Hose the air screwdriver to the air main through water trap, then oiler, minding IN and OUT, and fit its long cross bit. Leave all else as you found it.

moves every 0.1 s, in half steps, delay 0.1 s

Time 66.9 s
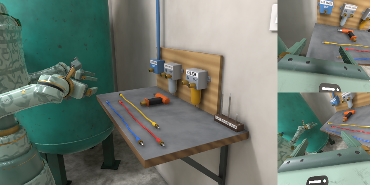C516 R444546450513518597592535481110e365549389 L428571590590531530529508405110e308565565

hold
B501499501
B504495504
R500500500 B508490507
B513484511
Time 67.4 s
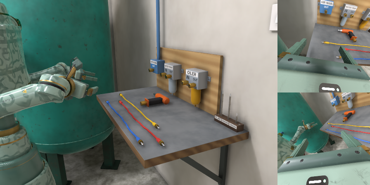C516 R445546451513518598592535482110e366549389 L429570590590531531530508405110e308565565

B517479515
B521475518
B524471521
B527467524
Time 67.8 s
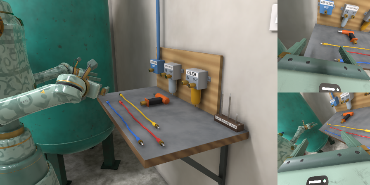C516 R457546449508518598593535486110e379549384 L434571587588531535534508406110e314565558

B530464527
B533461528
B535458530
B537456532
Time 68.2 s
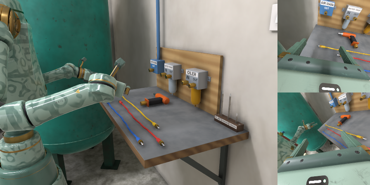C516 R477546448500518598593535493110e403549377 L443571584585531542541508409110e325565546

B537456532
B538455532
B538456532
B538456532
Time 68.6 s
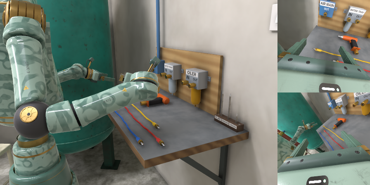C516 R501546448491518598594535502110e434549372 L455571581581531550550508414110e341565532

B536457532
B534459530
B532463527
B530465525
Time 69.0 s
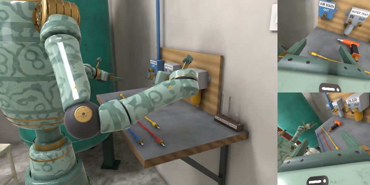C516 R524546451482518597593535511110e465549369 L466571579576531557557508419110e357565520

B526468523
B523472520
B520476518
B515482514
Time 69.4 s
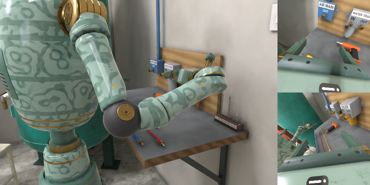C516 R540546455476518595592535517110e488549369 L474570579572531562563508422110e370565512

B511486510
B507491506
B503496502
hold
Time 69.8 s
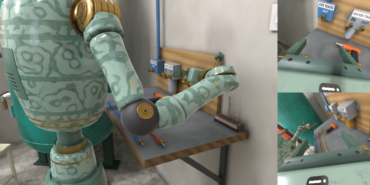C516 R547547457473518595592535519110e499549369 L478571579571531564565508424110e376565508

hold
hold
hold
R490496500503496508460 L500500500499502498460
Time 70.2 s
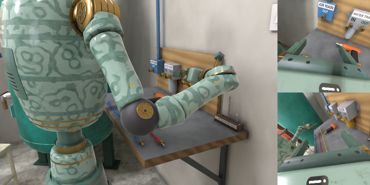C516 R546546457474518595592535519110e499549369 L477571579571531563565508424110e376565508

R477490500508492519460 L498500501498502497460e488496517
R457484500514484537461 L498500501495504496460e481492530
R442476500519476554500 L500500500492506496460
R435466495524470567500 L500502500489508493500
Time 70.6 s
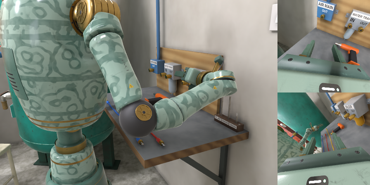C516 R540544457464505593582550529056e498550370 L477571579573531561563505422043e374564511

R435458488529464573500 L498502501485510491500
R442452481532462574500 L498502501484510492500
R453448476533458575500e470530536 L498500501481510492500
R467448467536456576500 L498500501481510492500
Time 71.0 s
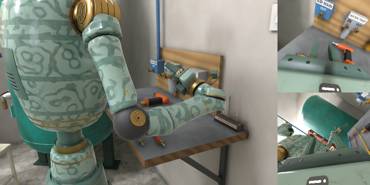C516 R528535454449463578536573558056e493554374 L477571579578533553558493419030e369561519

R480450462538454572500 L498500504478508492500
R492458461540452568500 L499502506475508494500
R503466462543450568500 L498502507471508495500
R515476473540448568500 L497502510465506497500
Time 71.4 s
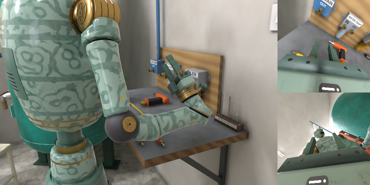C516 R524526446458421545476557579056e486560382 L477572580583537541552476418030e365557529

R525486490536448566500 L499502511459504499500
R532490525525450562500 L500504513451502503500
R535490564513454556500 L499506516447500506500
R532488602494462548500 L498504514449496512500e510462561
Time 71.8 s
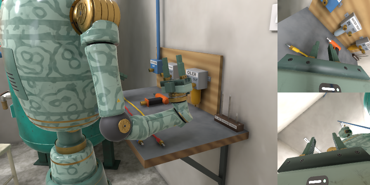C516 R530523447490402515430517569056e481564391 L477572582584547526550451429030e362549543

R527488629478470540500 L499504511453494514500
R521490641465480533500 L498504507458492515500
R516496647455486527500 L496502505464492515500
R511506651448490521500 L495502504468492517500
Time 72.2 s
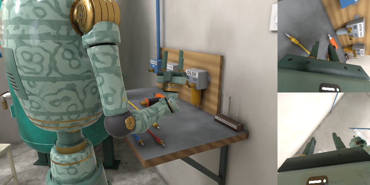C516 R535521474513406530414504551056e483566399 L477574584578562512558436450030e365542554

R508516646445494517500 L497502502471492518500
R503528644440498514500 L496502501474492518500
R500540640436502509500 L496502501475490517500
R495552631432504504500 L493502501478490517500
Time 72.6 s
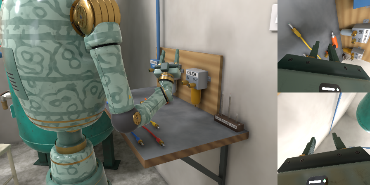C516 R536525505522426564411512544056e487566406 L476574585569573502569435468030e369538560

R493562622430506501500 L493502501480488520500
R490572611429508497500 L493504501482488522500
R487580601427508491500 L494502502483488521500
R482590590423506486500 L494502502486486521500
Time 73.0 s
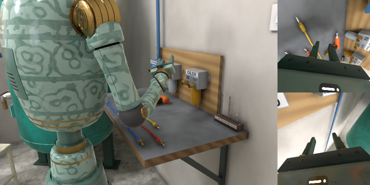C516 R534538530526464590412531537056e492565413 L474575585558581496580442484030e373535565

R480596579421506480500 L492502503489484521500
R476602564421504473500 L492504503492484522500
R473600549419498467500 L491504505494482522500
R467598536418492463500 L491504507496480524500
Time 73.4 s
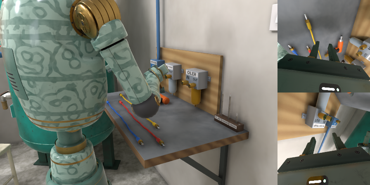C516 R529558546527512596420558515056e503560421 L473576586545589495589455497030e378533568

R466592524420486459500e549456566 L491502507497480522500
R462586517422478455500 L492502509500480520500
R461576508423472453500 L490502510504478518500
R462566500425468452500 L491502512506476518500
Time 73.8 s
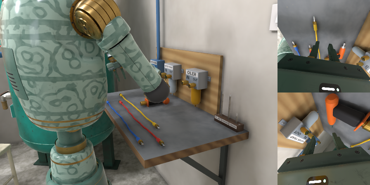C516 R522577551527554580443576468056e514551433 L471577588531595500594469512030e383531571

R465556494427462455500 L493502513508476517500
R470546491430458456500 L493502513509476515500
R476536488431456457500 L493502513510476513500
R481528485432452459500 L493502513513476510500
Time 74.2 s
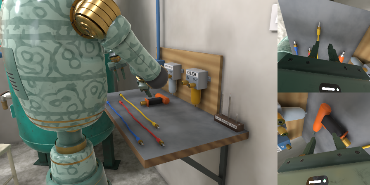C516 R515589550532579553484559421056e515543449 L470578591519598510594479527030e388530572

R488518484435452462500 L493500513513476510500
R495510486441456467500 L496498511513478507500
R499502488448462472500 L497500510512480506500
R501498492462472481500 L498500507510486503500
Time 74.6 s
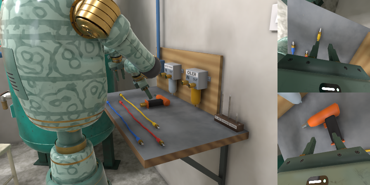C516 R513592547541587526524517405056e510536462 L468578594510597522589481541030e391530572

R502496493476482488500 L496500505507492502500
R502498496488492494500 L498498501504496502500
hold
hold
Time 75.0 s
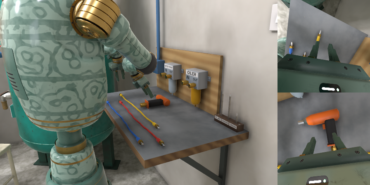C516 R513592546545587517536500407056e506532467 L468578595507596526587481546030e392530572

hold
R499498486
R499500473501502502500
R503508465501504502500
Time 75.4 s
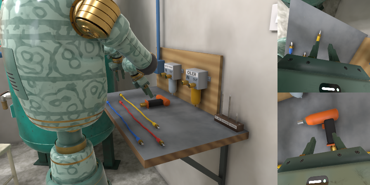C516 R513592544545587517536500407056e506533467 L468578595507596526587481545030e392530572

R507518464500506500500
R514530479
R519538495
R521540504
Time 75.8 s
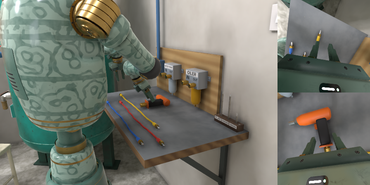C516 R515597539546587516533500406056e510536462 L468578595507596526587481545030e392530572

R521538507
R515530506
R508518504
R504508502
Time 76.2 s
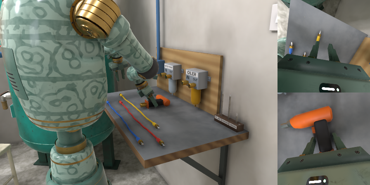C516 R519604540546588516533500406056e507536463 L468578595507596526587481545030e392530572

R502502499
hold
hold
R500500500
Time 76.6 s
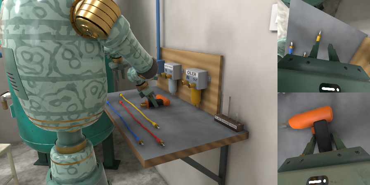C516 R520605540546588516533500406056e507536463 L468578595507596526587481545030e392530572

hold
R500498500502500499460
R500498500502500499460
R499500498500500500460
R499500498500500500490
R500496497500500500490 L499504498
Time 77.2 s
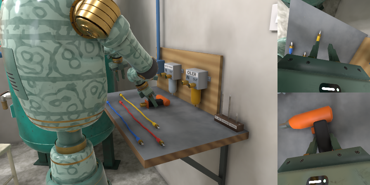C516 R520605541546587516533500406040e507536463 L468578595507596526587481545030e392530572

R503488490500500500490 L499512496502502503500e505512494
R509478475 L499526493503504508500e511518489
R516468459 L501542489507508512500
R523464439 L500552487509510515500
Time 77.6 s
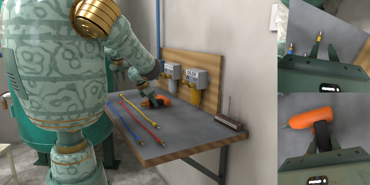C516 R521603537545588516533500406040e510537461 L468582594504596527589484543030e393532571

R533472416 L499556486509510515500
R541484402e566506408 L501546489510508513500
R542492394502502499500 L501534492507506509500
R540492395 L499518493
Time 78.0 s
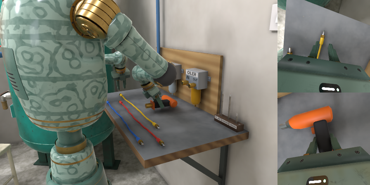C516 R528599519545588516533500406040e522540444 L469593592496594534593490537030e398537568

R542492394
R543492393
R543492393
R543492393
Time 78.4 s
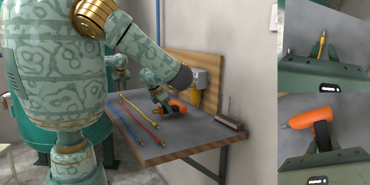C516 R536600497544588516533501405040e532538423 L469594591496594534593491536030e399538567

R543492396
R538496402
R533500416
R523510439500502497500
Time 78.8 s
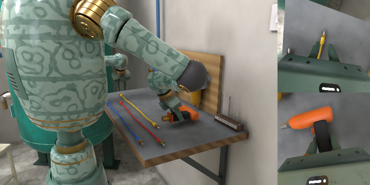C516 R544600476544588516533501405040e536533401 L469594591496594534593491536030e399538567

R515516461 L498500501
R507516477
R503510488
R501502492
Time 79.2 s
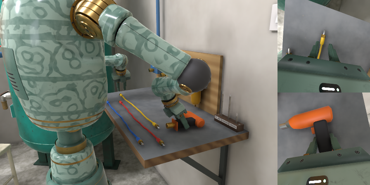C516 R547604468545588515532500405040e536530393 L469595591496594534593491536030e399538567

hold
R499496498
hold
R498496501502500499500
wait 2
R500500500500500500516
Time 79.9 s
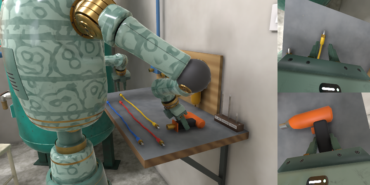C516 R548605467546588516532500405040e536531393 L469595591496594534593491536030e399538567

hold
R502498499
R500496497
R495490496
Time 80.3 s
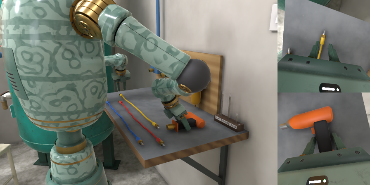C516 R548604467546588515532500405056e536531393 L468595591496594534593491536030e399538567

R489482496
R481466495500502500500
R474456495501506502500
R466452496500518503500
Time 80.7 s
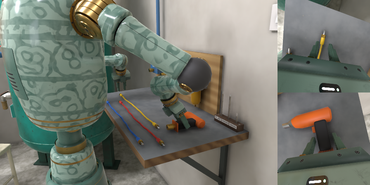C516 R546601467546588515531500405056e536529391 L469595591496594534593491536030e399538567

R462458500499530506500e504506525
R459472506501544507500
R459484512499554508500
R457490516500562510500
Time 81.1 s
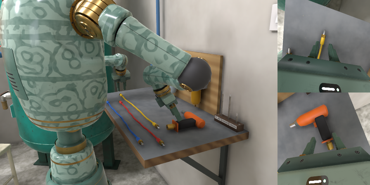C516 R538592467545589507512502401056e536531395 L468595591496594534593491536030e399538567

R455492517500564510500
R455494517500564510500
R456496519501564507500e499504567
R456502519504564505500
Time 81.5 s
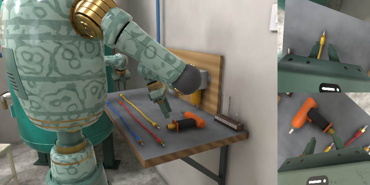C516 R529590470537592489467501405056e534537409 L469594591496594534593491536030e399538567

R456506519506566501500
R456510519506564498500
R458512520506564495500
R464512518506558495500
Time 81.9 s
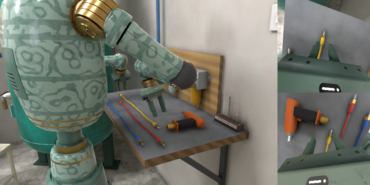C516 R520592474528593477428504430056e534536421 L469595591496594534593491536030e399538567

R467510516506550498500
R476508511504536499500
R485504507504522499500
R492502503502510499500
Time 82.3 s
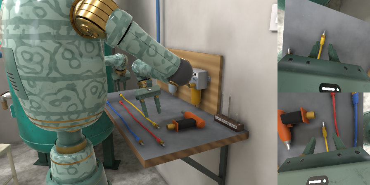C516 R513594478521593471409508460056e533535429 L469595591496594534593491536030e399538567

R496500501
R499498498500500500500
hold
R502500499500500500474 L499500498
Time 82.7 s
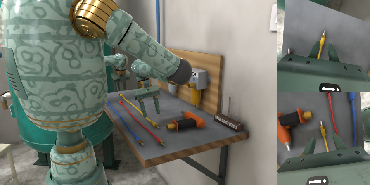C516 R512594478520593471407509464056e532535430 L469595591496594534593491536030e399538567

R503510498 L497508500
R505518494500498500500 L496518501501500502500
R507528489501498502500e486526478 L497528502
R509532488 L498532504
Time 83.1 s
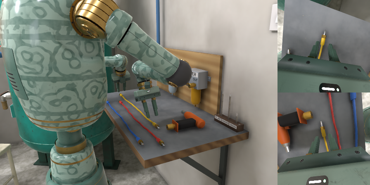C516 R513596478520593471407509464030e532537428 L468596592495594535593491536030e399539566

R509534488 L496532508
R508528491 L496528511
R504522492 L498522507
R502514493 L499514506
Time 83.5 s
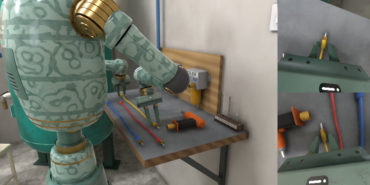C516 R515603475520594471407508464030e529541424 L468603593495594535593492536030e399540565

R500508497
hold
hold
L499500498
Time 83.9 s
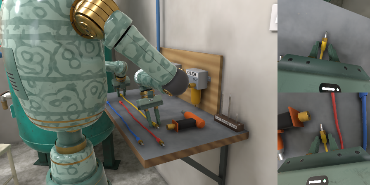C516 R515605475520594471407508464030e528542423 L468605594495594535593492536030e400540565

hold
hold
R500498500500500500470 L500500500500500500470
hold
hold
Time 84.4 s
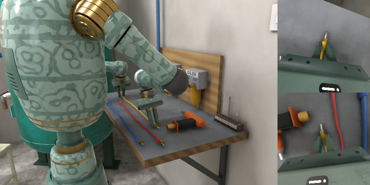C516 R515605475520594471407508464014e528542423 L467605594495594535593492536014e400540565

hold
R498494501500498500500 L500494500
R499486506 L503486500500502500500
R501472517502496499500 L505470504500506500500
R501454530503492498500 L509452505501510502500
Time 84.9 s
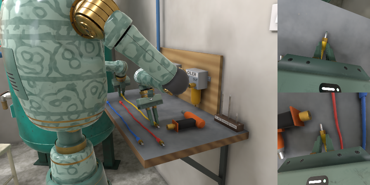C516 R515604475520594472408509463014e529542424 L468604594495594535593491535014e400540565

R502438552508482497500 L516438511501518504500
R503434572512472493500e504478545 L522434516499528506500
R501438593517460489500e493490549 L528436519499540508500
R501448608522448486500 L530444519500550510500
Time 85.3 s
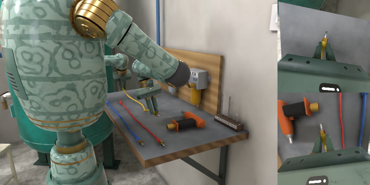C516 R516593485526594479413513452014e531537431 L471593596498593536597494523014e400536568

R498454618525442483500 L532452521500558513500
R498456621528440483500 L532456521500560513500
R496456625528438483500 L533456520499560511500
R494456626528438483500 L533456520499562511500
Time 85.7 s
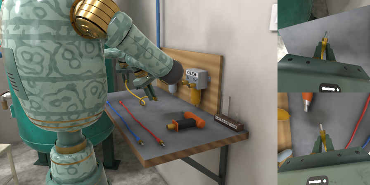C516 R515583509538592507440531426014e527537441 L477582601504593536599503483014e404531572

R493460627528436483500 L534460521501562512500
R491464629527436486500 L534466521503562510500
R489468633524434492500 L536472523506564511500
R487476637521434494500 L538478523509566508500
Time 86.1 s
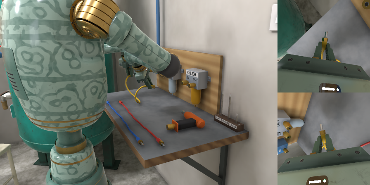C516 R514574536537584541481550415014e526532449 L485574605511594533581511442014e407526574

R492482633519438495500 L541484524511564507500
R500486617516444498500 L542488525511556507500
R512488590512458499500 L543492522508542504500
R524492563509474498500 L542492518506526501500
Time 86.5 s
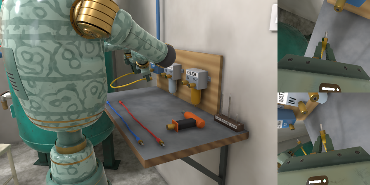C516 R512571563517577562519559422014e523524460 L493571611520593532547520414014e412523574

R525496539507486499500 L534496514504514502500
R522498518 L525498509
R516500505 L515498503
hold
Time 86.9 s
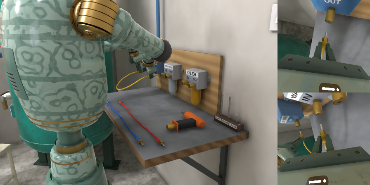C516 R517570573508574567529562427014e520520465 L501570614522592532535522409014e420522573

hold
hold
hold
hold
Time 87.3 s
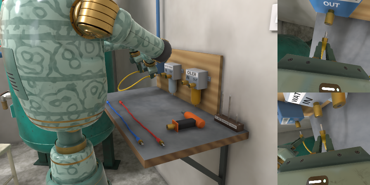C516 R518570573509574567529563428014e520520465 L501570614523592532536523409014e420521573

hold
R500498500
hold
hold
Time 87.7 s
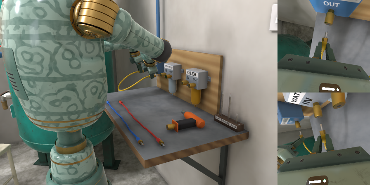C516 R518570573509574567529563427014e520520465 L501570614522592532536523409014e420521573

hold
R503498500 L504498502500502500500
R507498502 L508498504
R515498506498500501500 L515498506
R519498508 L519496508500502500500
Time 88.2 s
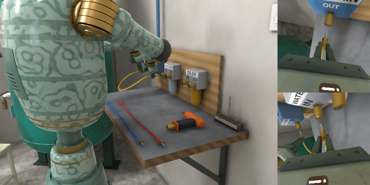C516 R519570573509574567529562427014e520520465 L503570615523592531535522409014e422521572

R521498507 L522496508
R521498507 L521498507
R516498505 L516498505
R511498504 L511498504
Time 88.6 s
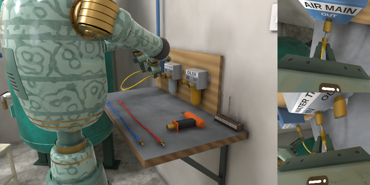C516 R523569575508574566528562427014e519519467 L507570617523592531534522409014e427519571

R507500502 L507500502
hold
hold
R508500501 L508498501
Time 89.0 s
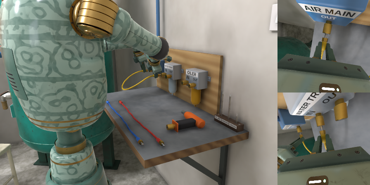C516 R524569576508574566528562427014e518518468 L508570617523592531534523409014e429519570

R515500503499500498500 L514498502500500497500
R524502504 L522498503501500494500
R532504503499504496500 L528498501499502493500
R536504497 L532496498499502493500
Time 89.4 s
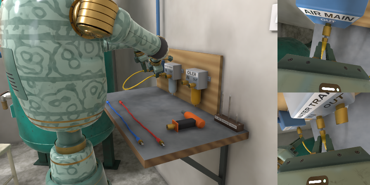C516 R526569576508575566529562427014e518518469 L509570618523592531535522409014e431518569

R544506498498506494500 L537496499498502491500
R547508499498508494500 L540494499500502490500
R546508497 L538494496500504490500
R545508496 L536494497
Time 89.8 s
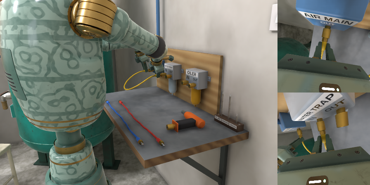C516 R527569577509575566530561427014e516517470 L511570618524592530535521409014e435517568

hold
hold
hold
R538506496 L530494497501502492500
R530506497499506496500 L525496496502502493500
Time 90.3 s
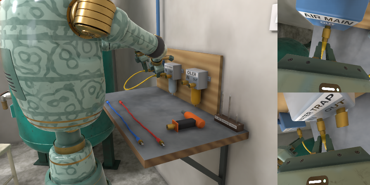C516 R527569577508575566530561427014e516517470 L511570618525592530535520408014e435516567

R519502498500502497500 L514496499502502496500
R507500499499500498500 L504498499500502497500
R499498498500500500500 L499500498500500500500
R496498498500500500500 L496500498
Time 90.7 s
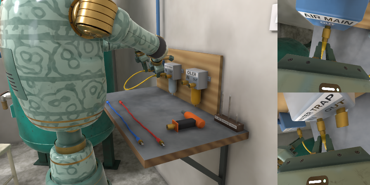C516 R527569577508575566530561426014e517517470 L511570618524592530535521409014e433517569

R496498498
L499500498
hold
hold
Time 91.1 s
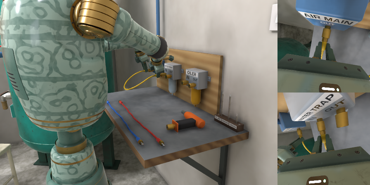C516 R527569577508575566530561426014e517517469 L511570618524592530535521409014e432518569

R498498497500500500516 L499498498498500501516
R499498498 L500498497
R502498499 L503496498500502500500
R504498499 L504496499
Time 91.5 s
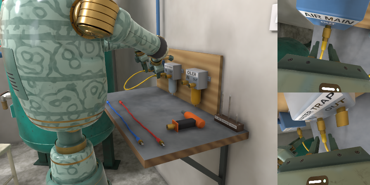C516 R527569577508575566530561426030e517517469 L510570618524592530535520408030e433517569

R499490498 L499488498502500499500
R492480493 L491480495
R484468482498504501500 L481470489500496497500
R480464468498510501500e539488472 L475464481500490497500
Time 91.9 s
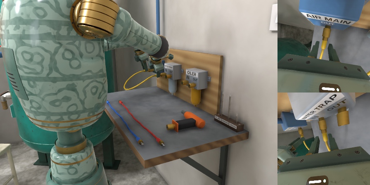C516 R526567576508575565529561426030e518517469 L510567618525592530535521409030e431517570

R480470442494522502500 L469468471501480494500
R483482417491532505500 L466480460498470491500
R489498392489544506500 L465498451499460488500
R493512377486552505500 L467510445501454484500
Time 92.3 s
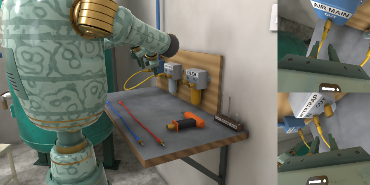C516 R523561563518578560514558420030e527515461 L503561611524591534550518416030e422520573

R494520365484556505500 L466518440501450484500
R494522362484556505500 L466520440501448484500
R493522364484556505500 L466520443501448484500
R491522362484558505500e518506461 L466520440501448484500
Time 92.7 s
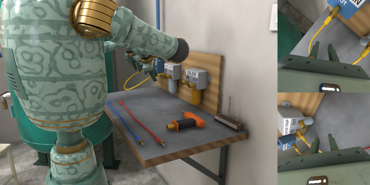C516 R521565535535584541479550416030e534519449 L496565599521588543579511439030e414526573

R491522362484558505500e519498465 L465518441501450484500
R492522359482558506500 L465520439501448484500
R490522361482556506500 L465522439501448484500
R488522365482554506500 L466522440501450484500
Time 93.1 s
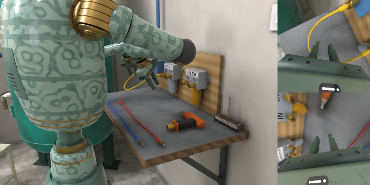C516 R520570506543589516445540427030e538520440 L489569587514586550596501472030e410532569

R488526370483550508500 L467526442497456487500
R487530376483544508500 L469532443495460491500
R487538383485536509500 L468538446492466493500
R489544392486528511500 L472544448489472496500
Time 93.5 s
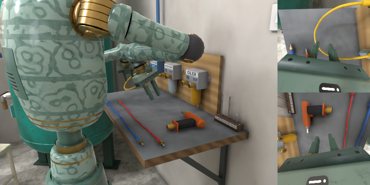C516 R517575480540591493422531445030e542516432 L482575575506586551600491503030e409540563

R488548400485522514500 L472548451487478500500
R488548403488520514500 L473548452487480500500
R487546406488518514500 L473548452487482500500e487530470
R487548406488516514500 L473548452487482500500
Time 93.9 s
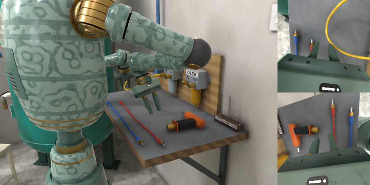C516 R515585459530593480412519457030e544519419 L477585565500590544598491520030e408546558

R489542417490514513500 L476542456487482500500
R492536431492514509500e488516436 L480536465489484499500
R493526449495510506500 L485528474492490499500
R494516467496506505500 L492516483496494501500
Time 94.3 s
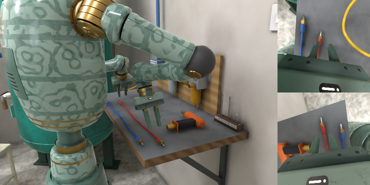C516 R513594443519594471407508465030e542523403 L472594556495593536595492532030e405551553

L495508491
R499502496
hold
L500498500
L500500500
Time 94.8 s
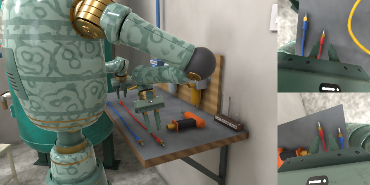C516 R512595440517594470406506467030e541524399 L471595555494594534594493533030e404552551

R506502501500498500500 L496508501499498498500
R513508500499496498500 L492516503
R515518496499496498500 L492524506502498499500
R515528493 L493530508502498499500
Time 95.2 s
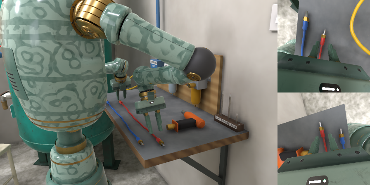C516 R514597440518594470407507465030e541524399 L470598555495594534594493534030e403552552

R511532491502498499500 L495530509500498500500
R507534489 L495528509
R505526491 L498520507
R502518493 L498514504
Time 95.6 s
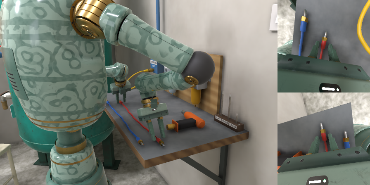C516 R516604438519594470407507464030e539526396 L469604557494594534593493536030e402552552

R500508497
hold
hold
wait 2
R500500500500500500470 L500500500500500500470
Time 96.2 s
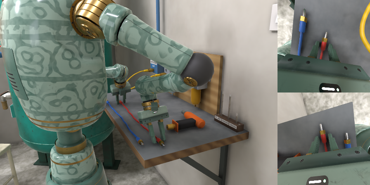C516 R516605438519594470407507464030e539527396 L469605557494594534593493535030e401552552

hold
hold
hold
R501494502 L502494499
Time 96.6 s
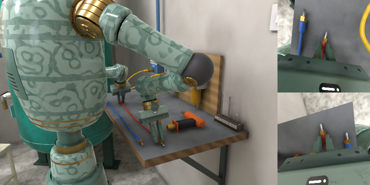C516 R517605438519594470407507464014e539527396 L469605557494594534593493535014e401552552

R502486506500498500500 L503486500500502500500
R505472514500496500500 L508472501500506500500
R507454525500492500500 L516454501500508500500
R512440541500482500500 L524438499498516501500
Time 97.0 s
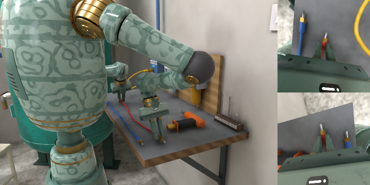C516 R517601440520594471408507462014e539526396 L471601558495594534594493533014e402552552

R517436558502468499500 L529432498500528503500
R521438572503456498500 L532434495499540506500
R523442588505446496500 L536438495498552504500
R524450596506438498500 L535446493496558505500
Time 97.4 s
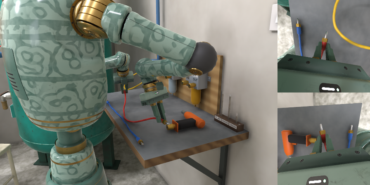C516 R521588453527594478421509440014e543521404 L477587557501594534599495510014e407549555

R525456600508434497500 L535450493496560505500
R524456603508434497500 L537450492498562507500
R524456603508432497500 L538452490498564507500
R522462602505434496500 L545458490498562504500e526486505
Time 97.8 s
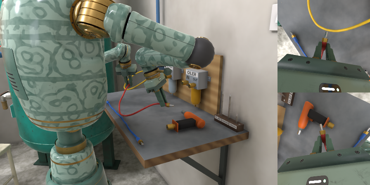C516 R526579474535594497457513411014e545518414 L485577555511595530594500466014e411544560

R521466605505436496500 L561464493497562502500e535492496
R522472610502436499500 L578474500498566501500
R523478611497438500500 L598486505500566497500
R526486604494444499500 L606494506502560496500
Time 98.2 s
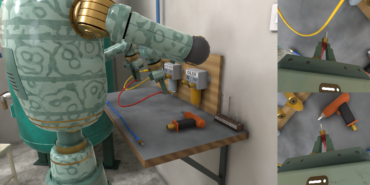C516 R531572496533593513502513401014e544517423 L499570555521596521569501427014e419541560

R528490595494452499500 L607496510502554496500
R533492571497464500500 L591498513502540496500
R534496550500478500500 L571498513501526494500
R529498531500488500500 L548498513500512497500
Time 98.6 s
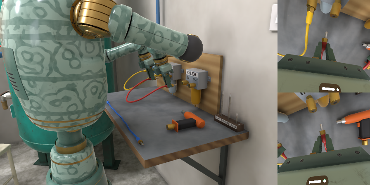C516 R537570515528594519533509406014e542516434 L519570557528595513540501408014e433536556

R522500516 L529498511500504497500
R515500506 L515500506
hold
hold
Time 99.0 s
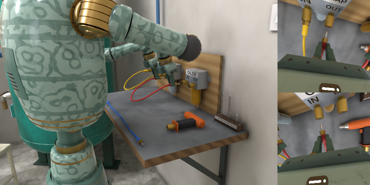C516 R541570518527594520536509407014e541516436 L525570559530595512536500407014e438533555

hold
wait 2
R504498502 L504498502
R510496503 L511498504501502502500
R516496505 L518496506
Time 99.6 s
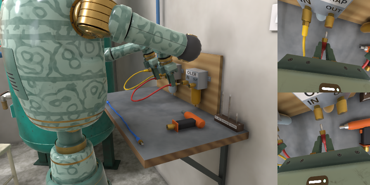C516 R542570518527594520536509407014e541516436 L526570559530595512536500407014e438533555

R522498506503500500500 L521496507
R521498507 L518496506
R514498505 L514498505
R507498502
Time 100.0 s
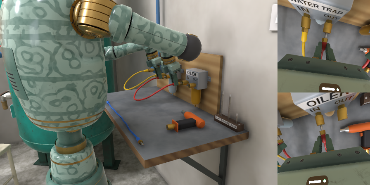C516 R546570519527594521536510407014e541516436 L530570560530595512536501407014e442531554

hold
hold
R510498503 L507500502
R515498503500500497500 L511500504
R524500504499500496500 L518498506500500497500
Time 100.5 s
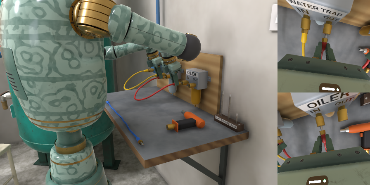C516 R546570520526594521536510407014e541516437 L530570561529595512535501407014e443530553

R532500505499502493500 L523498507
R536498505498502491500 L523498507499498496500
R540498502500504490500 L525498506499498493500
R545498503500504490500 L527498509
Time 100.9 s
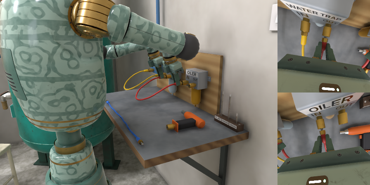C516 R548570520527594519537508408014e541516438 L532569561530595511536500407014e445529552

R547498502501504489500 L527498509
R547498502 L527498509
R543498500501506489500
R540498499
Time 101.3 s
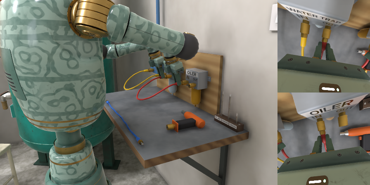C516 R549570521528594520538508408014e541516438 L533570562530595511536499407014e446528552

hold
hold
R534498499501504492500 L518498504
R527498499 L514498505502500496500
R517498499502502496500 L507498502502500499500
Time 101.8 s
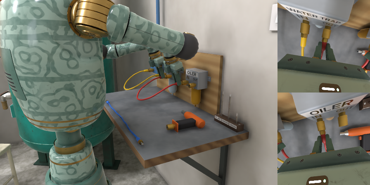C516 R549570521528594519537508408014e541516438 L533570562530595511536499407014e446528552

R507498499502500499500 L503498500500500500500
R500498500 L500500500
R494500499500500500500 L497500500
hold
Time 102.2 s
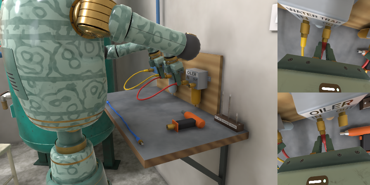C516 R549570521528594520537508408014e541516438 L533570562530595511536500407014e445529552

hold
L498500497500500503500
R494500499500500500516 L499500498500500503516
R497498500
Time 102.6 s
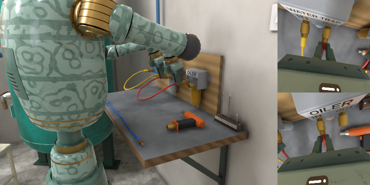C516 R549570521528594520537508407017e541516438 L533570562530595511536500407015e445529553

R502496499 L500498500500500500500
R506496498 L503496500
R504496499 L502494499
R498488497 L496486498
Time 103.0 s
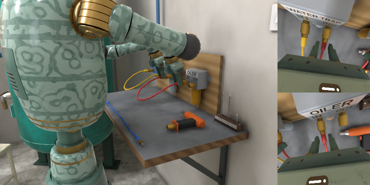C516 R549569521528594520537508408030e541515438 L533569562529595511536500407030e445528552

R488478494500502500500 L486476495
R478468484500506500500 L475468494500494497500
R468466472501514502500 L459466494500484497500
R458474456503528500500 L444474493499472498500
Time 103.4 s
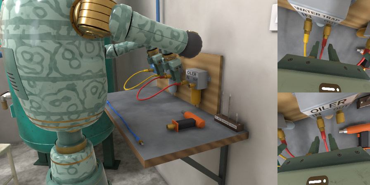C516 R547565518528594519534509407030e542514437 L530564561530594512539500408030e443529554

R452488438503540500500 L429488494499460498500e451532513
R445506423501552502500 L416506497499448496500
R444518415501560502500 L410520499498438494500
R441524409502564503500 L406526500496434495500
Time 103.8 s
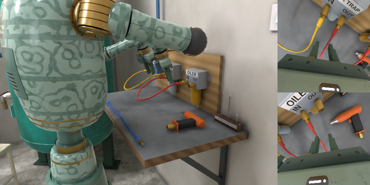C516 R537563505533594512505511401030e544511432 L515563560528594521565497424030e433535557

R441526409502564503500 L405526498498434497500
R440528407500564503500 L405526498498434497500
R440528407500564503500 L405528498499434496500e440528498
R440526410501562502500 L405528498499436496500
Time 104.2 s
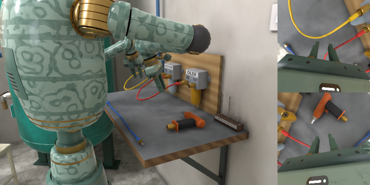C516 R525569487534594499461513409030e546509428 L495568560520593530592492462030e419541559

R440530410500560503500 L406530497498438497500e441502515
R442536413498556504500 L411536496497444500500e443492524
R444542419496550505500 L415544498498452501500
R447550425494540505500e491534489 L421552496498462504500
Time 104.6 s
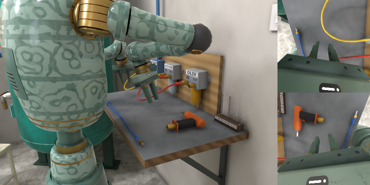C516 R513576469530595487427513433030e546508426 L476575559509593535599490503030e407543561

R448554427491532505500e489544486 L425558495498470507500
R447558429491530505500 L425560495498472507500
R451556434492528506500 L432558494499476506500
R457550442494524505500 L439550497499480506500
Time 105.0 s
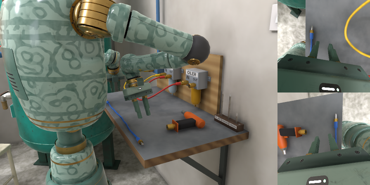C516 R502587454522594475413508452030e544517424 L461587558498594535597493525030e395545560

R465542451495520504500 L448542495499484506500
R474528467497514502500 L465528497498488504500
R485516481497508502500 L479518499500492503500
R494506492
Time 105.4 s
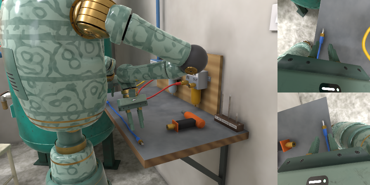C516 R495595445517594470407505463030e542524420 L452595558491594533593496535030e387546559

R498502497
hold
hold
R502510496 L497512502
R504524492501500502500 L492524506
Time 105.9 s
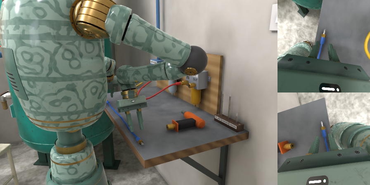C516 R495596444516594469407504464030e542524419 L451595558491594533593497536030e386546558

R506536488 L490536510499502498500
R507540487 L491540512
R506534488 L495534509
R504522492 L496522508
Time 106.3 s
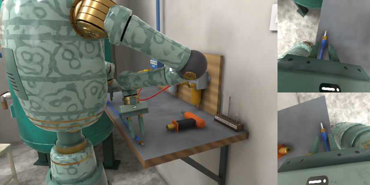C516 R496602442515594469407503464030e540528415 L449602560491594533593496536030e384546558

R502512496 L498512504
hold
hold
R498500501500500500470 L500500500500500500470
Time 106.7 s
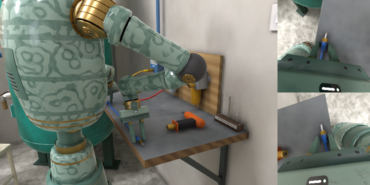C516 R497606441515594469407503464030e539529413 L449606561491594533593496535030e383546558

hold
hold
hold
R500498500 L500498500
R500490503500498500500 L502490499
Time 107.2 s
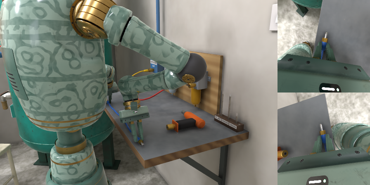C516 R497606441515594469407503464014e539529414 L449606561491594533593496535014e383547557

R501480507500496500500 L502480499500502500500
R501464514500494500500 L503462498500506500500
R501452524500490500500 L508448497498508501500
R502446544500480500500 L516438495498514501500
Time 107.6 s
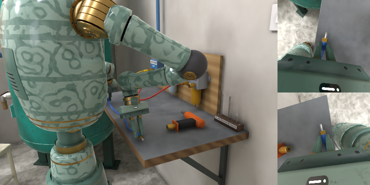C516 R497600443516594470408503461014e540527415 L450600560492594533594496533014e383546558

R502448564498470501500e505474562 L524434492500520503500
R504460586500460503500 L530438489500528503500
R506472605500452503500 L535442486498534501500
R505480618500446503500 L538444483497538502500e534492511
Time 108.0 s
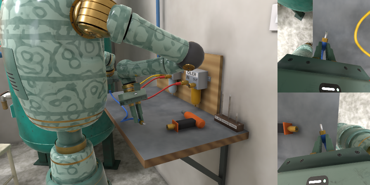C516 R498591458522594474420502440014e541522427 L455587559496594534599498517014e387543562

R504484619500446503500 L539446485498538504500e539484518
R505486608501450502500 L537452486500536503500e539470528
R504488593501456502500 L533458487498532501500e535464531
R503492569503468500500 L523470490498522501500e523470523
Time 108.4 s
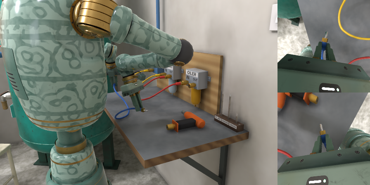C516 R499587482528594482448499415014e536520443 L463576556503594533599500490014e395539566

R502494544503480500500 L512480493498514501500e514478515
R500496520 L505490496e506488508
hold
hold
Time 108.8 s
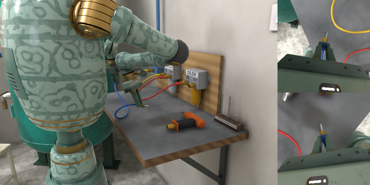C516 R499586490530595487459500409014e533521448 L465573554506595532598500481014e399534569

R500500500500500500500
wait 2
B500500499
B500498492
B500494480
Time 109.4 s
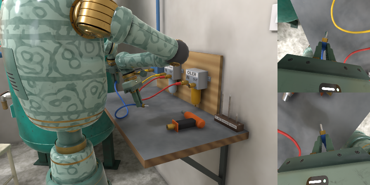C516 R499587490530595487459500409014e533521448 L465573554506595532598500481014e399534570

B500490465
B501486451
B501483440
B500481432
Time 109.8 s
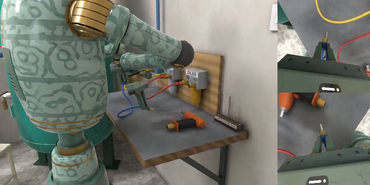C516 R506587477528595483449500414014e535521435 L480573546509595531595500470014e412534569

B500479426
B500479424
B500479426
B500481432
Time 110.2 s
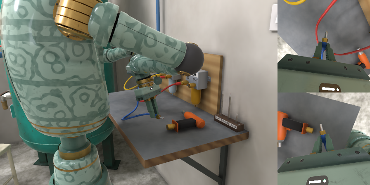C516 R515587452524595478432500427014e534521405 L504573524515595528587501450014e442534562

B500483440
B500486450
B500490464
B500494479
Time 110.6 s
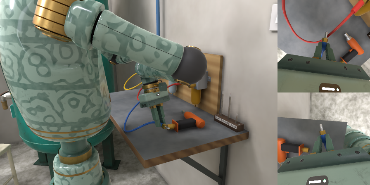C516 R518587432520595474421500439014e529521381 L519573505520595525577501437014e466534551

R498498501
hold
hold
hold
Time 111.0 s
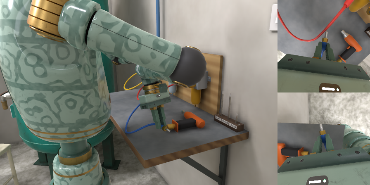C516 R518586429519595474419500441014e527521376 L521573502521595525576500435014e471534548

hold
R500502503502494499500 L510498500498508497500
R499506506503484498500 L524496499494518495500
R499510511506472495500 L542494495488530494500
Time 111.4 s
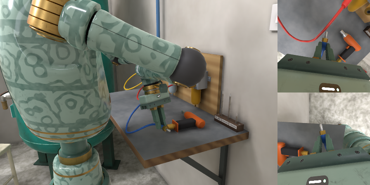C516 R518587430520595475421501439014e527521376 L522573502523595523573499432014e470535548

R499514516509462493500 L558492493484540489500
R499518518511456491500 L569490494482548486500
R498520520511454491500 L572490497482548486500
R498518520511454491500 L567490501486536488500
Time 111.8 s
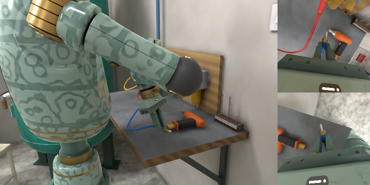C516 R518590433530595488441508420014e525526373 L535571501533594504550486415014e467537548

R498516517512456493500 L558492506491524492500
R497512515511466494500 L542496508e510504490
R497508510506478495500 L525498506499504498500
L511498504
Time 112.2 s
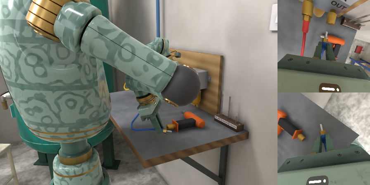C516 R518594436536593504466517407014e522530368 L546570502537593494536479409014e468537547

hold
R500498500500500500500
hold
L499500498
L502500499
L506498501500502500500
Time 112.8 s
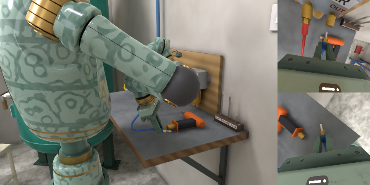C516 R518594437536593505469517407014e522531367 L546570503537593494536479409014e469537547

L511498501
L516498501499502498500
L518498504
L518498506
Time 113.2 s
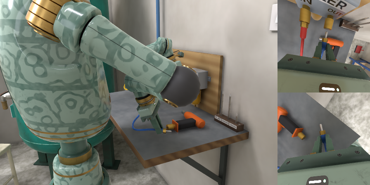C516 R518594437536593505468517407014e522531367 L549570503537593493535479409014e470537546

L515498506
L511498504502500499500
L507500502
hold
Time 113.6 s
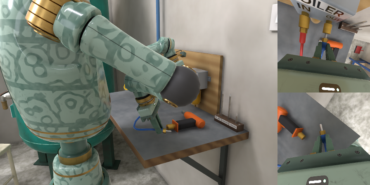C516 R518594437536593505468517407014e522531367 L552570504537593493534479408014e472537545

hold
L507498502
L512498506
L519498511503498498500
L524496514504498495500
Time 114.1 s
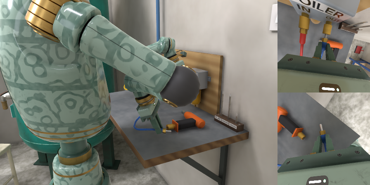C516 R517594437536593505468517407014e522531367 L553570505537593493534479408014e472537545

L522494516505498494500
L521494517505496494500
L521494517
hold
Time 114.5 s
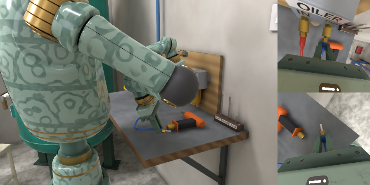C516 R517594436536593505468518407014e522531367 L554570505537593494534480408014e473536544

hold
hold
L509494508502498496500
L504496505
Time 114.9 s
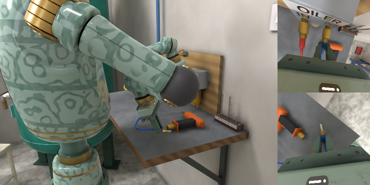C516 R517594437536593505468518407014e522531367 L555570506537593494534480408014e474536544

L500498500502500499500
R500500500 L496500498500500500500
L495500496498500501500
hold
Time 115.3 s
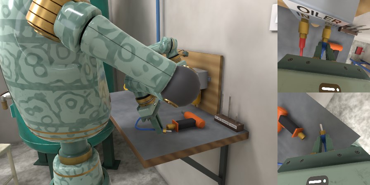C516 R518594437536593505468517407014e522530367 L555570506538592494535480408014e474536544

hold
R497498502500498500500 L498500497498500501540
R495498504503494500500 L499498498500500500540
R493498508504490499500 L500498500500500500530
R491498512506486501500 L500496500
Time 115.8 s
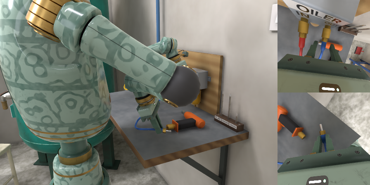C516 R517594437536593506470518406014e522531367 L555570505538592494535480408053e473536544

R489498516507482499500 L496488498
R488498520508480501500 L489478496
R485498519508478501500 L482472484502500503500
R486498518510478500500 L478472469503500508500
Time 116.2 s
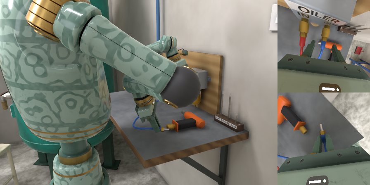C516 R515594440534593515481522404014e522531366 L554568505538592494535480408056e474535545

R486498518510478500500 L477488444505502516500
R486498518507480499500 L475514423508504527500
R488496517507482499500 L479540408510504533500e564506430
R489496516507484499500 L484558401510504533500
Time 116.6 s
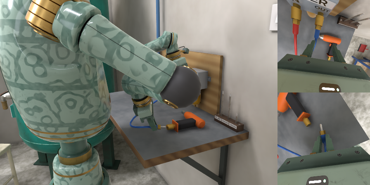C516 R513594444531591525497528404014e521530365 L549566494527596497535487407056e481533541

R493498511506488501500 L487570406507504528500
R494498505503492500500 L490572419503504520500
R497500502 L491572436500504513500
L493564449499504506500
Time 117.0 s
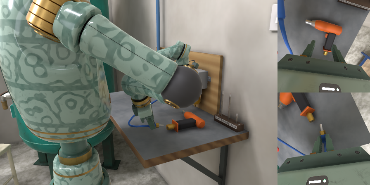C516 R511593447529590532505531405014e522530364 L547580475507600502534500406056e491537523

L496548465
L498532478498502501500
L500516490
hold
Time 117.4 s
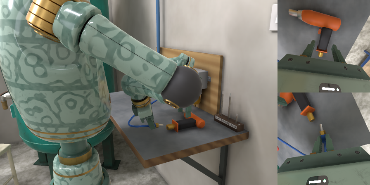C516 R511593447529590532506532405014e522530364 L546590467503600502532501405056e491541515

L500498500499500498500
hold
L498500501
R495502504503496500500 L497510500
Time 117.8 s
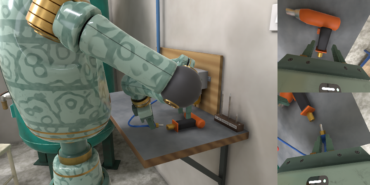C516 R511593447529590532506532405014e522530364 L546591467503600501532500405056e491541515

R492504509503490500500 L496522501
R487508513506484501500 L496534501
R483512521508478501500 L496542501
R482514522510476500500 L497544500499500498500
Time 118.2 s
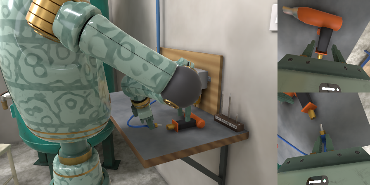C516 R509594449526590536512534407014e522530364 L546595467503600501532500405056e490543515

R480514520510476500500 L500540500
R482512516508482501500 L500532500
R489506511506488501500 L500520500
R495502506
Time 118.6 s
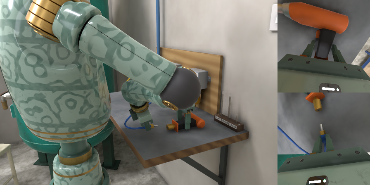C516 R506598453520587545526540412014e521531364 L546604467504600501532500405056e488545513

R498500501502498499500 L500502500
hold
hold
R504502502 L500498500500500500460
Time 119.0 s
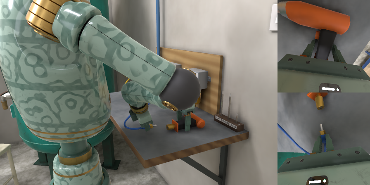C516 R505598454519586547528541413014e521531364 L546605467504600501532499405056e488545513

R510504503 L498498501500500500460
R518508506500498500500 L498498501500500500461
R525510509
R527512509
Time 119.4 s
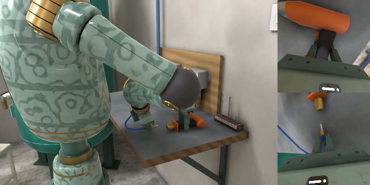C516 R507599454518586547529541413014e521531364 L546605467504600501532499405040e488545513

R526512508
R521510507
R512506506
R507502502
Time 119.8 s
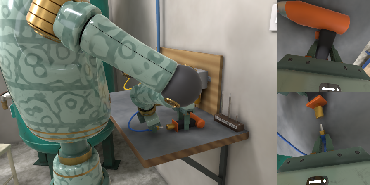C516 R513602456518586547529541413014e522530365 L546605467504600501532499405040e488545513

hold
hold
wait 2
R503500500
R510502503500498500500
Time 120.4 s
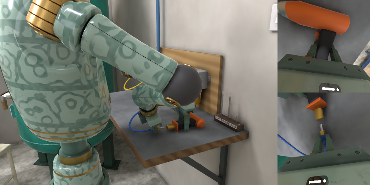C516 R514602456518586547529541413014e522530366 L546605467504600501532499405040e488545513

R516502505
R519502505
R516500505
R514500505
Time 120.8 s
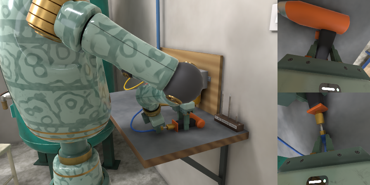C516 R517603457518586547530541414014e523528366 L546605467504600501532499405040e488545513

hold
R504500502
hold
hold
R508500501499500498500 L496500495498500501500
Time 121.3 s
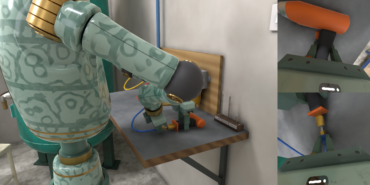C516 R518603458517586547530541414014e523528367 L546605467504600501532499405040e488545513

R514498502498500497500 L491502492497500502500
R526496500497502492500 L486506488496502505500
R536494500499502488500 L479508483493502508500
R534492499500502487500 L479510483492502509500
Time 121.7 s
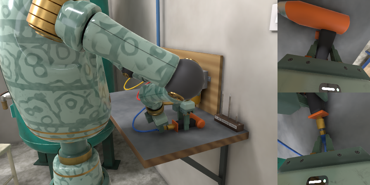C516 R520603458518587545530539413014e524527368 L546605467503600501532499405040e488545512

R538492500501504484500 L475512481
R537492502
L476512486492504506500
L477512487
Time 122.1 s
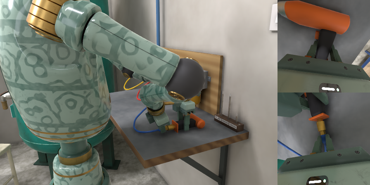C516 R522603457520587545532537413014e524526368 L545605466502600500532499405040e488545512

hold
R528490503
R520492502501502492500 L483508491494504505500
R511496501501502494500 L491504495497502502500
R501498502502500499500 L497502500500502500500
R494500502500500503500 L502498503500500497500
R491500502 L504496502
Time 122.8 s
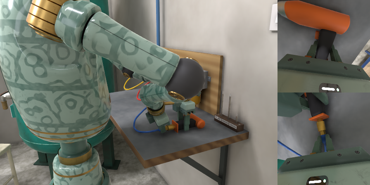C516 R522603457520587545532537413014e524526368 L545605466502600500532499405040e488545512

hold
L504496502
hold
R493500501501498502540 L504496502502500499510
R494500499500498500540
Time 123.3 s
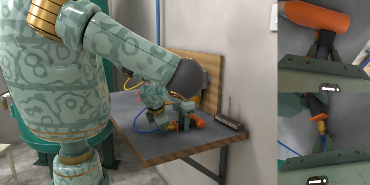C516 R522603457520587544531537413014e524526368 L545605466502600500532499405040e488545512

R499498498500500500530 L502496499
R503498498 L498498497500500500500
R503498498 L496498498
R501492494 L497490500
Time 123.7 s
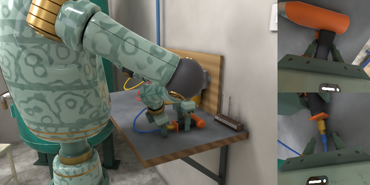C516 R521602457520587545531538413056e524526368 L546605466502600500532500405050e489545512

R497484492 L498478501e498500501
R495472486 L500458500500498500500
R492464481499500498500 L500442497499494498500
R493462478497502500500 L509428498498482497500
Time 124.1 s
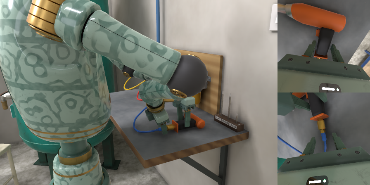C516 R521598455520587545531538413056e525524366 L545599466503600500533499406050e489545512

R496464475496502498500 L513424497495470494500
R500472477495502496500 L522426496494456489500
R504482479494500495500 L528430493495444486500
R508488481492502496500 L532434493493434485500
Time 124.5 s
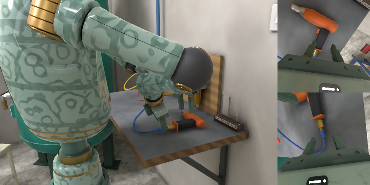C516 R520592450522588542531534411056e526520362 L549583465509600498555493417050e491541515

R508490481492502496500 L532438493492432483500
R508490481492502496500 L532442495489432483500
R506490482492502496500 L530450497486432485500e511492491
R509490483491502495500 L528462501483432488500
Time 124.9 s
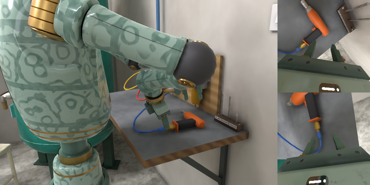C516 R522590446525590536530528409056e527517361 L556571464521598499586480453050e495536515

R509490483491502495500 L524472502480432490500
R508490481492502496500 L522480506478432492500
R508490481494502495500 L519484505475432491500
R508490481492502493500 L519488505475432491500
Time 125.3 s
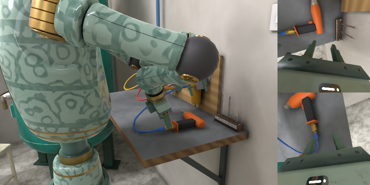C516 R524588442529591531530522407056e528515361 L561565464529596497596471503050e496536514

R508490481491502495500 L521486507475432491500
R508490481492502496500 L521486507475434491500e491514489
R508490481492502496500 L521486507474434490500
R508490481491502495500 L519488505475434491500
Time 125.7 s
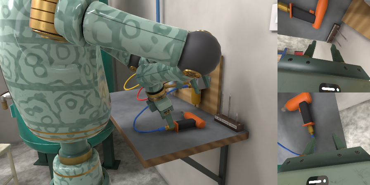C516 R526586438532591525529515406056e529512360 L566562466537593495580471553050e495538513

R508490484492502496500 L522488508475434491500
R508492484494502495500 L529494508475436491500
R507494487495502496500 L538502503475438491500
R503496490496502498500 L553514499476442488500
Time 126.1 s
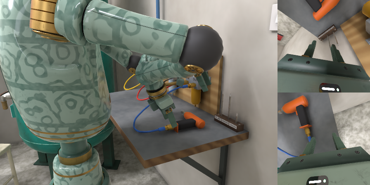C516 R528584435536591520529509405056e530510360 L571561467544590498544480587050e494540509

R502496496 L564524498476446488500
L566528497479454489500
R500498500 L560526496481464489500
L545520496487474493500
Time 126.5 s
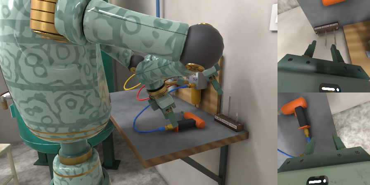C516 R528583434536591518528508404056e530509360 L584566467550586501508494600050e496539503

L529512498491484495500
hold
L503500500
hold
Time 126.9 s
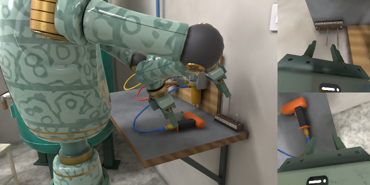C516 R528583434536591518528508404056e530509360 L590568467553585501497500600050e498537500

hold
L504506505500500500474
L510512510
L517522515
L521528517
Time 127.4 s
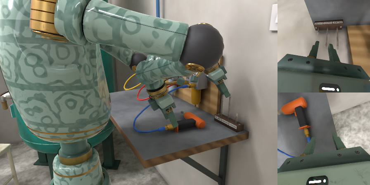C516 R528583434536591518528508404056e530509360 L591570468553585501498500600024e499537500

L523532513
L521532507
L520534502
L520532500
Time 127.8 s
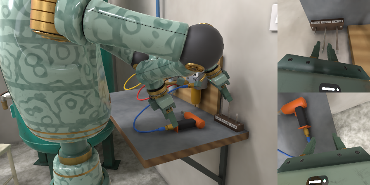C516 R528583434536591518528508404056e530509360 L595576470553585501498500600024e500534499

L516524501
L510514500
L504506502
hold
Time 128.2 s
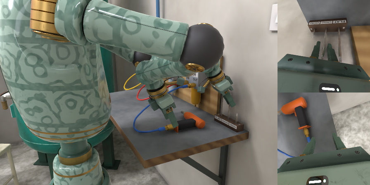C516 R528583434536591518528508404056e530509360 L599582470553585501498500600024e502531496

hold
hold
L499500498502500499476
hold
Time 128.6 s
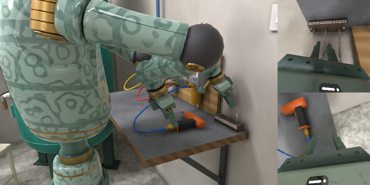C516 R528583434536591518528508404056e530509360 L599582470553585501498500600023e502531496

hold
hold
R500500500 L500498500
R502502506499500498500 L500490500
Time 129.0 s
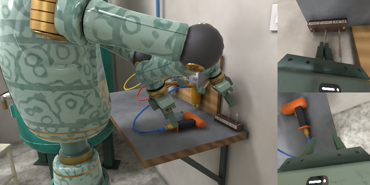C516 R528583434536591518528508404056e530509360 L599582470553585502498499600006e502532496

R505504514 L500478500
R510506525499498498500 L498462501
R511508534498498497500 L496448501497500500500
R514510540498498497500 L483442501493502501500
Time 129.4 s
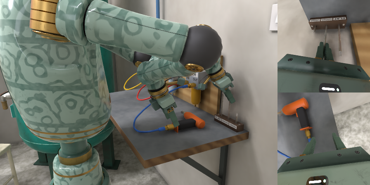C516 R530584438537591518529507405056e530509363 L599577470553585502498500600006e502531496

R516512543499498496500 L464440503489506499500e480524543
R519512544498498494500 L441442506482512496500e462542562
R517510545 L422444510475514497500
R517510545498498497500 L415448521473512501500
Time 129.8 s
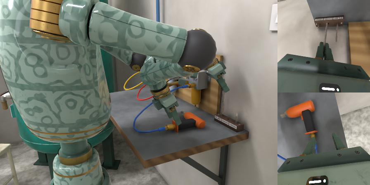C516 R534587447540590516530504405056e531511372 L590564471555583490504510599006e498536505

R519512544499498496500 L416448532477506506500
R518512542498498494500 L423452550483498514500
R518510542 L432454566486492521500
R518510542499498496500 L437456575490488526500
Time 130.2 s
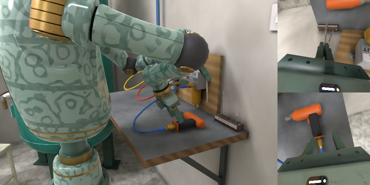C516 R538590456542589515531501405056e530514381 L573554479550583476504525597006e488543517

R515510539499498496500 L444460571494486525500
R512508529 L456468554496488521500
R506504518499500498500 L471478535495492514500
R502502509 L485490517
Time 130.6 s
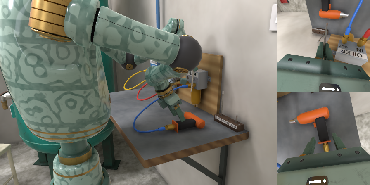C516 R541592463544589515532500405056e528515389 L563547492539589476492530595006e486539529

L495496506500498503500
hold
hold
hold
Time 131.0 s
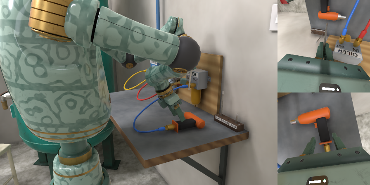C516 R541592464544589515532500405056e528516390 L562546494538589476490530595006e486537531

hold
R506508501
R511520501502500499500
R516532505
R518540506
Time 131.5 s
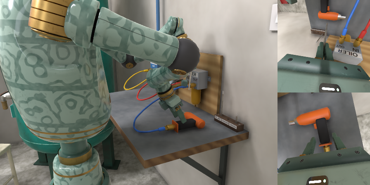C516 R543595464545588515532500405056e527517391 L562546494538589476490530595006e486537531

R519540508
R518536506
R514526505
R508518501
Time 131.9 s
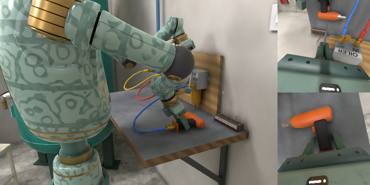C516 R547603466545588515532500405056e525521393 L562546494538589476490530595006e486537531

R503508500
hold
hold
hold
hold
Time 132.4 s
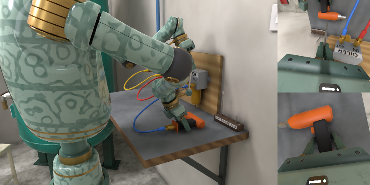C516 R547605466545588515532500405056e524523394 L562546494538589476490530595006e486537531

R500498500500500500460
R500500500500500500460
R500500500499500498461
hold
R500498500502500499500
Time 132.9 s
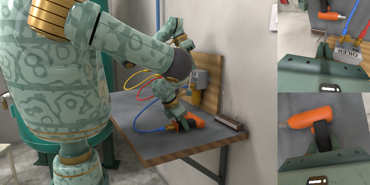C516 R547605466545588515532500405040e524523394 L562546494538589476490530595006e486537531

R498494497504502499500
R494490495508508501500
R485482491520516502500 L499494498
R479476489528524503500
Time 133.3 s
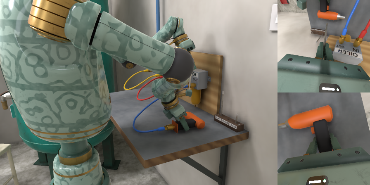C516 R547605465544588516528504404040e524523393 L562546494538589476490530595006e486537532

R475476484535528503500 L497494500
R471476479540530502500 L497494500
R470478478541532501500 L498494497
R470482478541532501500 L497496492498500501500
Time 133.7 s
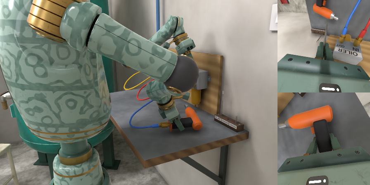C516 R541600461547583529507529405040e524526381 L562545494538589476490530595006e486537532

R471488479540532499500 L496496478492500503500
R472488481539532495500 L497496464488500507500
R473490478539532492500 L496498450485498509500
R473490478540530489500 L496498440480498510500
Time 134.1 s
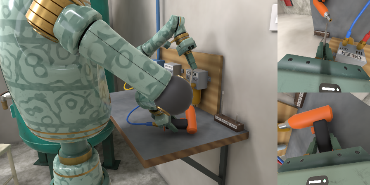C516 R536599457556573539486555418040e518536369 L562545488534589470489535593006e488536531

R473492478537530489500 L495500438480498510500
R474492480534528489500 L494502441482498509500e508510468
R479496483529524488500 L493510455486498505500
R485500487520518490500 L491518466491500505500
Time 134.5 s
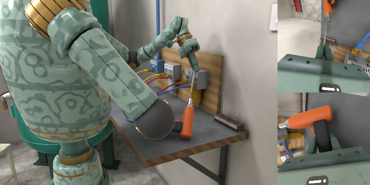C516 R531598452570558543474576440040e507547361 L561545476529587459484546587006e490537525

R488502491512510493500 L491518479
R494500495507506492500 L493514488
L495506494
hold
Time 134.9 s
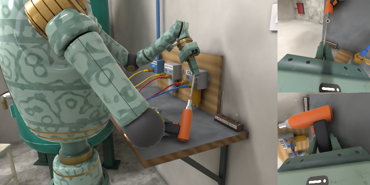C516 R529599451575551542474582449040e501551360 L560549472527586457484548586006e489540522

hold
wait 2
R497498500502500499500
hold
hold
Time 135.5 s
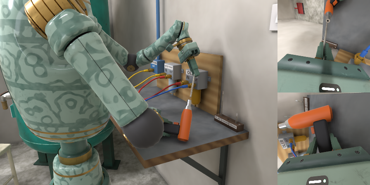C516 R529599451576550542474582448040e500552360 L560549472527586457484548586006e489540522

L496500501
L493502501499500498500
L490504497498500497500
L491508495498502497500
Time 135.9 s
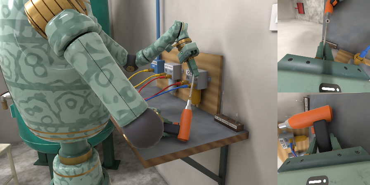C516 R529599451576550542474582448040e500552360 L559549472528586456484549586006e488540523

L491514492
L493516491
L494514489
L495510491
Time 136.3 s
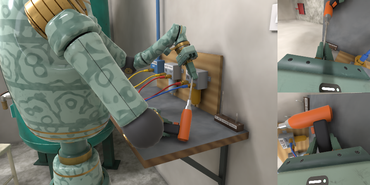C516 R529599451576550542474582448040e500552360 L558552470528585455485550585006e486543522

hold
hold
hold
L496504495
L494510492
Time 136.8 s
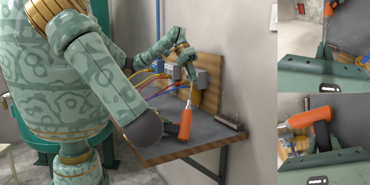C516 R529599451576550542474582448040e500552360 L557553470528585455485550586006e485544521

L491516489e490514487
L491518489e491516485
L491516489500500503500
L493512491
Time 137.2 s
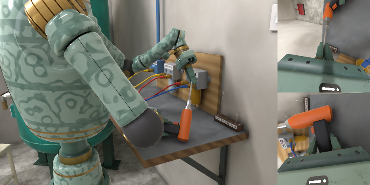C516 R529599451576550542474582448040e500552360 L556557468528585455486550586006e484546519

L495508494500502503500
hold
R501496502
hold
hold
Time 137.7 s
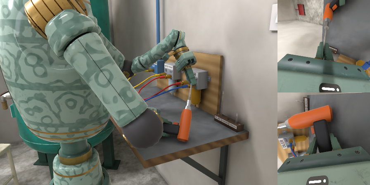C516 R528599451576551541474581448040e500552360 L556557467528585455485550585006e483547519

L498504497
L496502498
L497498500500500500500
L497496502
L500496503
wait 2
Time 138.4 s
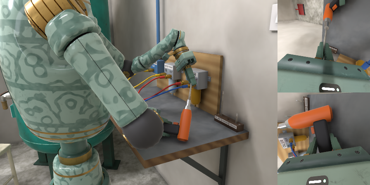C516 R529599451576550542474582448040e500552360 L556557467528585455485550585006e483547519

hold
L497496500500500500518
hold
L500496500
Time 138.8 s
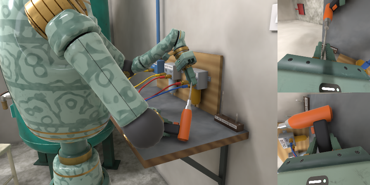C516 R529599451575550542474582448040e500552360 L556557467528585455485550585023e483547519

L500496500
L497490502
L492480509
L488466520
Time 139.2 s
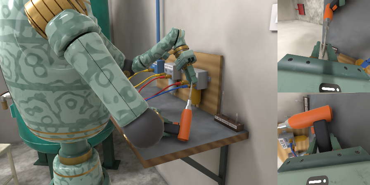C516 R529599451575551542474582448040e500552360 L556555468528585455485550585024e484546520

R497496500500500500500 L484454525
R499496498495500504500 L482450529502502499500
R499496498488502507500 L479458529505506496500e503478533
R498496497477502513500 L479474529509512495500e498484527
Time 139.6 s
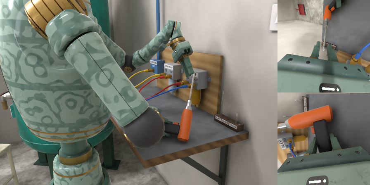C516 R529599451574554540472579446040e501551360 L552546473529585456486549586024e485542526

R496496498466502519500 L481488528512514493500
R498498497459500519500e512498539 L484494528514516492500
R498500497456500519500 L482498526517518492500
R499502496455500517500 L482500526517518492500
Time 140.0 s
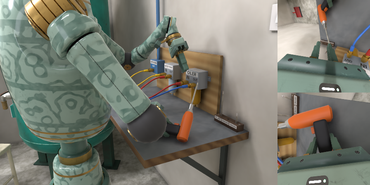C516 R528601450564573523461557428040e502551365 L549544479529587461498542591024e484539532

R498502497456498519500 L482500526515518491500
R496504498456498519500 L481500528515518491500
R496504498459500516500 L481498528515518491500
R498502497466500511500 L482500526517518492500e487500513
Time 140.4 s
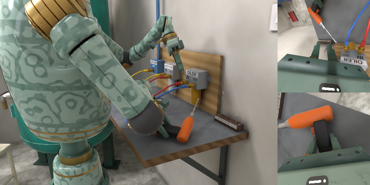C516 R528603449550587497454524414040e502552377 L545544485530590467513530594024e481538536

R499500498475500507500 L482500526517518492500
R499498498485500504500 L481500525515518491500
R499498498491500502500 L482498526515518491500
R499496498494500499500e505496509 L484498528515518491500
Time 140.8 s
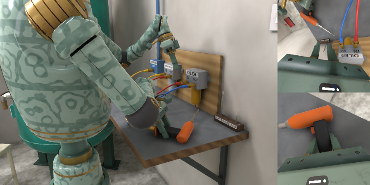C516 R528604449543589483453506412040e500553386 L542544491532591473527518595024e478538540

R498498501493500498500 L484498525517518492500
R498498501494500499500 L484500525517518492500
R498498501 L484498522514516492500
R499498498499500498500 L486498518511512494500
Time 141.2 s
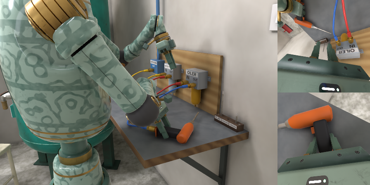C516 R527605449542588479453501412040e500552388 L539544496535591480540505592024e474537543

R499498498499500498500 L491500512508508497500
hold
L498498501
hold
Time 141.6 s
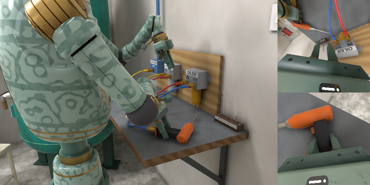C516 R527605449542588478453500412040e500552389 L537544498536591482544500590024e472537545

hold
R499500498500500500516
R500498497
hold
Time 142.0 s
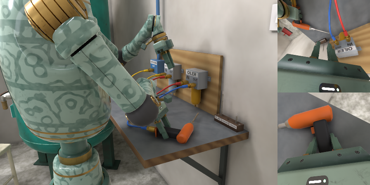C516 R527605448542588478453500412055e500552389 L537544498536591482544500590024e472537545

R499496498
R499486498
R499472498
R501454492500498500500
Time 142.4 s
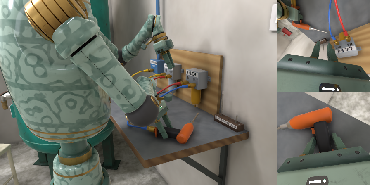C516 R528603448542588478453500412056e500552388 L537544498536591482544500590024e472537545

R505438484503494500500
R513436462505486504500
R520442441508480504500
R527448423512474506500
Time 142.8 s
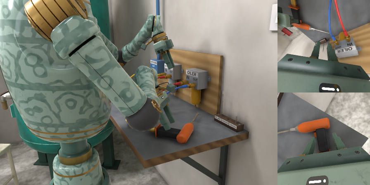C516 R529591443542589484459502409056e501553383 L537544498536591482544500590024e472537545

R526452416513470507500
R526454416512470509500
R525458422511472507500
R520468441508478504500
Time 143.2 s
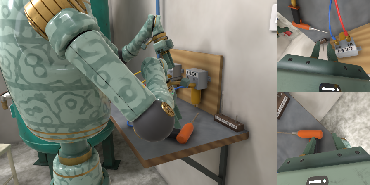C516 R535581426539592500479510403056e506547359 L537544498536591482544500590024e472537545

R513478462507486502500
R505488481
R502496493500498500500
hold
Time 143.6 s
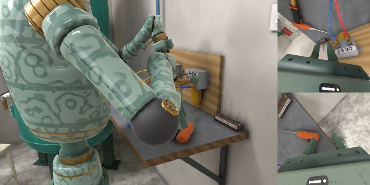C516 R537577419537593508487513402056e506541345 L537544498536591482544500590024e472537545

hold
hold
hold
hold
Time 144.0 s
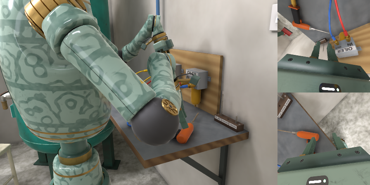C516 R537577419537593507488513402056e506541345 L537544498536591482544500590024e472537545

hold
hold
hold
hold
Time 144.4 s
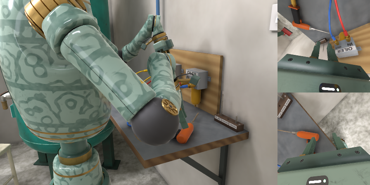C516 R537577419537593507487513402056e506541345 L537544498536591482544500590024e472537545

done
